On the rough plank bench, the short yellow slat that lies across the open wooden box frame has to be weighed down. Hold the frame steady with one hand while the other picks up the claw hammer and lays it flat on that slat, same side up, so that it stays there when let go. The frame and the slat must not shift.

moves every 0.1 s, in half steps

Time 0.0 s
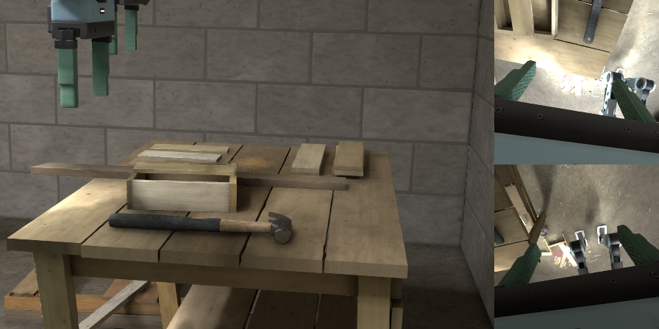C514 R452541510500600500488500401110e429506439 L446533610500600500488500401110e375491637

L500500500500500500460
L518514494500500500460
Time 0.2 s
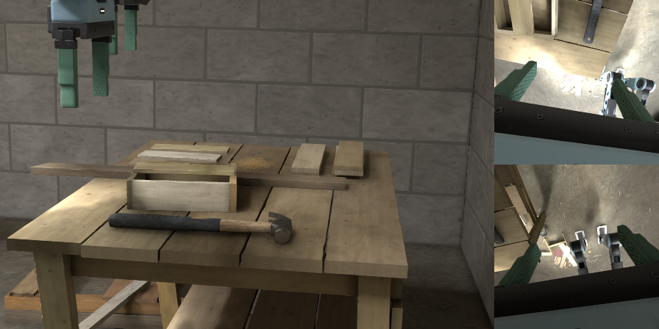C514 R452541510500600500488500401110e429506439 L447533610500600500488500401100e375491637

L547536489499500497460
L569552483499498495467
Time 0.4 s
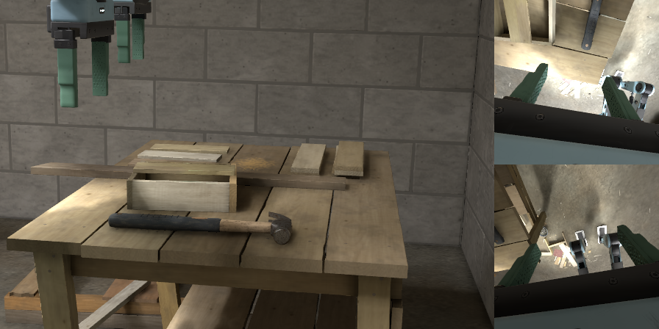C514 R452541510500600500488500401110e429506439 L453538608501600500488500401071e379491636

L577558481500498493500
L578558479
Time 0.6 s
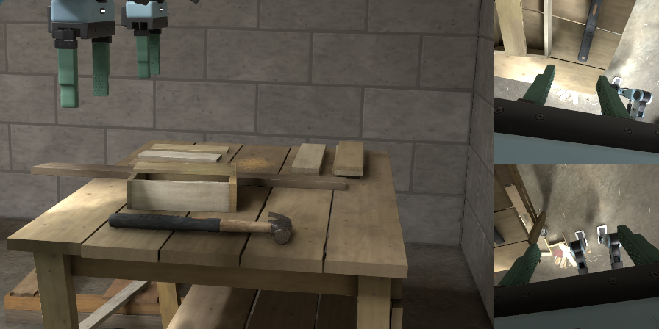C514 R452541510500600500488500401110e429506439 L461545606503600500489500401060e386491635

L579560478499500495500
L581562479498498492500
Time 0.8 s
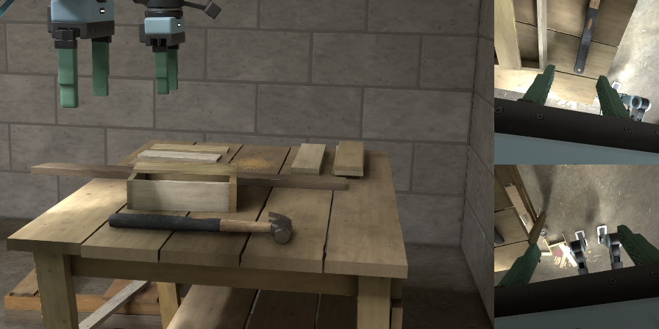C514 R452541510500600500488500401110e429506439 L470552604504600500489500401060e393490632

L580560480498498492500
L580560480500500493500
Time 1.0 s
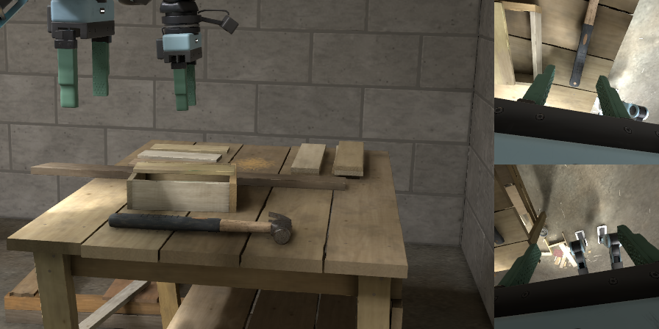C514 R452541510500600500488500401110e429506439 L478558602507600499490500401060e401491629

L578564479500500493500
L577566481498498492500
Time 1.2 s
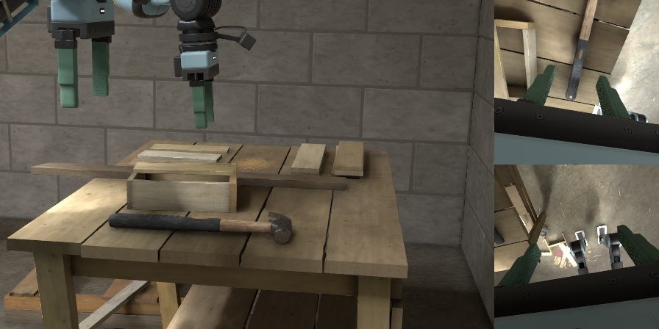C514 R452541510500600500488500401110e429506439 L487566599509600499490500401060e409493626

L574566482498498492500
L571570482500498493500e563542477
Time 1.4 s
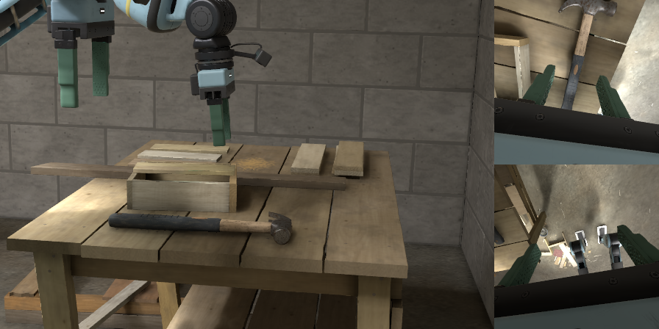C514 R452541510500600500488500401110e429506439 L495573597511599499491500400060e416496622

L570574481500500493500e562550479
L562576486500500493500e553556485
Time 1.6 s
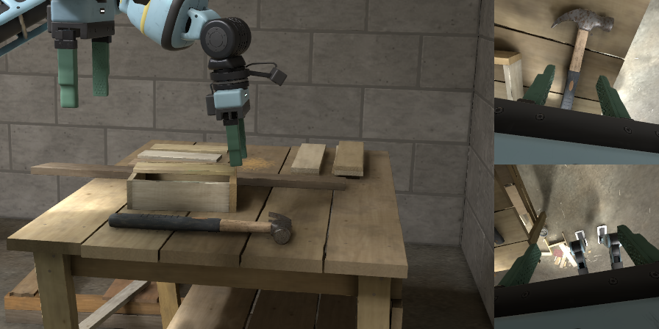C514 R452541510500600500488500401110e429506439 L502582595513599499491500400060e423502620

L551576489500498493500
L537574492500498493500
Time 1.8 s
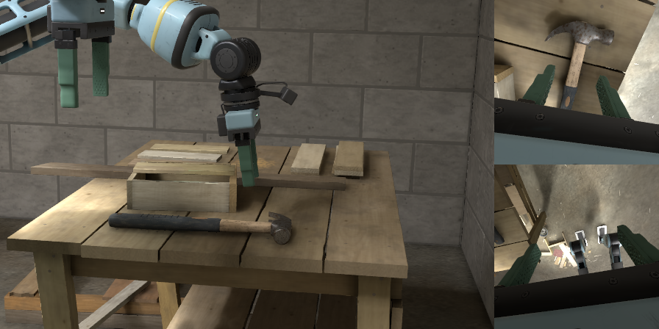C514 R452541510500600500488500401110e429506439 L507590594515599499491500400060e429508618

L525566494499500495500
L511544497e512530503
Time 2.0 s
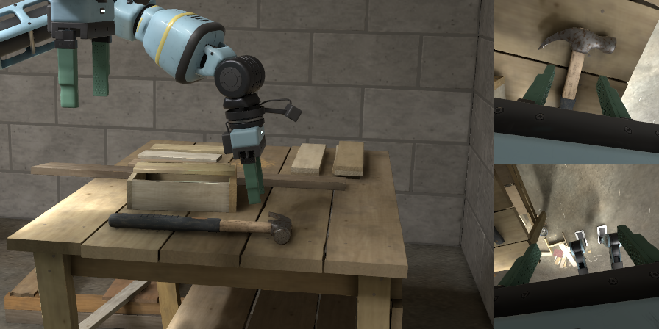C514 R452541510500600500488500401110e429506439 L509596594516599499491500400060e432512616

L504518500499500497500
L500502500
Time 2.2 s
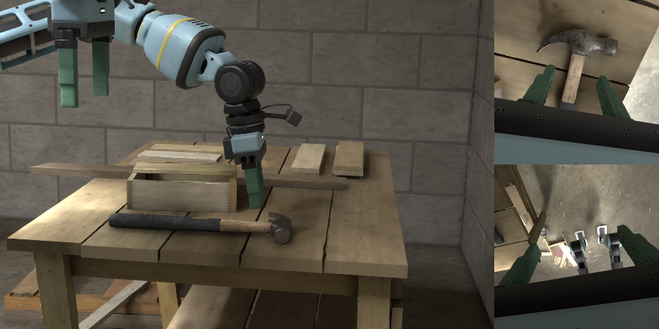C514 R452541510500600500488500401110e429505439 L509598594517599498491500400060e432514617

hold
hold
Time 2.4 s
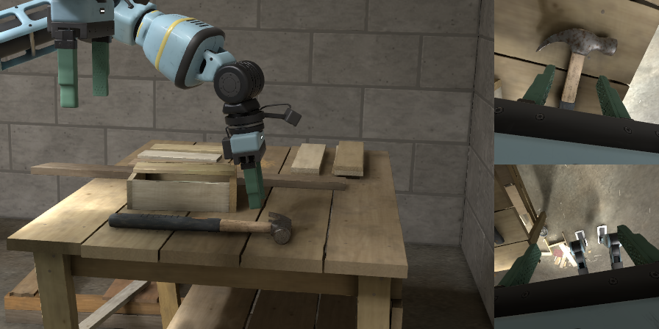C514 R452541510500600500488500401110e429505439 L509598594517599498491500400060e432514617

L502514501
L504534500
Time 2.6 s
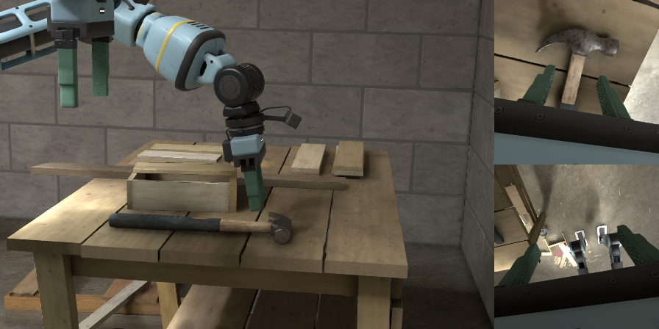C514 R452541510500600500488500401110e429505439 L509600594517599498491500400060e432514617

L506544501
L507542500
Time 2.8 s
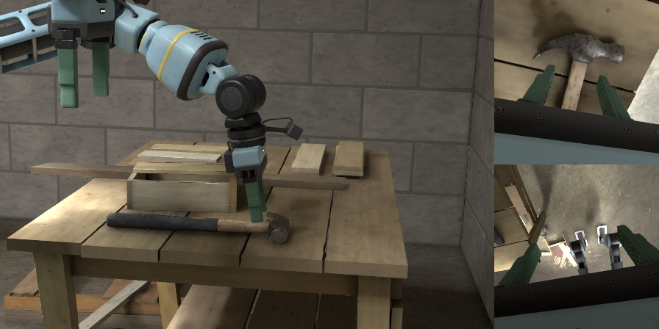C514 R452541510500600500488500401110e429506439 L510605594517599498491500400060e434517616

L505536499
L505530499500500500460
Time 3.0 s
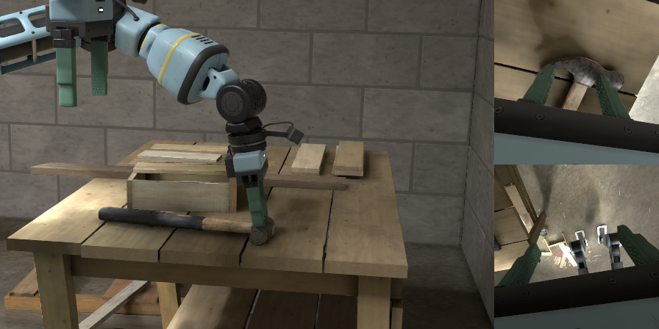C514 R451541510501600500488500401110e429505439 L510606593518598499491500400060e435518615

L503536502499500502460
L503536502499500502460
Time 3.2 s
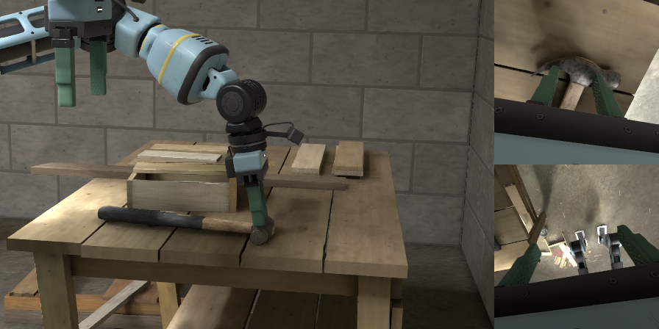C514 R451541510501600500488500401110e429505439 L511606592518598497491498400041e435519615

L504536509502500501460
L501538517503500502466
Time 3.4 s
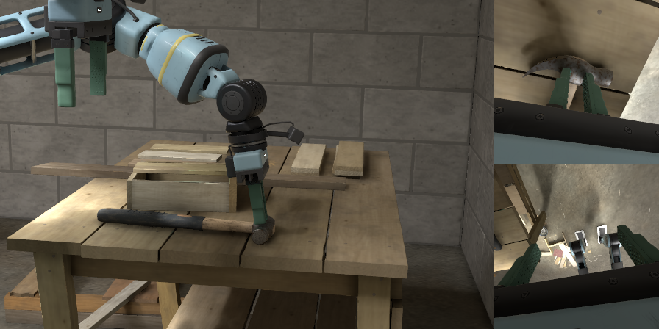C514 R451541510501600500488500401110e429506439 L511605591518598495490497400012e435519616

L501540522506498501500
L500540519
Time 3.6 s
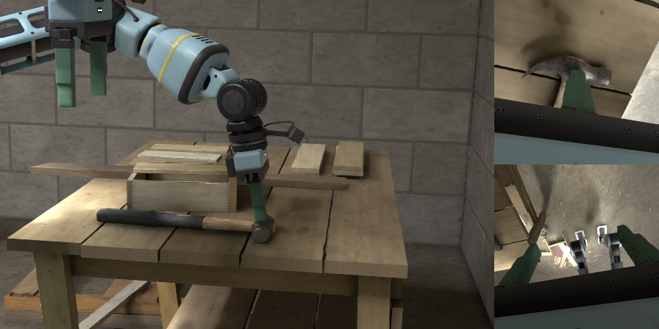C514 R451541510501600500488500401110e429506439 L511605592518598496491498400000e435519616

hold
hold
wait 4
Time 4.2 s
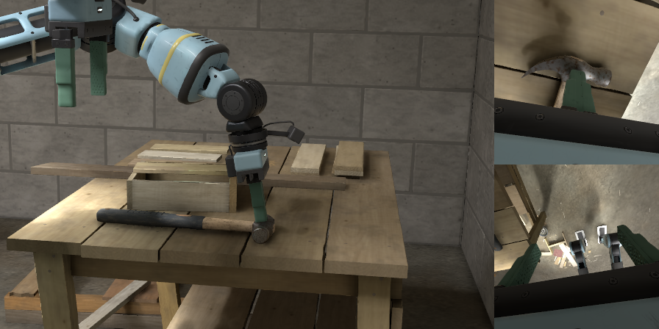C514 R451541510501600500488500401110e429506439 L511605592518598496491498400000e435519615

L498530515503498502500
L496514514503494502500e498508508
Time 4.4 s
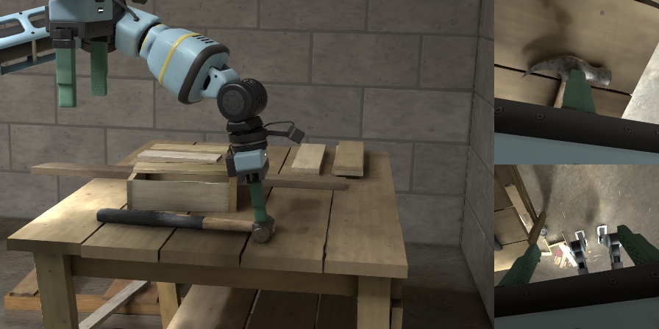C514 R451541510500600500488500401110e429506439 L511605592517598497492498400000e435519615

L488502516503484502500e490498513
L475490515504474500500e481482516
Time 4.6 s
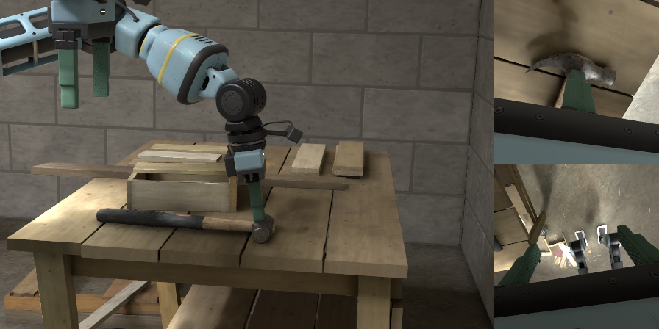C514 R452542510500600500488500401110e429506439 L510606593517599498497499400000e434519617

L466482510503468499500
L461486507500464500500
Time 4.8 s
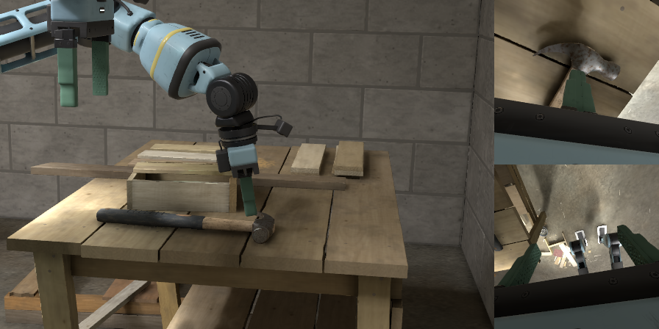C514 R451541510500600500488500401110e429506439 L506603594517598501509499400000e432516619

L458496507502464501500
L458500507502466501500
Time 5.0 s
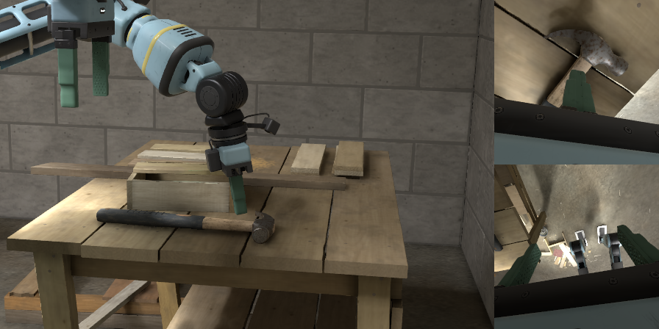C514 R452541510500600500488500401110e429506439 L500603595517598504526500403000e429513620

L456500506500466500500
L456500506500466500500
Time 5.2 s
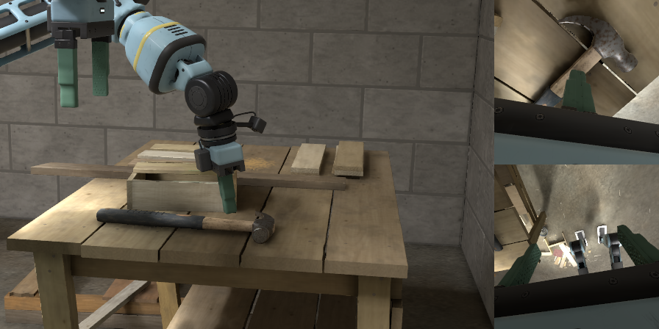C514 R452541510500600500488500401110e429506439 L495603596516598506539500408000e427511622

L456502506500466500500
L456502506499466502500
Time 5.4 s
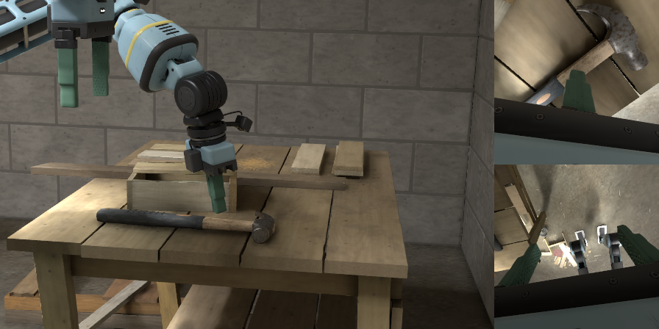C514 R452541510500600500488500401110e429506439 L491603597516598508550499414000e425508623

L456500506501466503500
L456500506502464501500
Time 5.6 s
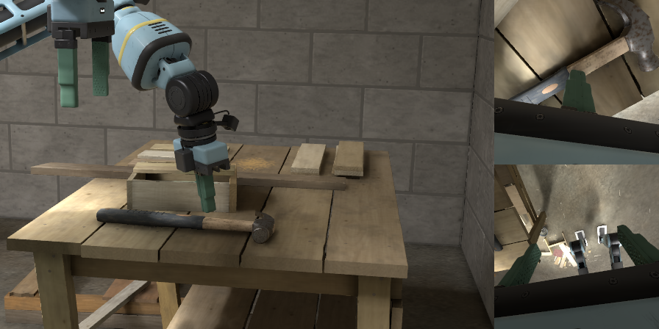C514 R452541510500600500488500401110e429506439 L486603598514598511561500421000e423507624

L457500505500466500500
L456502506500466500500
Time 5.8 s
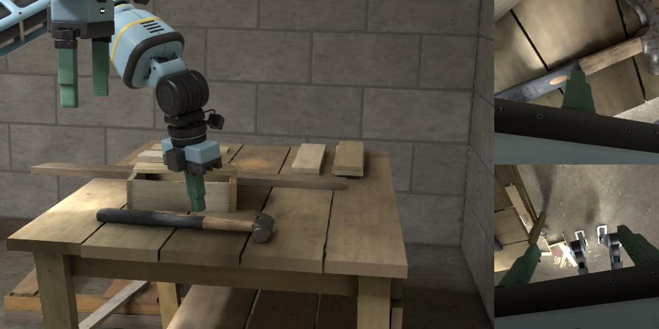C514 R452541510500600500488500401110e429506439 L482603598513598512569500428000e421505625

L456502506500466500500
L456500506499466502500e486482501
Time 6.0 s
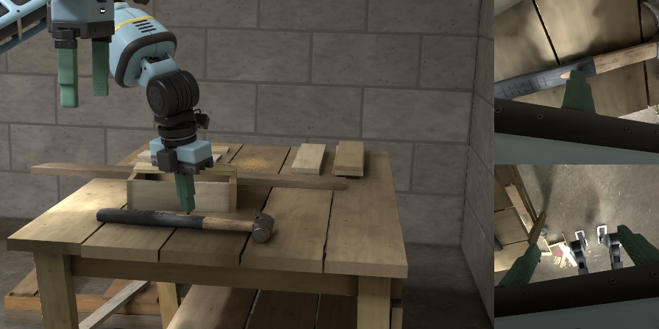C514 R452541510500600500488500401110e429506439 L477603599511598513578499437000e419503625

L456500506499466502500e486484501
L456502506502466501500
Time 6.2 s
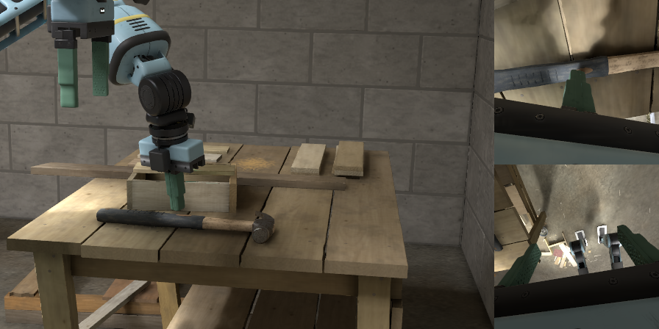C514 R452541510500600500488500401110e429506439 L471603600509599515587500451000e417501626

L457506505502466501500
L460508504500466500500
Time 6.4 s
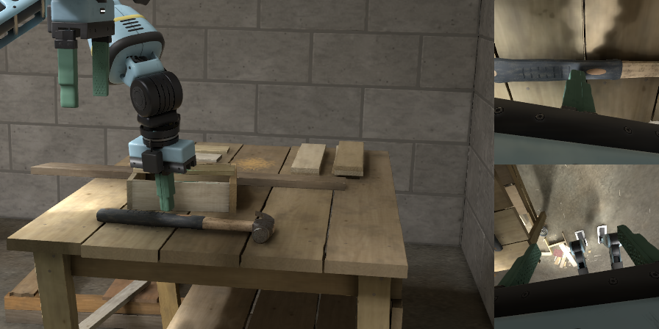C514 R452541510500600500488500401110e429506439 L467604600506598516593500463000e415500626

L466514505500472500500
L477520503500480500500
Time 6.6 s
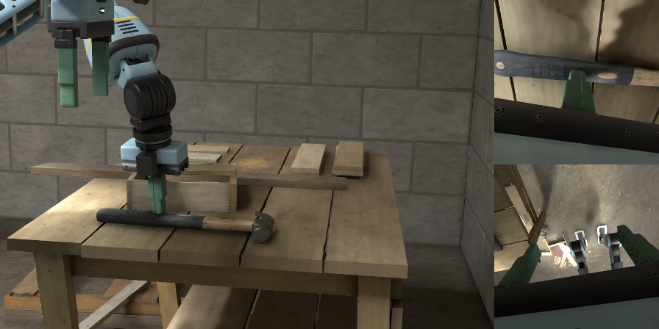C514 R452541510500600500488500401110e429506439 L463605601505598517596500472000e414499626

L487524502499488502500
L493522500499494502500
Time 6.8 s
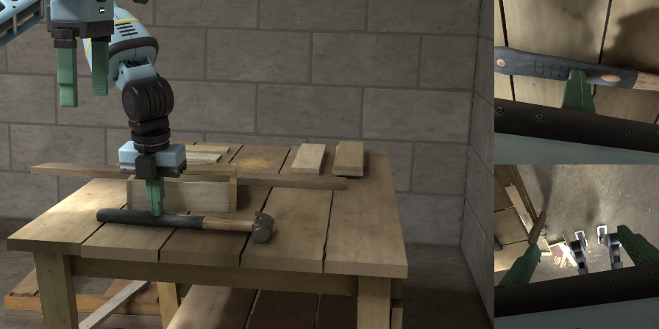C514 R451541510500600500488500401110e429506439 L463606601505598517597499476000e415500626

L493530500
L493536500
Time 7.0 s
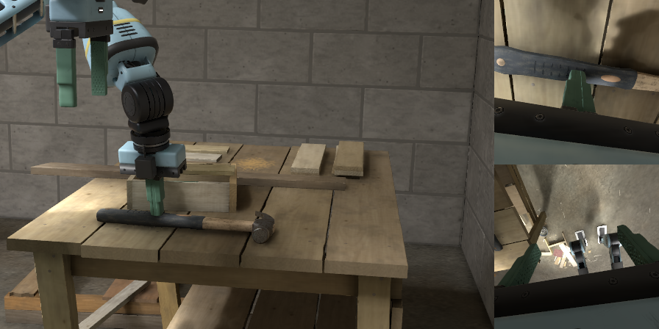C514 R451541510500600500488500401110e429506439 L463606601505598518597499476000e415500626

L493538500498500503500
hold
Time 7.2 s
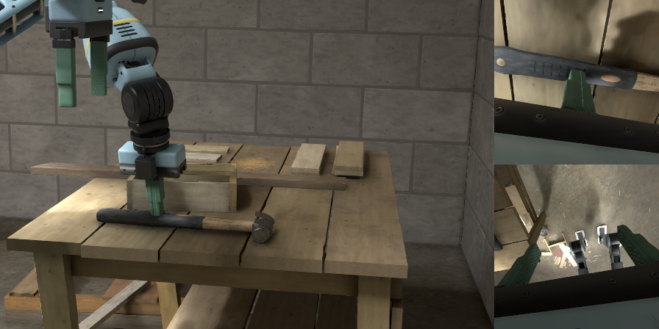C514 R451541510500600500488500401110e429506439 L463606601505598519597499476000e416499625

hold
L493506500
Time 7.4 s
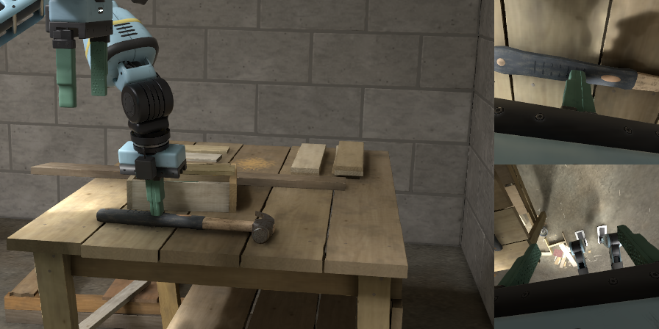C514 R451541510500600500488500401110e429506439 L463606601505598519597500476000e416499625

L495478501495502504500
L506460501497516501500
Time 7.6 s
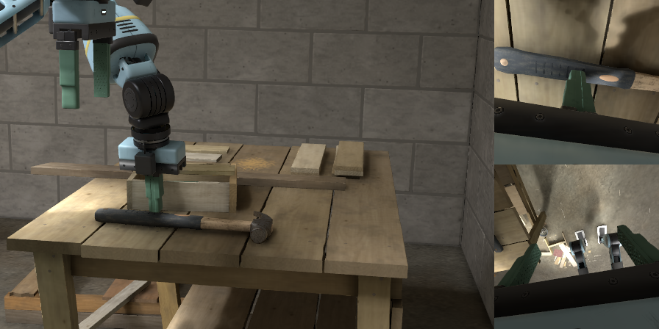C514 R452542510500600500488500401110e429506439 L462603601504598517597501474000e414499626

L512456496498528499540
L521466496498534499540
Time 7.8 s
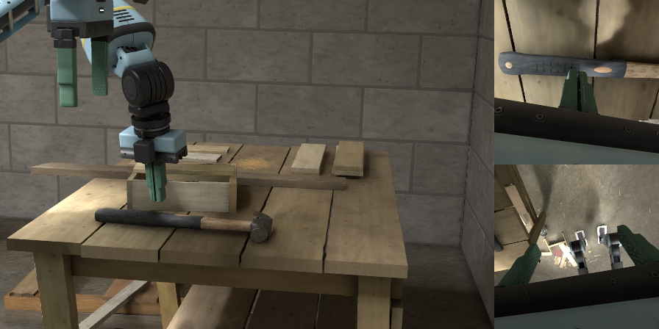C514 R451541510500600500488500401110e429506439 L464598601506598516593500463009e411498628

L527476498500536500540
L531484495500536500540
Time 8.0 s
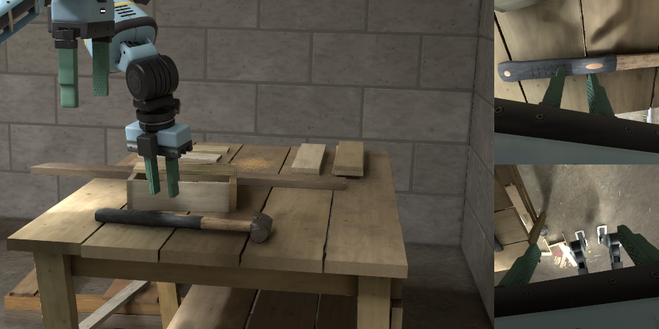C514 R452541510500600500488500401110e429506439 L467596600509598515587500450038e410498629

L535490493500536500529
L536496494500536500500
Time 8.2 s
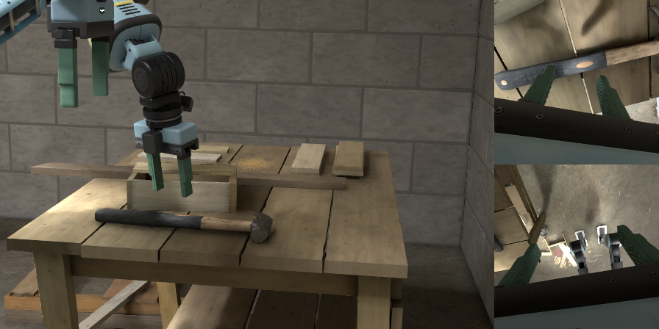C514 R452541510500600500488500401110e429506439 L471595600510599514579500438060e411499628

L535500496500536500500
L535500496500536500500
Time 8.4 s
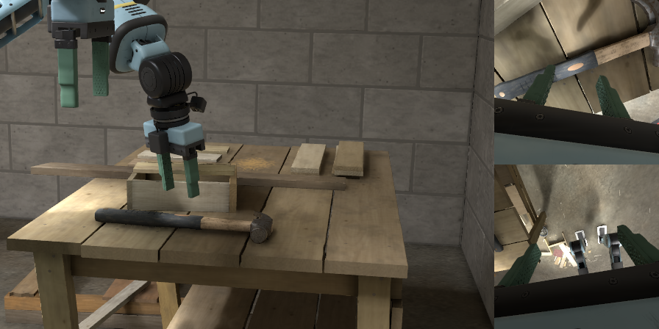C514 R452541510500600500488500401110e429506439 L475595599512599512569501428060e413500628

L536500494500536500500
L536500494498536499500
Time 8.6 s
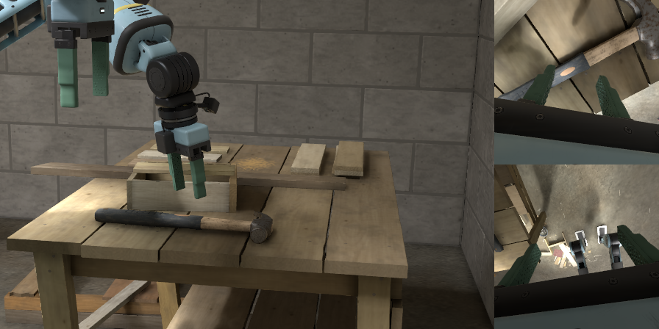C514 R452541510500600500488500401110e429506439 L479595598513599510559500419060e414501628

L536500494498536499500
L535500496500536500500
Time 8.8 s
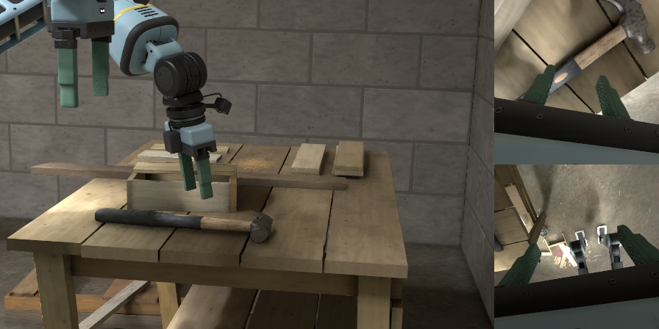C514 R452541510500600500488500401110e429506439 L483595598515599508547500412060e416503628

L535500496500536500500
L535500493500536500500
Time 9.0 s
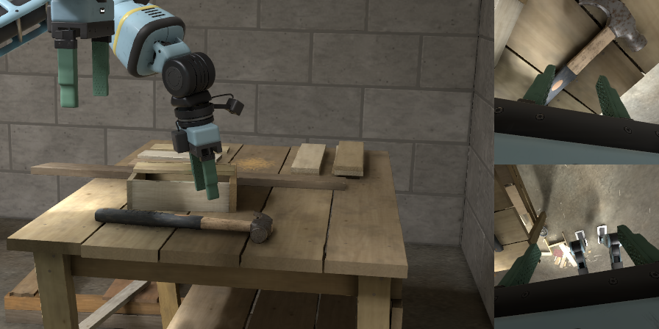C514 R452541510500600500488500401110e429506439 L487595597516599506534500406060e418505627

L535500493501536498500
L535500493501536498500
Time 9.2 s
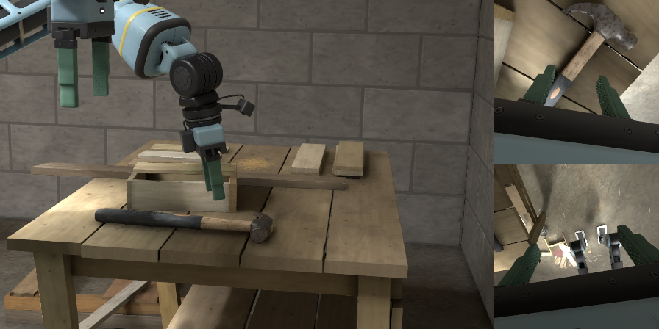C514 R452541510500600500488500401110e429506439 L491595596517599504520501402060e420506627

L535502496498536499500
L535504496498536499500
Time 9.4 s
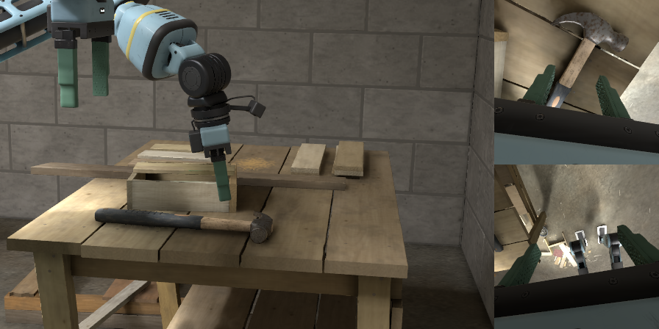C514 R452541510500600500488500401110e429506439 L495595596517599501507500400060e422508626

L534506495500536500500
L530510493500534500500
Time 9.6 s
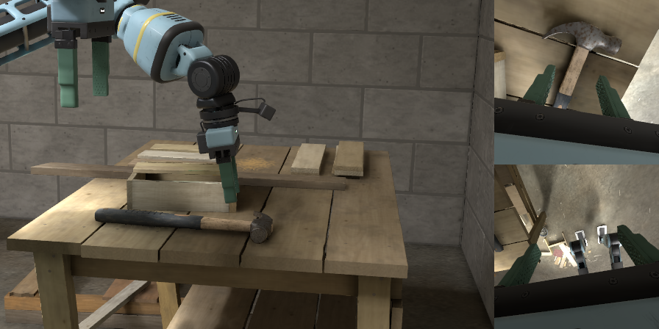C514 R452541510500600500488500401110e429506439 L498596595517599499493500400060e424511625

L525516494500530500500
L515514498501518498500
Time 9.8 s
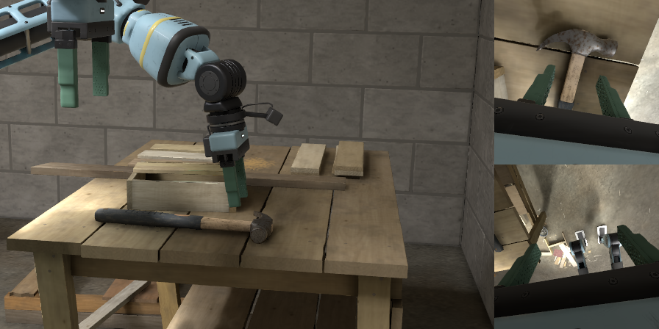C514 R452541510500600500488500401110e429506439 L500598595516599497484500401060e426513624

hold
hold
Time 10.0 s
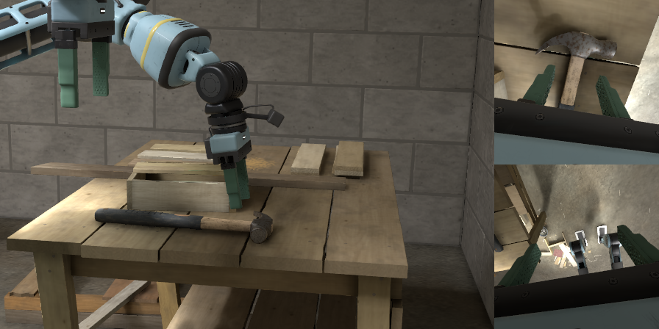C514 R452541510500600500488500401110e429506439 L501598595517598497482501402060e427513624

hold
L501522503499500502500
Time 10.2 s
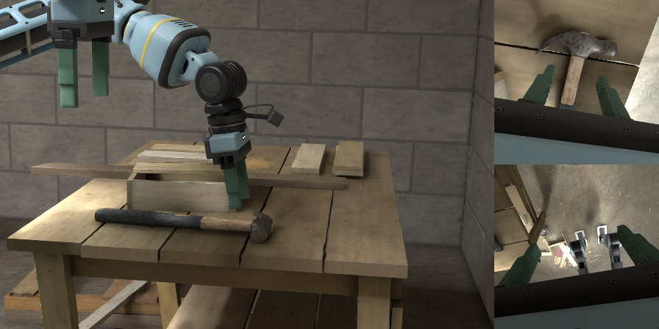C514 R452541510500600500488500401110e429506439 L501599595517598497482500402060e426513624

L502542504
L503546502500502500500
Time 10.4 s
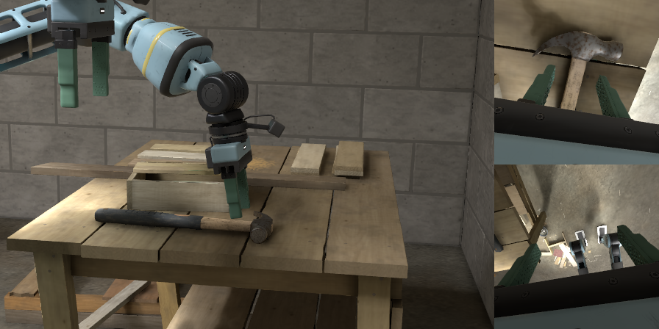C514 R452541510500600500488500401110e429506439 L502604595516599497481500402060e428516623

L504540500
L504532500
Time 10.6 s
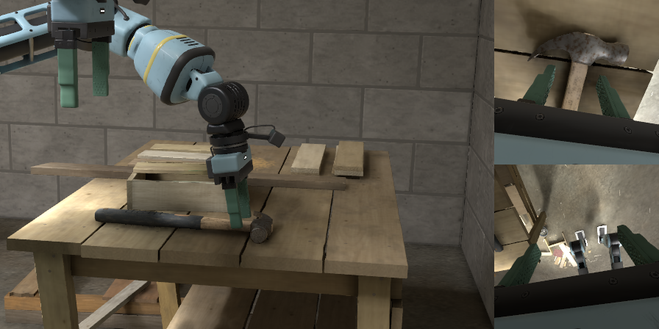C514 R452541510500600500488500401110e429506439 L502608595517599497481500402060e429518623

L504524500
L503514499
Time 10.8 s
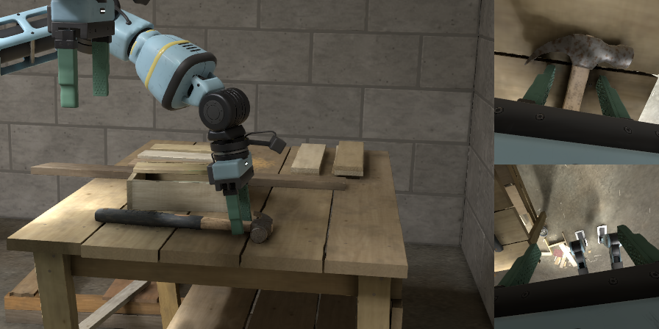C514 R452541510500600500488500401110e429506439 L502611595517599497481500402060e430519622

hold
hold
L500500500500500500460
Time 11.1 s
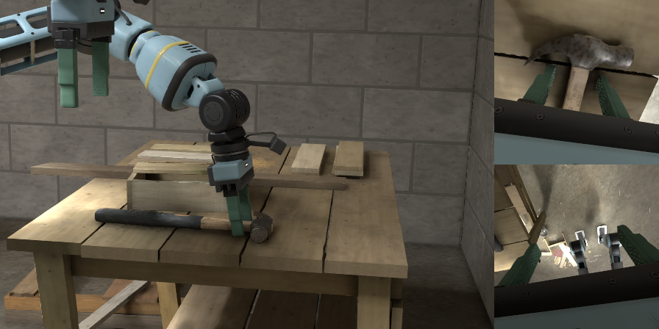C514 R452541510500600500488500401110e429506439 L502611595517599497481500402060e430519622

L500500500500500500460
L500500500500500500460
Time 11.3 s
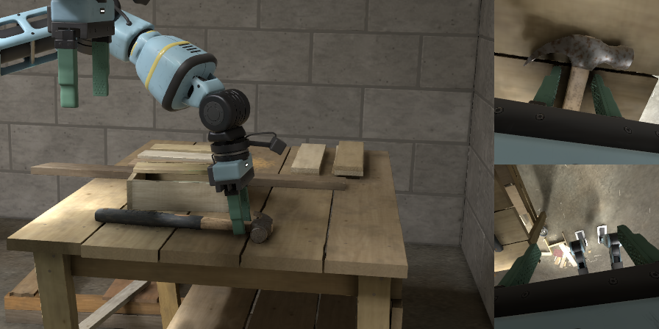C514 R452541510500600500488500401110e429506439 L502611595517599497481500402037e430519622

L500500500500500500460
L500500500500500500470
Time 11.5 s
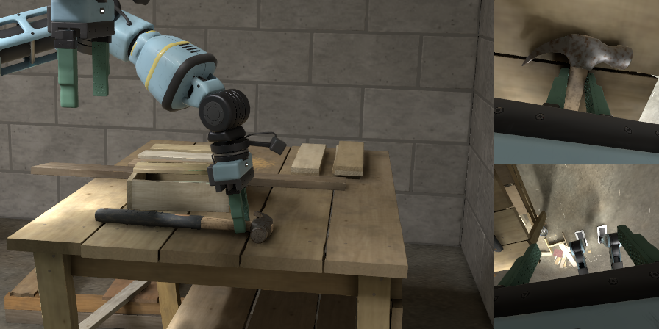C514 R452541510500600500488500401110e429506439 L502611595517599497481500402024e430519622

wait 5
L500498500
L499486502
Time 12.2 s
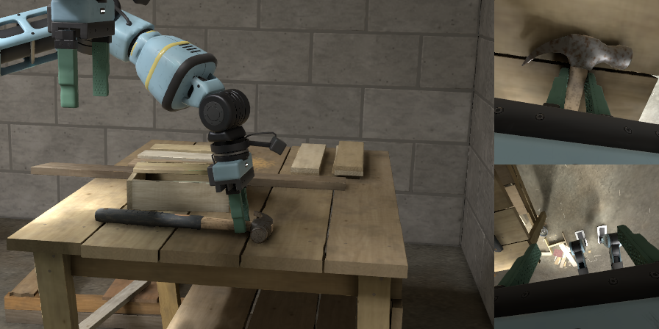C514 R452541510500600500488500401110e429506439 L502611595517599497481500402024e430519622

L496472502500496500500
L491462499498484499500
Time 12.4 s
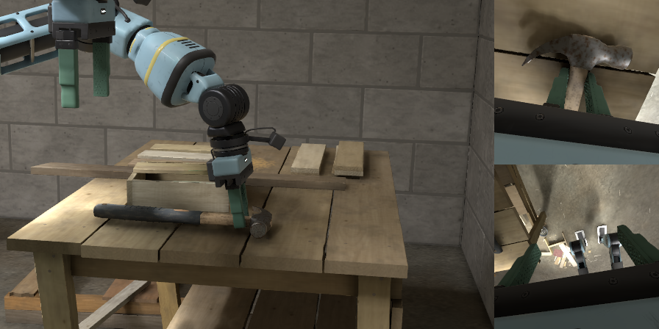C514 R452541510500600500488500401110e429506439 L502608595517599497484500401024e430518623

L481462500500472500500
L475472503500466500500
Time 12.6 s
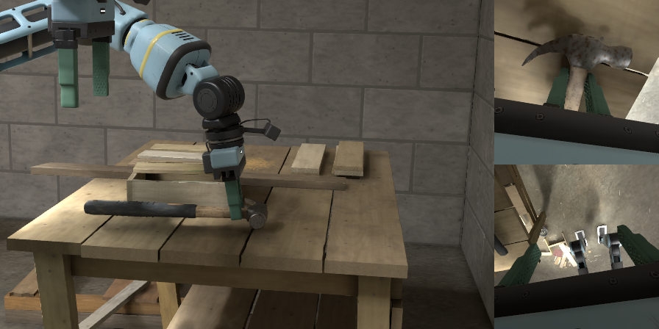C514 R452541510500600500488500401110e429506439 L499604596517598500496500400024e428515623

L469484505500464500500
L466492505500464500500
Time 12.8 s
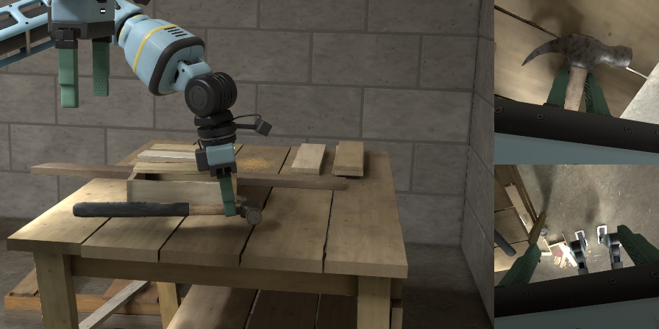C514 R452541510500600500488500401110e429506439 L496603596517598502511500401024e426512624

L466496505500466500500e488478500
L465498504499466502500e489478498
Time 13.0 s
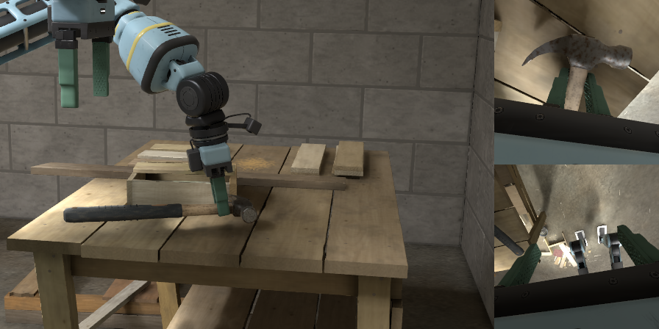C514 R452541510500600500488500401110e429506439 L492604597517598504524500403024e424510625

L465498504499466502500
L465498504500464500500
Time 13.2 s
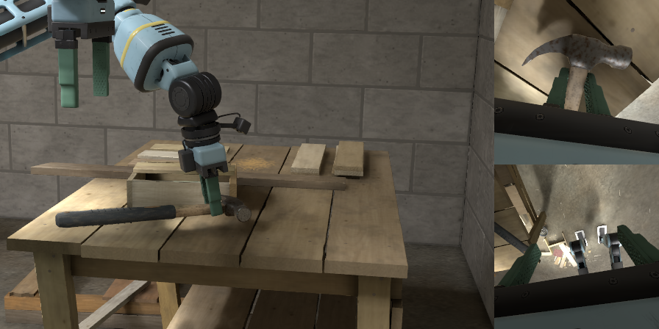C514 R452541510500600500488500401110e429506439 L488604598516598506537500407024e423508625

L465498504500464500500
L465498504500466500500
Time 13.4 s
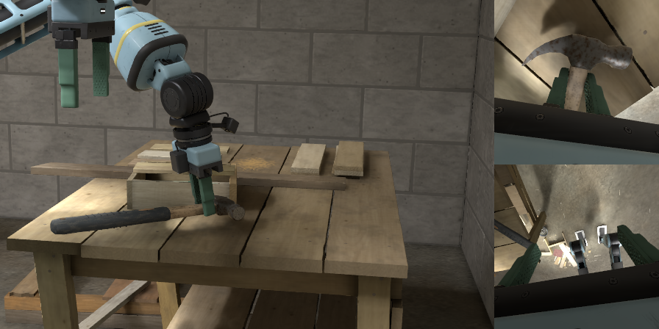C514 R452541510500600500488500401110e429506439 L484604598515598509550500414024e421506625

L465498504500466500500
L465498504499464502500
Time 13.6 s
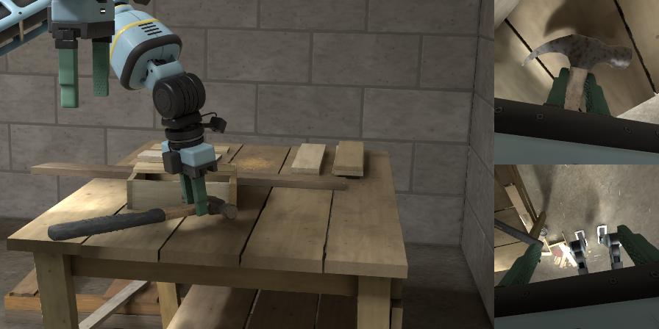C514 R452541510500600500488500401110e429506439 L481604599514598510562500421024e420504625

L466498503499464502500
L465500504500466500500
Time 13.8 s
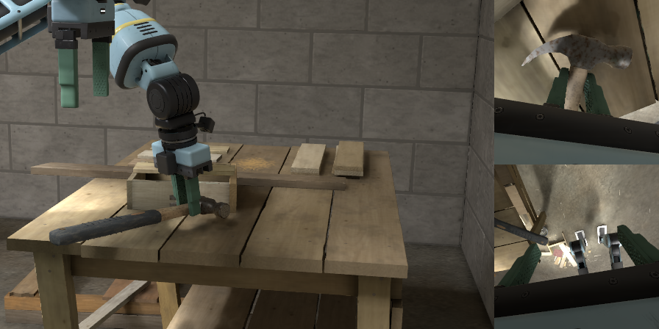C514 R452541510500600500488500401110e429506439 L477604599512599512572500431024e419503625

L465498504500466500500
L465498504499466502500
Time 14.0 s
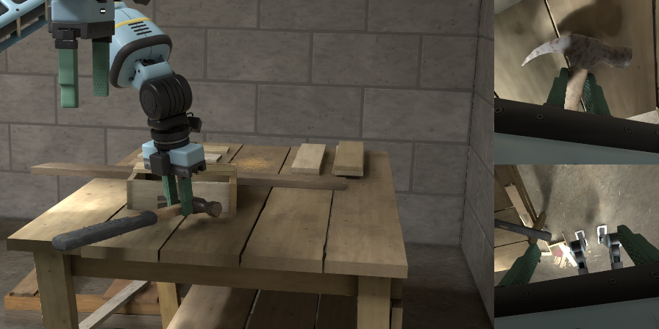C514 R452541510500600500488500401110e429506439 L473605600510599514581500441024e418501625

L465498504500466500500
L465500504500464500500
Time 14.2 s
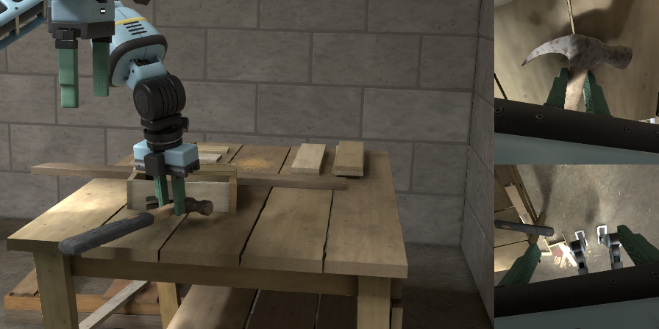C514 R452541510500600500488500401110e429506439 L469605600508598515588500453024e417500625

L465498504500464500500e485508517
L464498502499468502500e481512524
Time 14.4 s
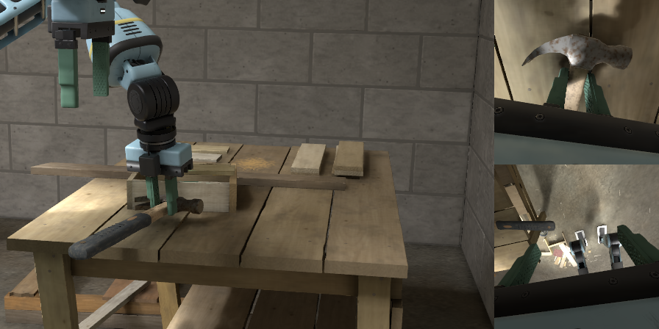C514 R452541510500600500488500401110e429506439 L465605601506599516594500466024e415501627

L466498503500472500500
L480498502500482500500
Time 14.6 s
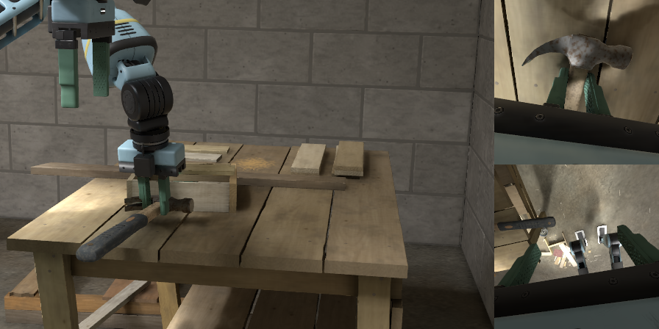C514 R452541510500600500488500401110e429506439 L462605601504598517597500475024e413501628

L494496499
hold
hold
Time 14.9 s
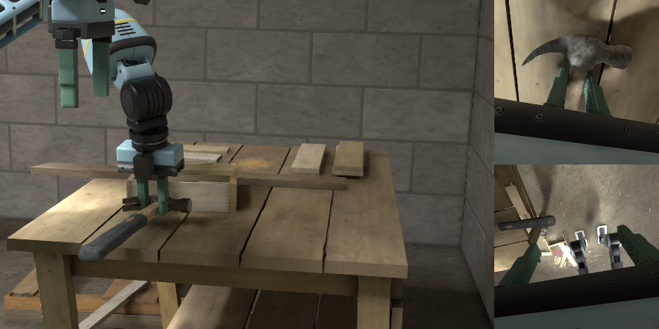C514 R452541510500600500488500401110e429506439 L461605601504599516597500476024e413501628

L500506500
L500516500
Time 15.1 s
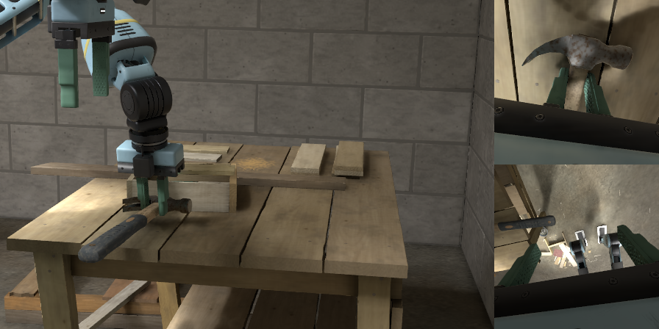C514 R452541510500600500488500401110e429506439 L461606601504599516597500476024e414501628

L500516500
L500512500
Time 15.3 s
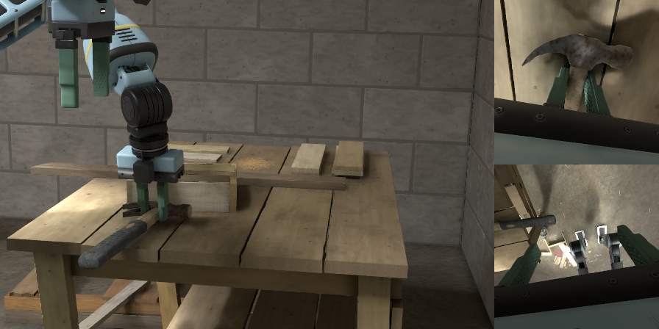C514 R452541510500600500488500401110e429506439 L461609601504599517597500476024e415502628

L498508499
L500510500500500500522
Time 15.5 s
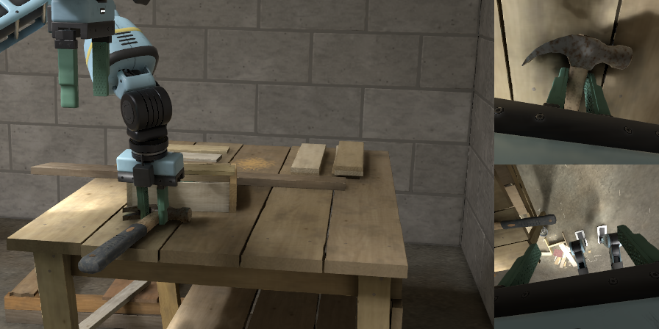C514 R452541510500600500488500401110e429506439 L461610601504599516597500476024e416503628

hold
L498502499
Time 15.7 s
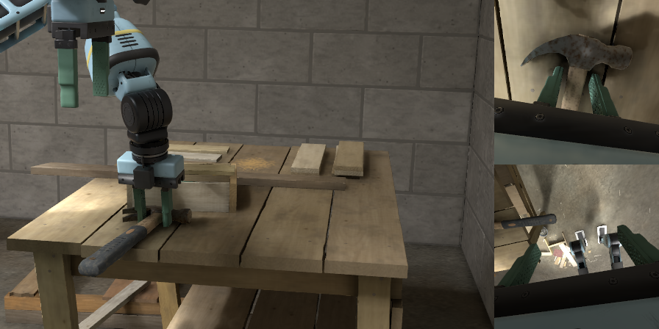C514 R452541510500600500488500401110e429506439 L462611601504599517597500476045e416503628

hold
hold
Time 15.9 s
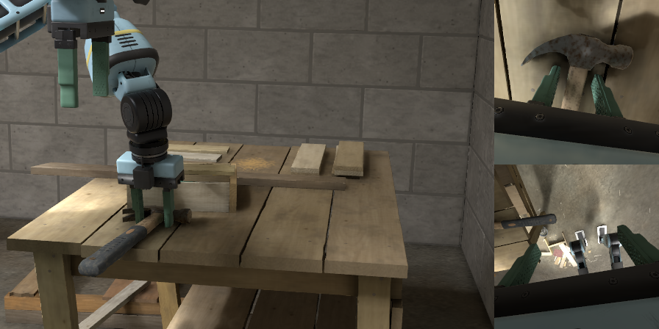C514 R452541510500600500488500401110e429506439 L461611601504599517597500476046e416503628

L500500500
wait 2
R499524506514502497460 L499474497
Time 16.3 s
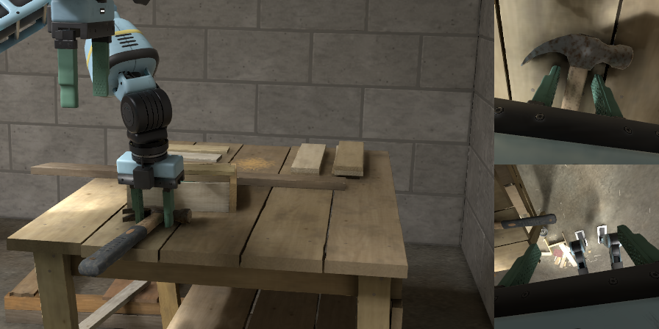C514 R452541510500600500488500401110e429506439 L461611601504599516597500476046e416503628

R496546514528502496460 L498448492500502500500
R494554513534502495460 L497440489498508503500
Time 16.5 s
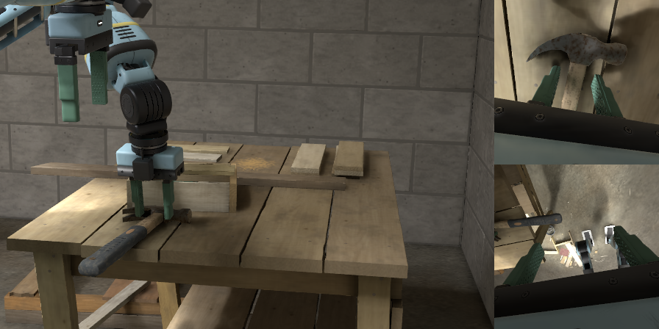C514 R451547512502599510487510401093e430510433 L461605600504599516597500475046e413501628

R493554515534502495473 L498442492496518507500
R494554517534502495500 L504450498492526509500
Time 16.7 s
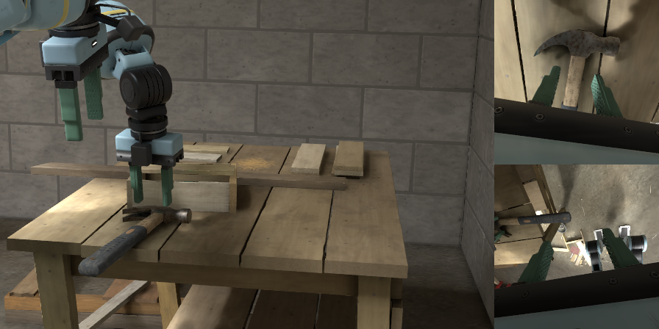C514 R451551513504598520487520403071e431516427 L461600600503599515596501472046e410499630

R495554516535502493500 L510456503491530511500
R496554514535502493500 L518466513491532511500
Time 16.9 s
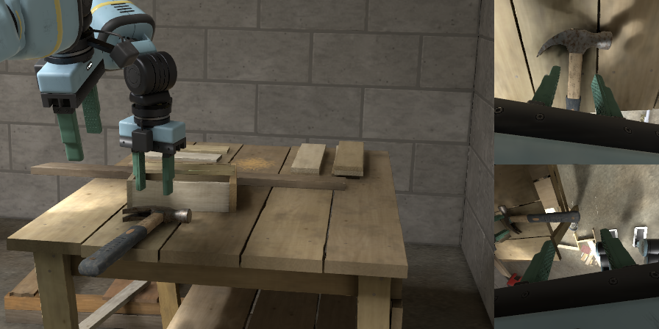C514 R450559515508593535487536408066e431523421 L462594600500599511591504458046e407500632

R495554516534502495500e495562450 L524474519491532511500
R495554516534502495500e491564453 L527484525493532512500
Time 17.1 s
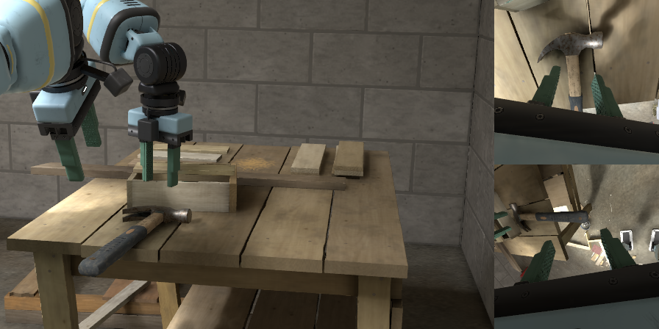C514 R450563516509589544487545412066e431530416 L464591601499600508586505450046e407502633

R494552513534502495500e487568455 L529490529493532512500
R494550513534502495500e484572457 L529496529491532511500
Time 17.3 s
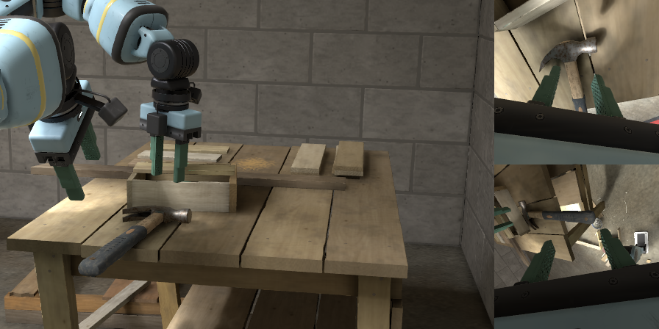C514 R449569518512582555488557418066e429537411 L467590604495600506579508439046e408503634

R494552513534502495500e481576463 L529500529491532511500
R494552513534502495500e477580465 L531500530492532509500
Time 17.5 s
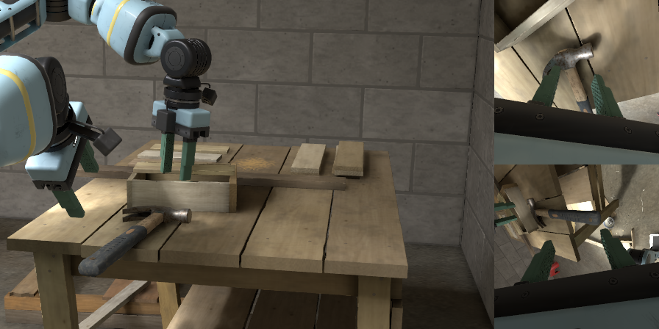C514 R448576520514572568489569429066e427546407 L471589608490599503569509428046e410506633

R494550513535502493500e474582470 L530498532492532509500
R494550513535502493500e469582474 L528498531491532511500
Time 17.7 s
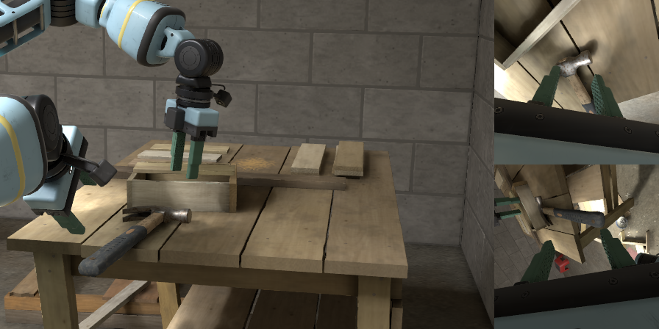C514 R448580521516565575490576436066e424555403 L474589611487599502561509422046e413508633

R493550512534502495500 L528500531491532511500
R494548510534502495500 L528500531492532509500
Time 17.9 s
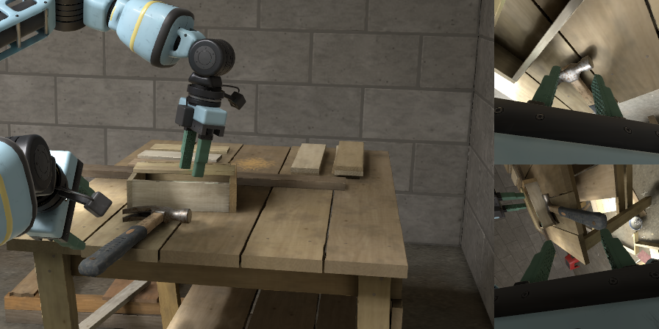C514 R447587523518551584492586449066e421564401 L478589615482598499548508413046e416510631

R494548510534502495500 L530498532492534509500
R494550510535504493500 L530498532492534509500
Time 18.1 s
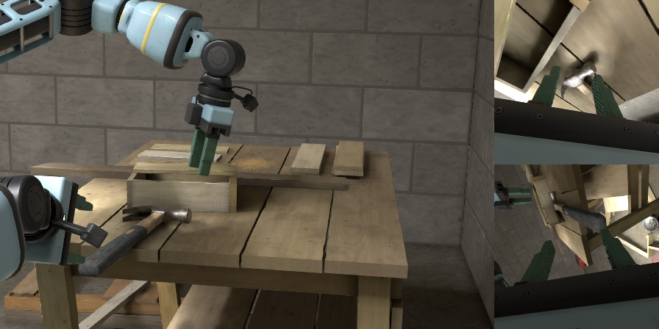C514 R446593524520539590493592461066e416573400 L481589619478598499536507407046e420512629

R495550509535504493500 L530500532491532511500
R493548508534502495500 L530502532493532512500
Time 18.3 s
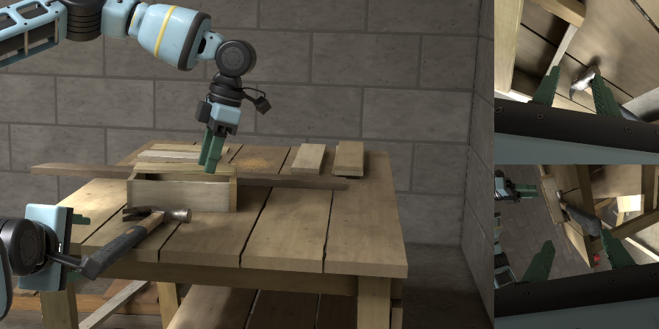C514 R445598525522526594496596474066e410582400 L484589623474596499524505403046e425514626

R495548509534502495500 L528504531492532509500
R495546509532502494500 L526512530492530509500
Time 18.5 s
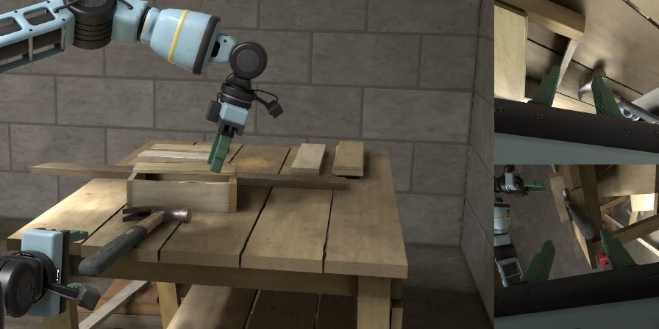C514 R445604526523514596497599486066e408586400 L488589626470595499512503401046e429518623

R495540509529502494500 L522516525493526508500
R498524503518502497500 L513512513497516505500
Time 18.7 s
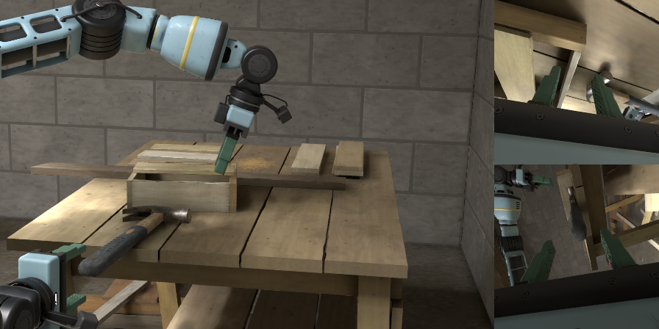C514 R444608527524502597500600498066e408588402 L490591629466594499502500400046e434522619

L504504505
hold
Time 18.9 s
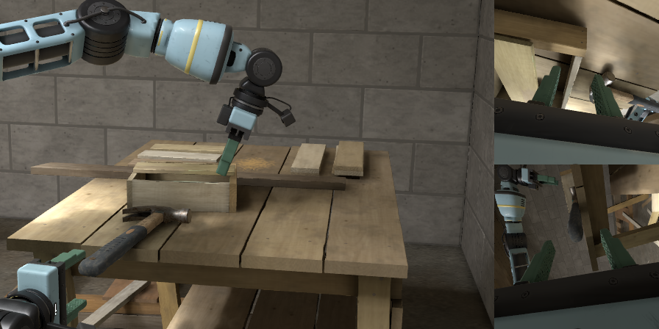C514 R444609527524500597500600500066e407589403 L491591629465594500499500400046e435523618

hold
R506498525 L492522502500500500496
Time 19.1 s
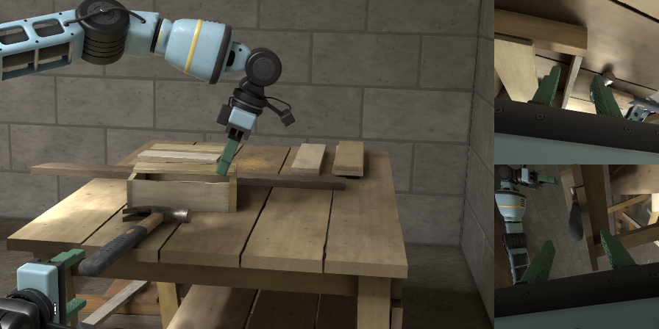C514 R444609527524500597500600500066e407589403 L491592630465594500499500400046e435523618

R510496548500498500500 L482542503502502501500
R513498559 L481548505
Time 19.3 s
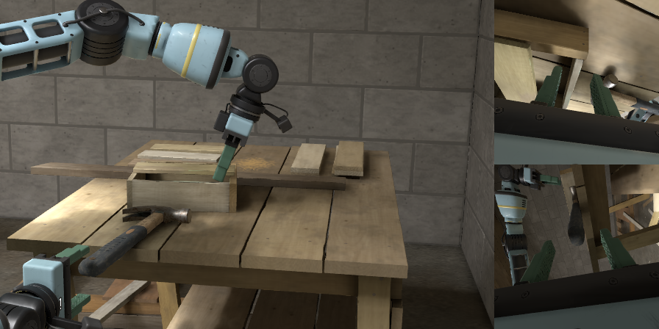C514 R445609532524500597500600500066e409590407 L489596630465594501498500400042e434524620

R516500559 L486540501
R513500552 L488530500
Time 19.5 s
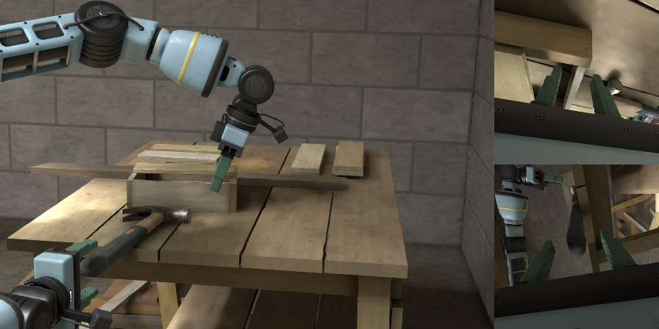C514 R447609539523500597500600500066e411592413 L487601630465594501498501400042e433525621

R510498546 L490524501500500500466
R508500537 L496514500
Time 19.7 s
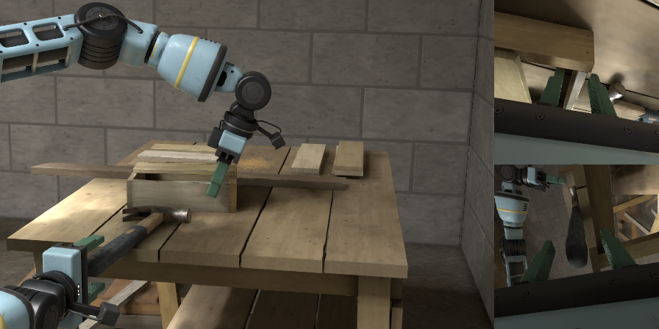C514 R448608544523500597500600500066e412594418 L486604630465594501498501400028e433526622

R507500527
R505500515
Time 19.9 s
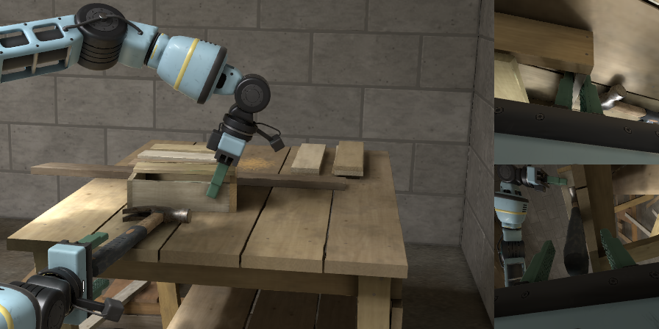C514 R448609547523500597500600500066e413595421 L486604630465594501498501400011e433526622

hold
hold
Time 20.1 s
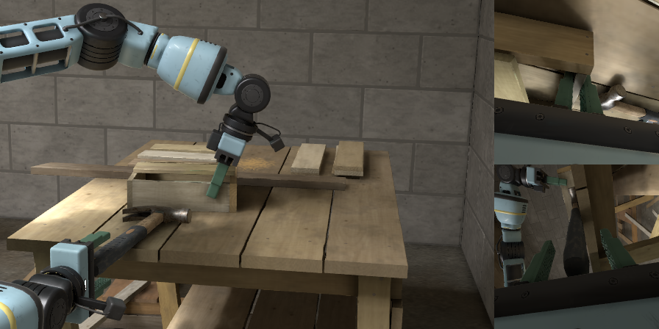C514 R449609548524500597500600500066e413595422 L486604630465594501499501400011e433526622

R500500500500500500460
R500500500500500500460
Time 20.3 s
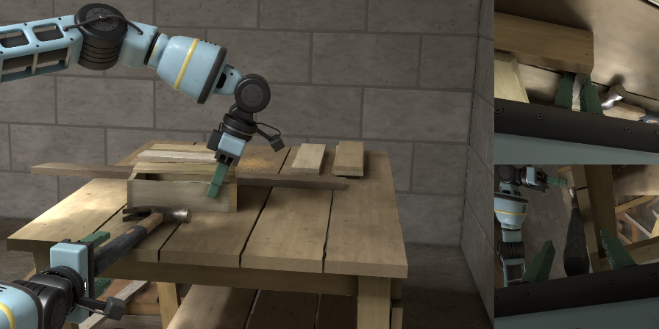C514 R449609548524500597500600500066e413595422 L486604630465594501499501400011e433526622

R500500500500500500460
R500500500500500500460
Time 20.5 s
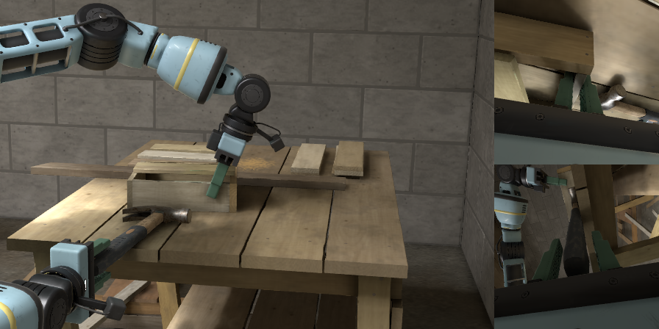C514 R449609548524500597500600500043e413595422 L486604630465594501499501400011e433526622

R500500500500500500464
hold
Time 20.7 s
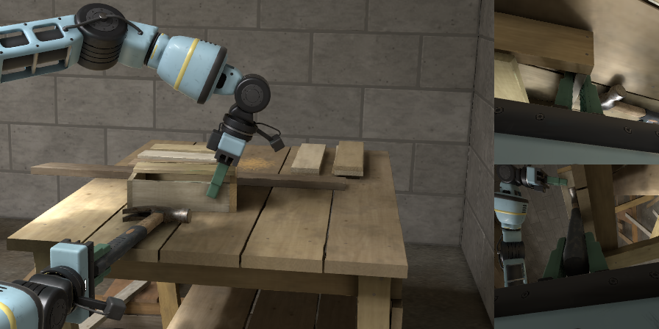C514 R449608548524499597500600501025e413595422 L486604630465594501499501400011e433526622

hold
hold
R500498500
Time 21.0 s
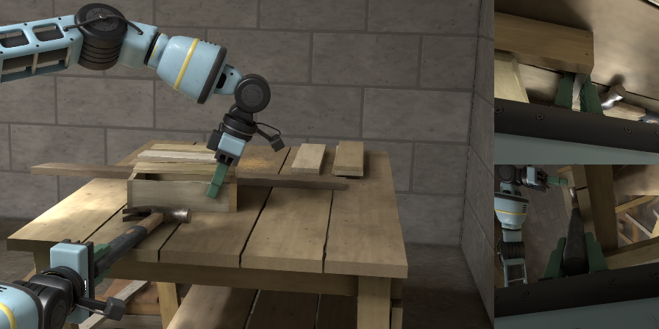C514 R449608548524499597500600501025e413595422 L486604630465594501499501400011e433526622

R500492500500500500500
R500482500503500499500
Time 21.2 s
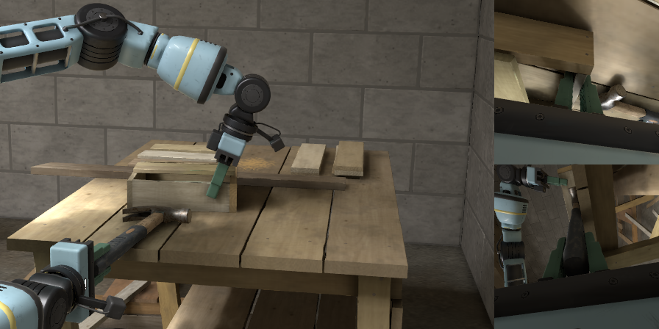C514 R449608548524500597500600500025e413595422 L486604630465594501499501400011e433526622

R500472500
R498464499510500499500
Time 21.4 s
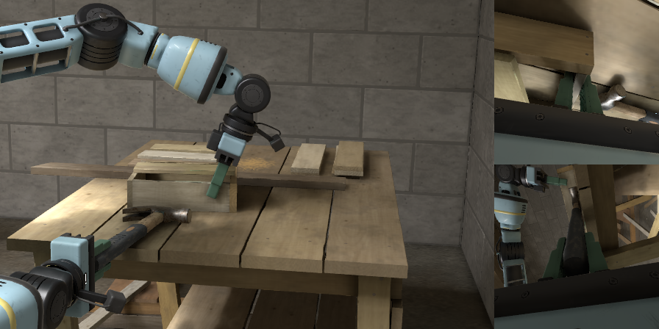C514 R449607548523502597500600498025e413595421 L486604630465594501499501400011e433526622

R498456499515500498500
R499446502519500495500
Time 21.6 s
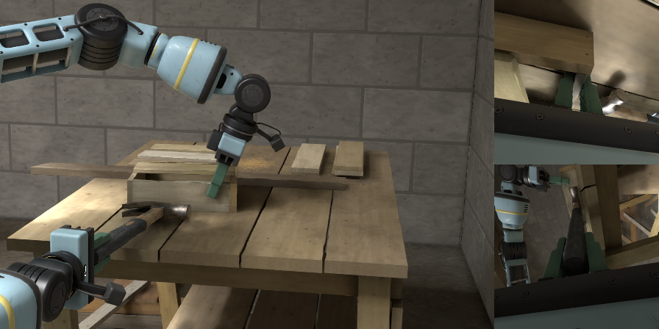C514 R449604548523502597499600498025e413595421 L486604630465594501499501400011e433526622

R498448503518500494500
R498456503516500496500
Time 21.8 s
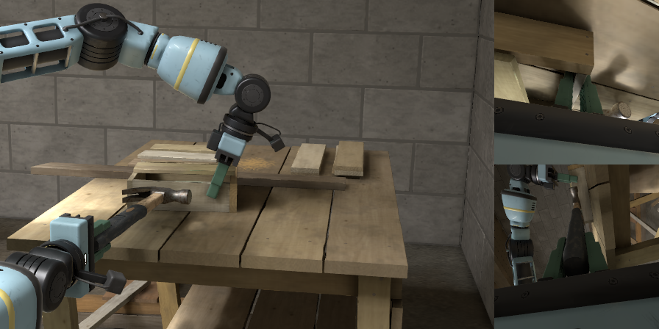C514 R449598548523499597500600501025e413595421 L486604630465594501499501400011e433526622

R497472501
hold
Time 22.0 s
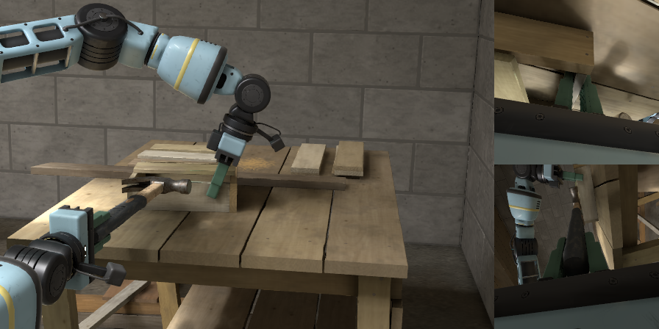C514 R449595548523497597501600503025e413595421 L486604630465594501499501400011e433526622

hold
R499492502514500497500
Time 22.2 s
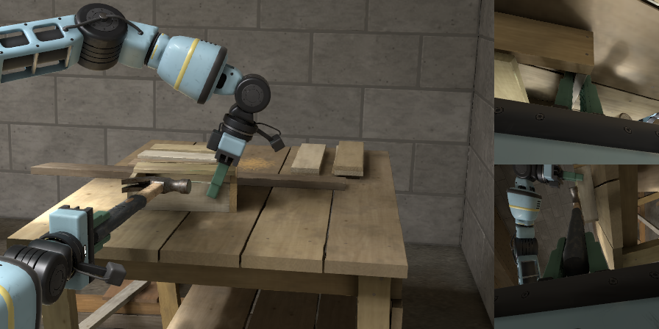C514 R449595548523497597500600503025e413595421 L486604630465594501499501400011e433526622

R499492502516500496500
hold
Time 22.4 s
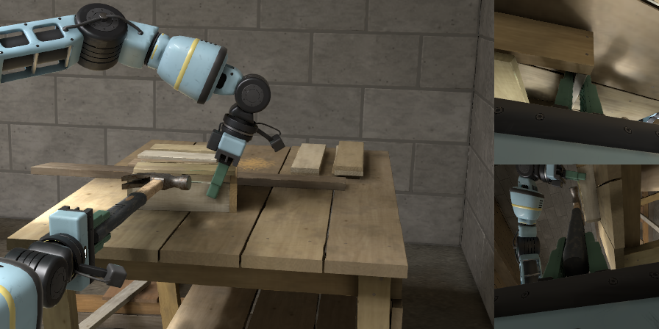C514 R449595548523494597501600506025e413594421 L486604630465594501499501400011e433526622

hold
R497494501511500497500
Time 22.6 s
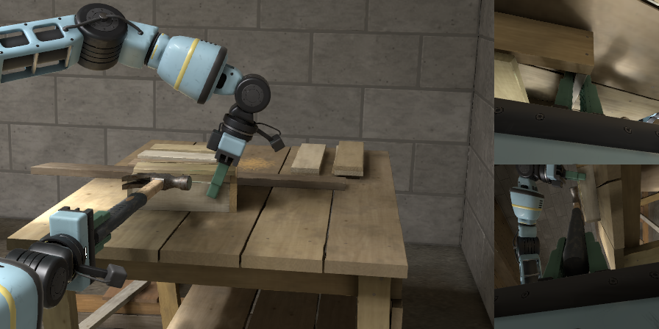C514 R449595548523495597501600505025e413594421 L486604630465594501499501400011e433526622

R497492501514500497500
hold
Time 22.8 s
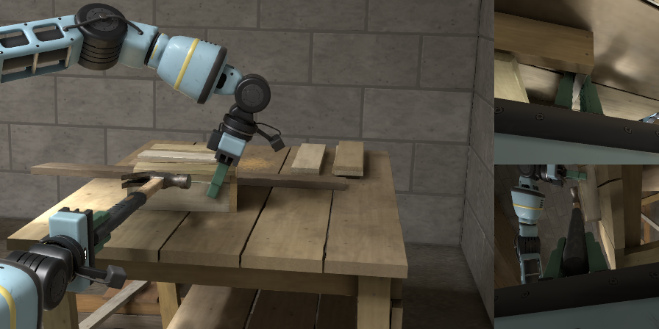C514 R449595548523493597502600507025e413594421 L486604630465594501499501400011e433526622

hold
Re500498500
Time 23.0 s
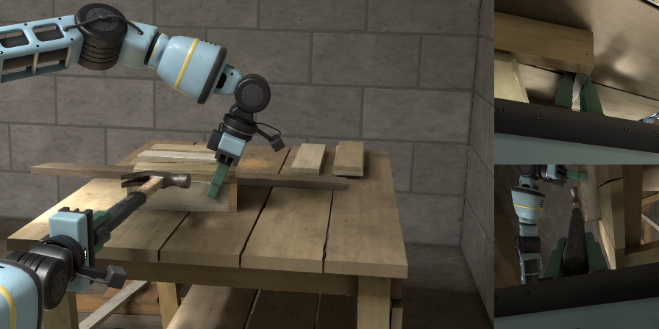C514 R449595548523494597501600506025e413594421 L486604630465594501499501400011e433526622

Re505494499
Re511486497
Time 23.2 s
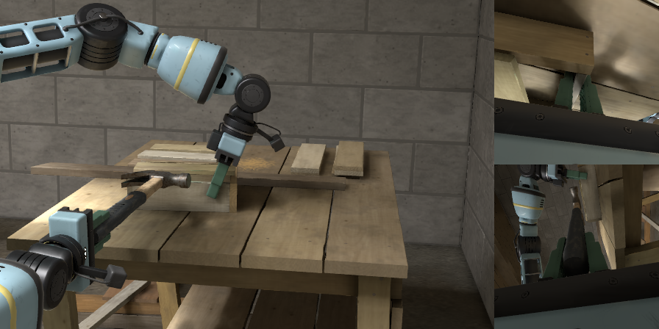C514 R449595548523493597502600507025e414594421 L486604630465594501499501400011e433526622

R499494502511502497500e515480498
Re523470497
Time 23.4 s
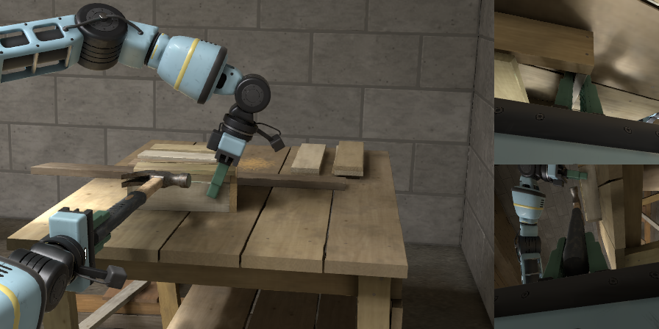C514 R449595548523493597502600507025e415592420 L486604630465594501499501400011e433526622

R499492502e527466498
R499476506e516480500
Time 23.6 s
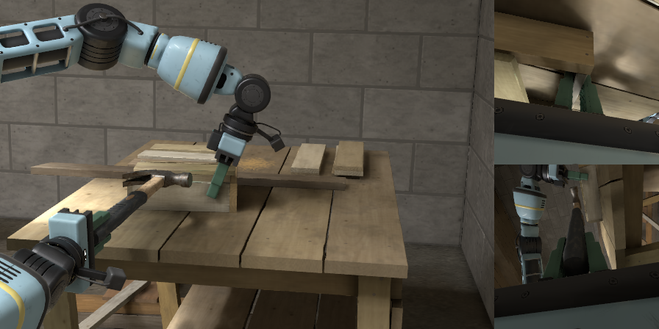C514 R449595548524492597502600507025e417590420 L486604630465594501499501400011e433526622

R496458514e511488509
R495448532511500497500e539456521
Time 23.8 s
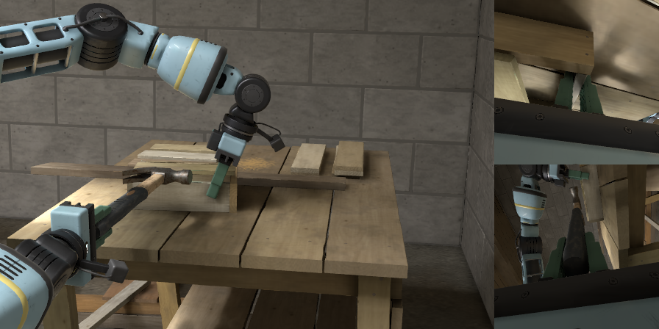C514 R450593549523494597501600506025e417590421 L486604630465594501499501400011e433526622

R496448549e563424538
R496464572e554436565
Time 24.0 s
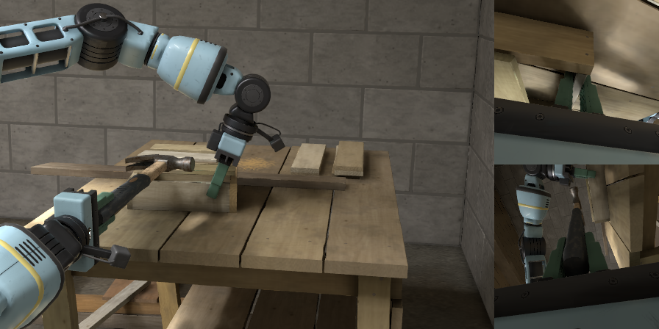C514 R450588554524493597502600507025e425580425 L486604630465594501499501400011e433526622

R493474592508498498500e529474588
R495482605e511502598
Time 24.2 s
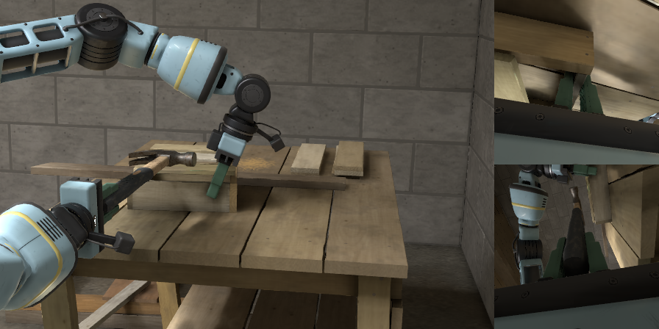C514 R450587564524494597501600505025e429574435 L486604630465594501499501400011e433526622

R497484606511500497500e498516599
R496486596511500497500e487524591
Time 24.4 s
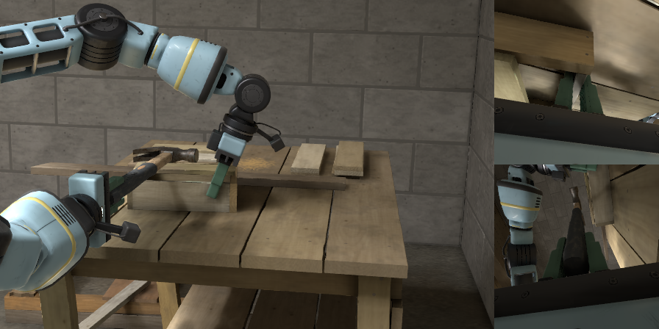C514 R450587576524495597501600505025e431573447 L486604630465594501499501400011e433526622

R497486582e478528578
R496486568512500500500e474530562
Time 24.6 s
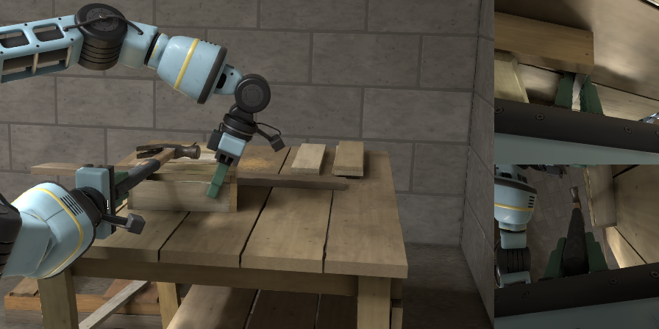C514 R450587585523495597502600504025e430573456 L486604630465594501499501400011e433526622

R497486555e474530550
R500488542e476530539
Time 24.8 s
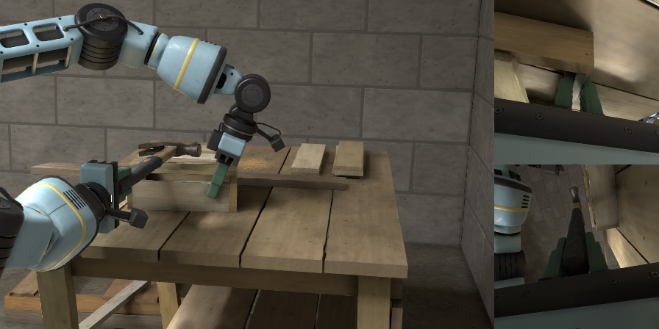C514 R451587592523496597501600504025e429573463 L486604630465594501499501400011e433526622

R498488534e477530530
R499488525e479526523
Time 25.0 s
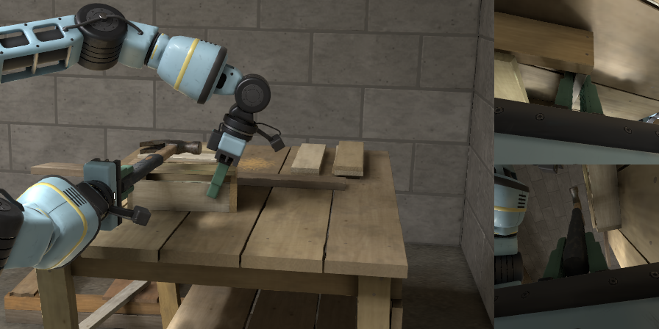C514 R451587596523496597501600504025e427575467 L486604630465594501499501400011e433526622

R498488520e480522518
Re486518508
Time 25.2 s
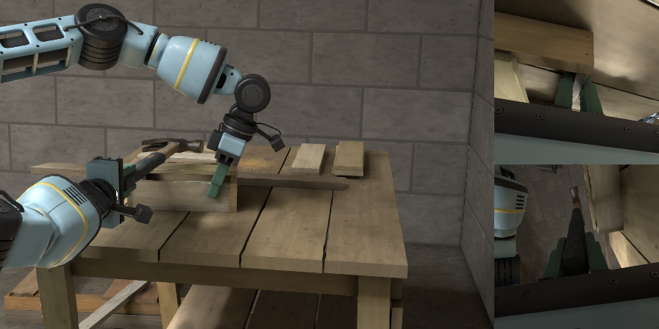C514 R451587599523495597501600505025e425576470 L486604630465594501499501400011e433526622

Re492512498
R495490497508502498500e494512494
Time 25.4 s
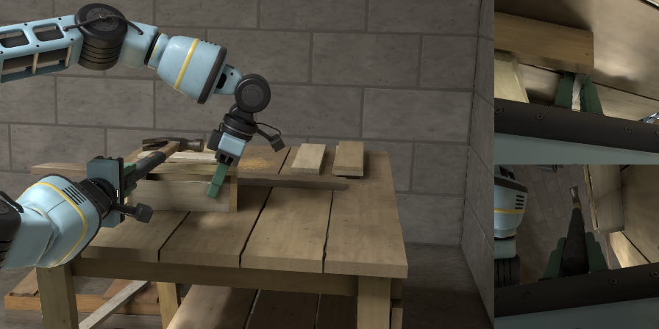C514 R451586599523495597501600505025e425576470 L486604630465594501499501400011e433526622

R494490499e496510495
Re494510494
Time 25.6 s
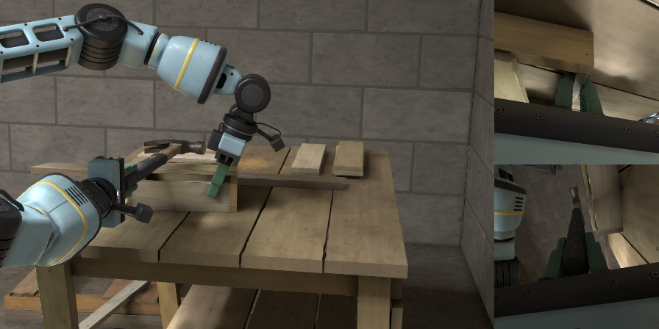C514 R452587599524496597501600504025e426576470 L486604630465594501499501400011e433526622

Re492516493
hold
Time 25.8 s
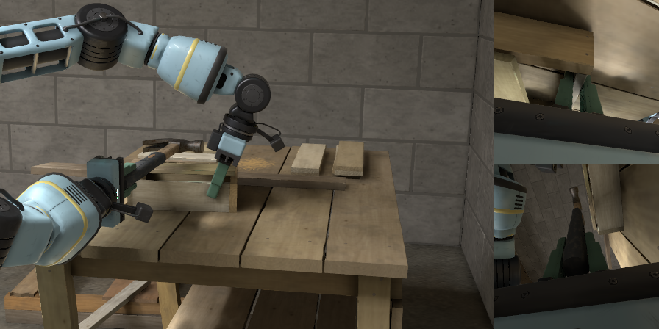C514 R451586599523496597501600504025e426576470 L486604630465594501499501400011e433526622

hold
R492496498
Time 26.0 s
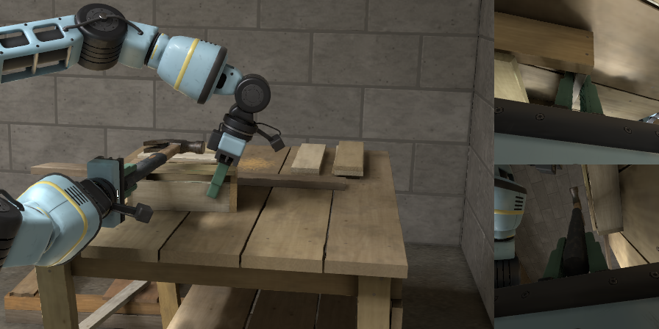C514 R451587599524496597501600504025e426576470 L486604630465594501499501400011e433526622

R490500497508500498500
R493504496
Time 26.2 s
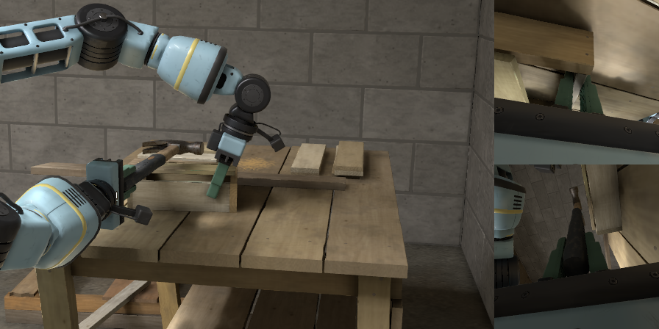C514 R451588599523496597501600504025e425577470 L486604630465594501499501400011e433526622

R495504497507502497500
R492502498
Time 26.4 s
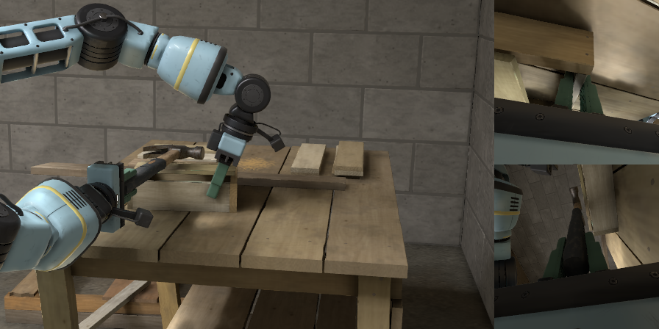C514 R451589599524497597501600503025e425577470 L486604630465594501499501400011e433526622

R492500498508500498500
R492496498
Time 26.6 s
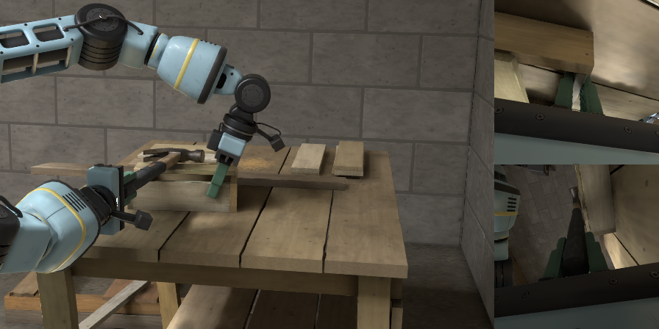C514 R451590599524498597501600502025e424578470 L486604630465594501499501400011e433526622

R495496497507502500500
R496496495
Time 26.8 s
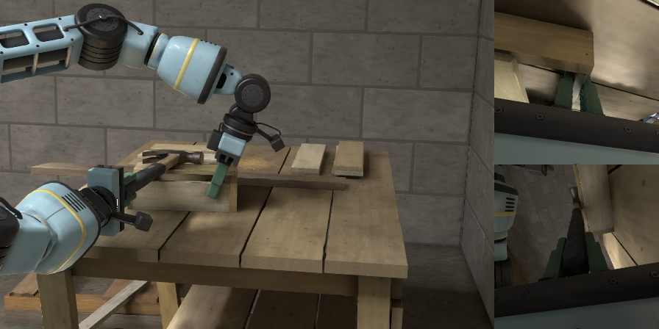C514 R451591599524498597500600502025e424578470 L486604630465594501499501400011e433526622

R493498496
hold
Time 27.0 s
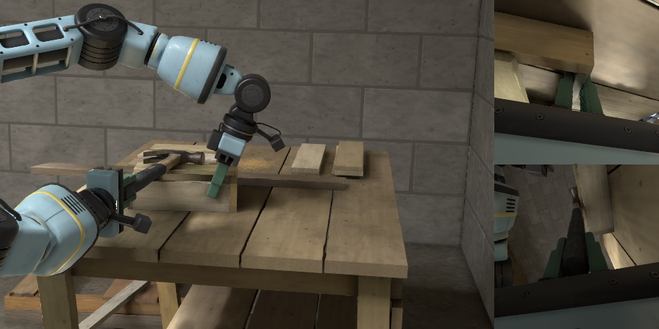C514 R451592599524497597500600503025e424579470 L486604630465594501499501400011e433526622

R494496499496500500511
hold
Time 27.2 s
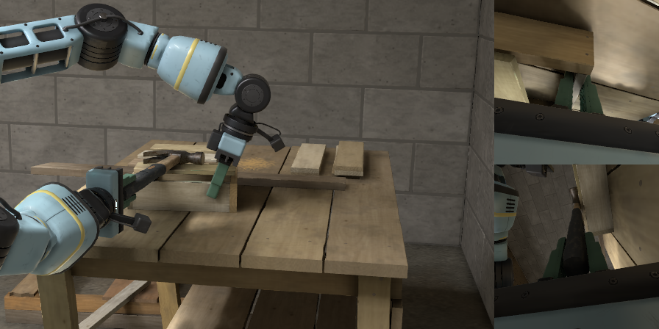C514 R451591599525499597500600501027e425576470 L486604630465594501499501400011e433526622

hold
hold
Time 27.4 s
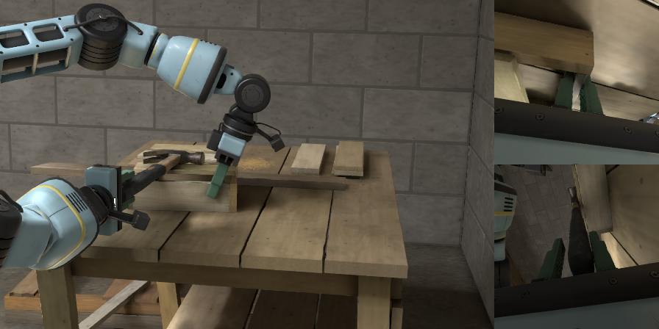C514 R450591599524500597500600500036e425576470 L486604630465594501498501400011e433526622

R498500499500500500516
hold
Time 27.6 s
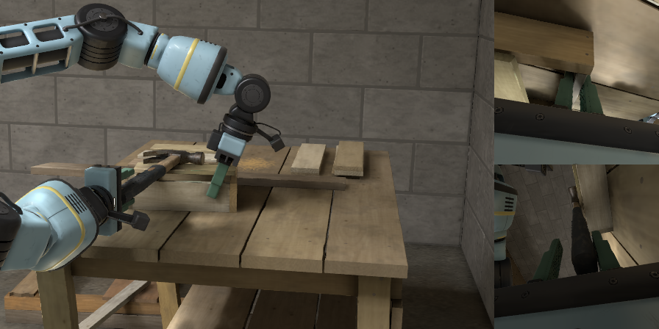C514 R450591598524500597500600500050e425576470 L486604630465594501498501400011e433526622

hold
hold
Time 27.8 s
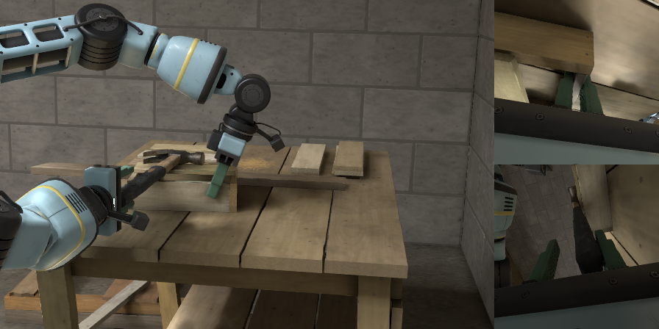C514 R450591598524500597500600500052e425576470 L486604630465594501498501400011e433526622

R500500500500500500516
hold
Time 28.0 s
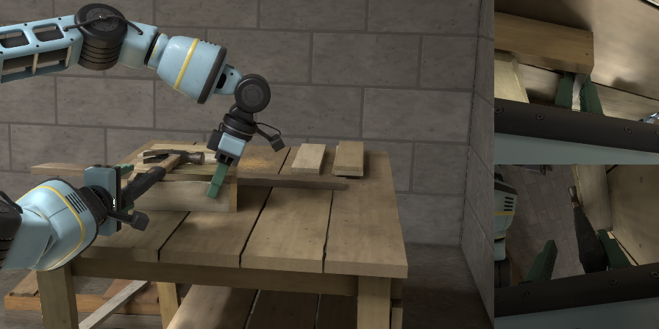C514 R450591598524500597500600500066e425576470 L486604630465594501498501400011e433526622

hold
hold
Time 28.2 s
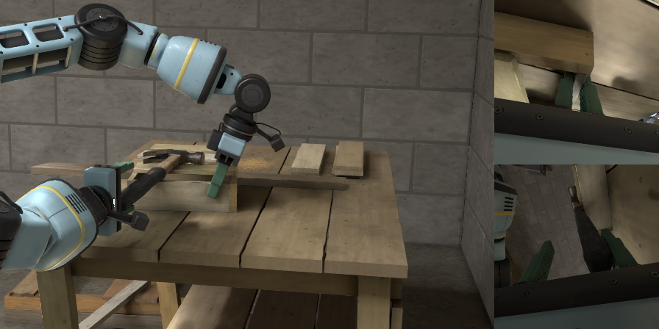C514 R450591598524500597500600500068e425576470 L486604630465594501498501400011e433526622

R501498498500500500518
hold
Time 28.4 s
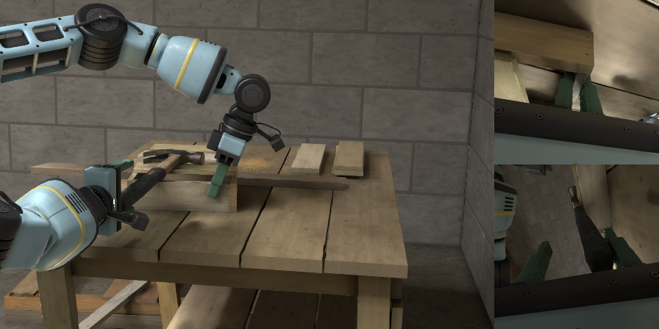C514 R450591598524500597500600500082e425576470 L486604630465594501498501400011e433526622

hold
hold
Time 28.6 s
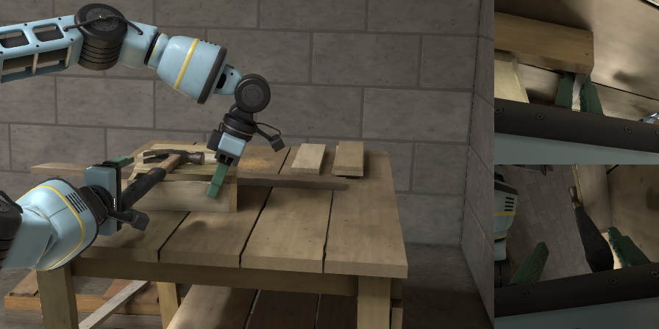C514 R450591598524500597500600500086e426576470 L486604630465594501498501400011e433526622

R500500500500500500522
hold
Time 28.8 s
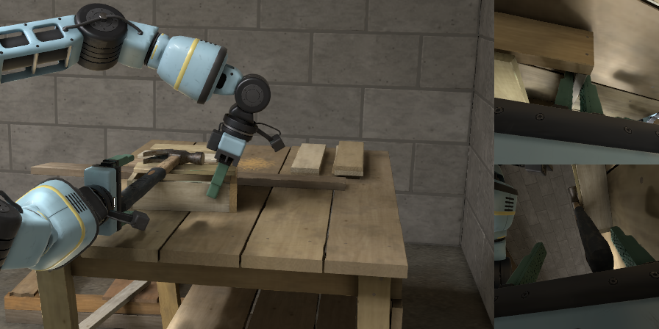C514 R450591598524500597500600500100e426576470 L486604630465594501498501400011e433526622

hold
hold
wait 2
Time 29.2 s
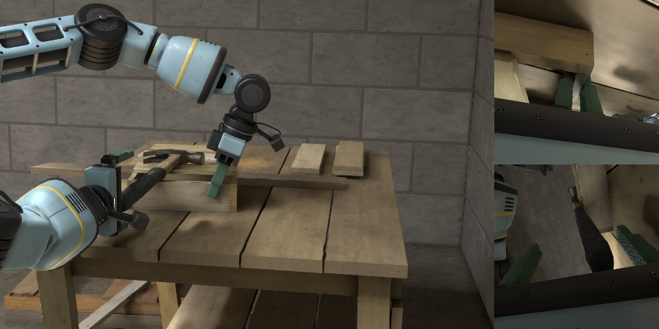C514 R450591598524500597500600500108e426576470 L486604630465594501498501400011e433526622

R493500477
R488500451
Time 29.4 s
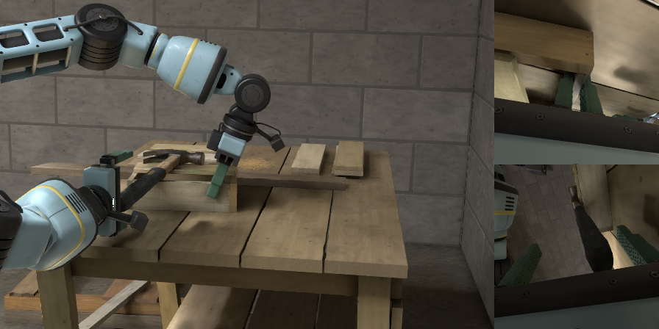C514 R450591596524500597500600500108e427575468 L486604630465594501498501400011e433526622

R486502431
R481500423 L500500500500500500531
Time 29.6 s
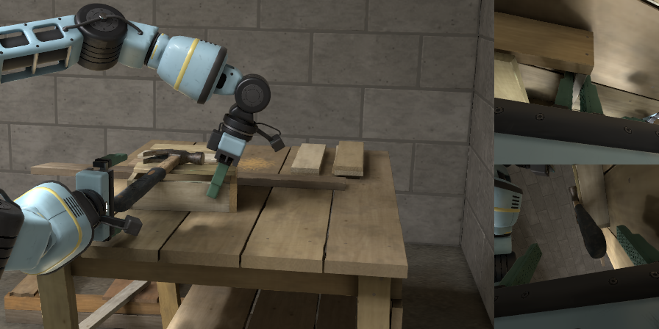C514 R448591589525500597500600500108e429573460 L486604630465594501498501400011e433526622

R480498418
R479494415
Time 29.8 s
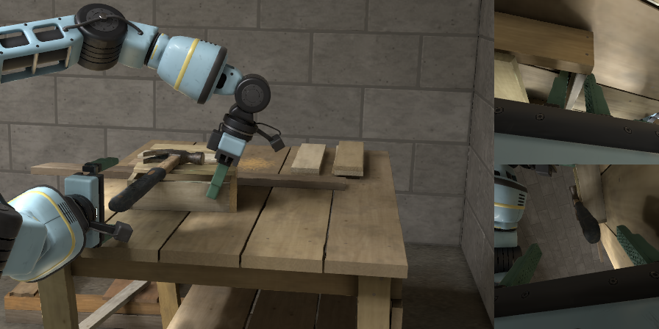C514 R446591580525500597500600500108e431572451 L486604630465594501499501400031e433526622

R479488415
R478484417 L500496500
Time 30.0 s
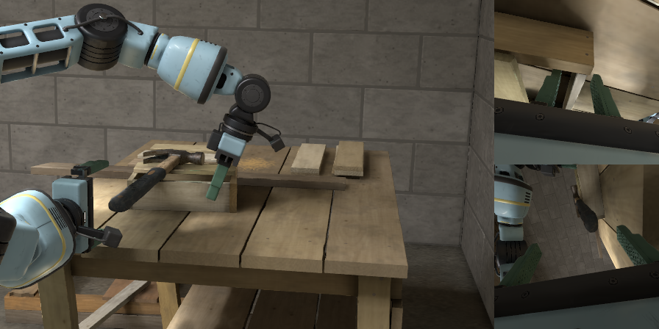C514 R443590570525500597500600500108e432569442 L486604630465594501499501400042e433526622

R482480426 L504482500
R485480440 L512466500
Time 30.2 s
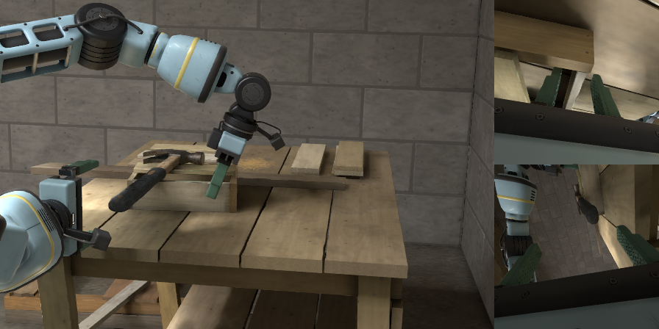C514 R441588561525500597500600500108e432567434 L486602630465594501499501400042e433526622

R490486466 L512452500
L505442503
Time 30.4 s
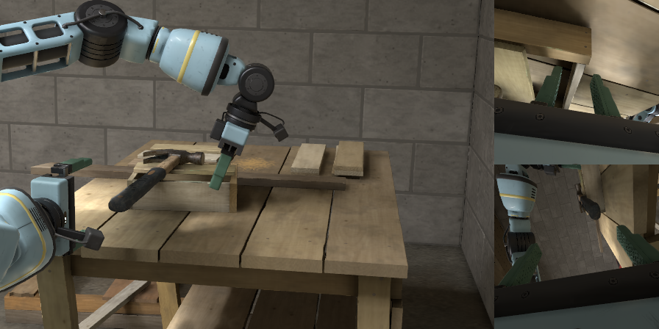C514 R440586557525500597500600500108e432565429 L488597630465594501499501400042e433524621

L490436508
L474432512
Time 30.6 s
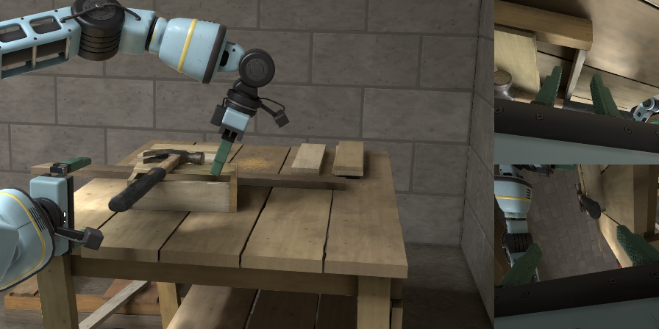C514 R440586557524500597500600500108e432565429 L487590631465594501499501400042e431521622

L461436514
L459448513
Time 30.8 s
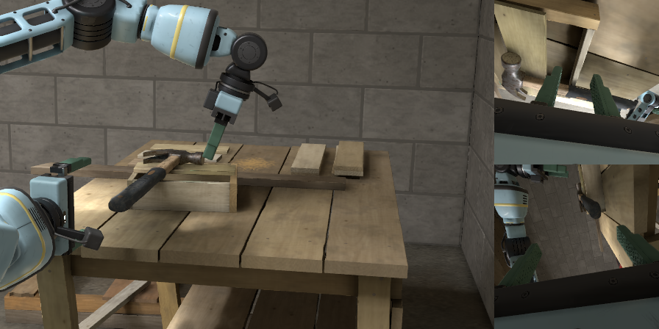C514 R440586557524500597500600500108e432565429 L484584632465594501499501400042e426516625

L474472508
L493492503500500500500
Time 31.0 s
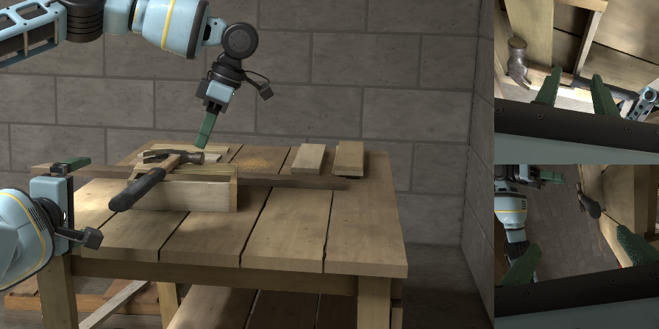C514 R440586557524500597500600500108e432565429 L480579633465594501499501400042e423514628

L500500500
hold
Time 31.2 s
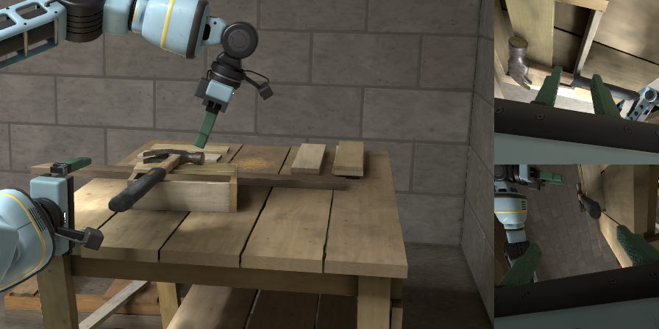C514 R440586557524500597500600500108e432565429 L480579633465594501499501400042e423514628

hold
hold
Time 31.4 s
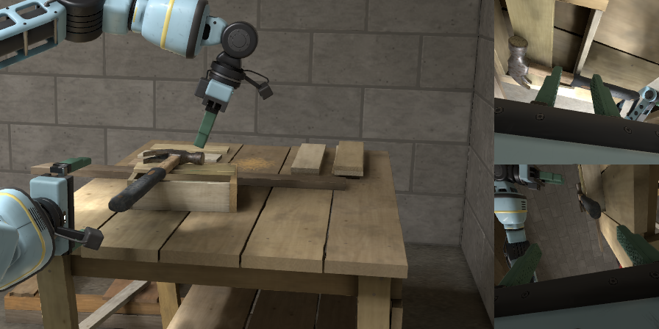C514 R440586557524500597500600500108e432565429 L480579633465594501499501400042e423514628

hold
hold
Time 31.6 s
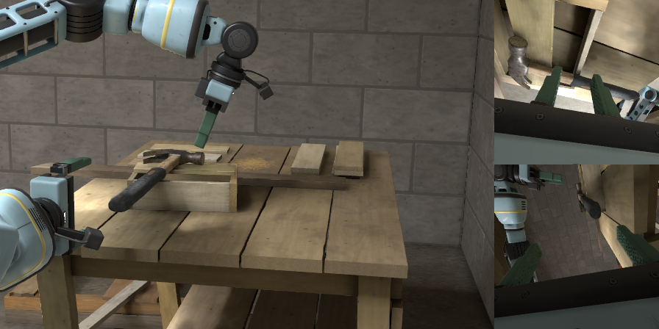C514 R440586557524500597500600500108e432565429 L480579633465594501499501400042e423514628

hold
hold
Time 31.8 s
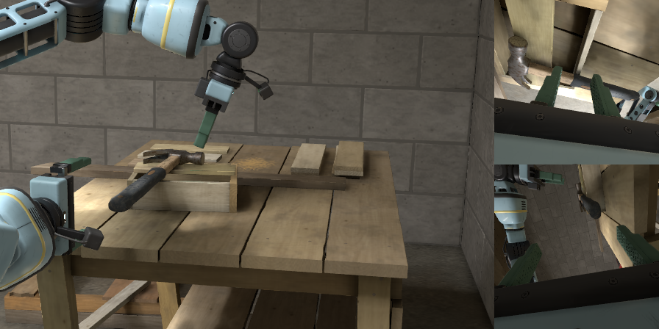C514 R440586557524500597500600500108e432565429 L480579633465594501499501400042e423514628

done
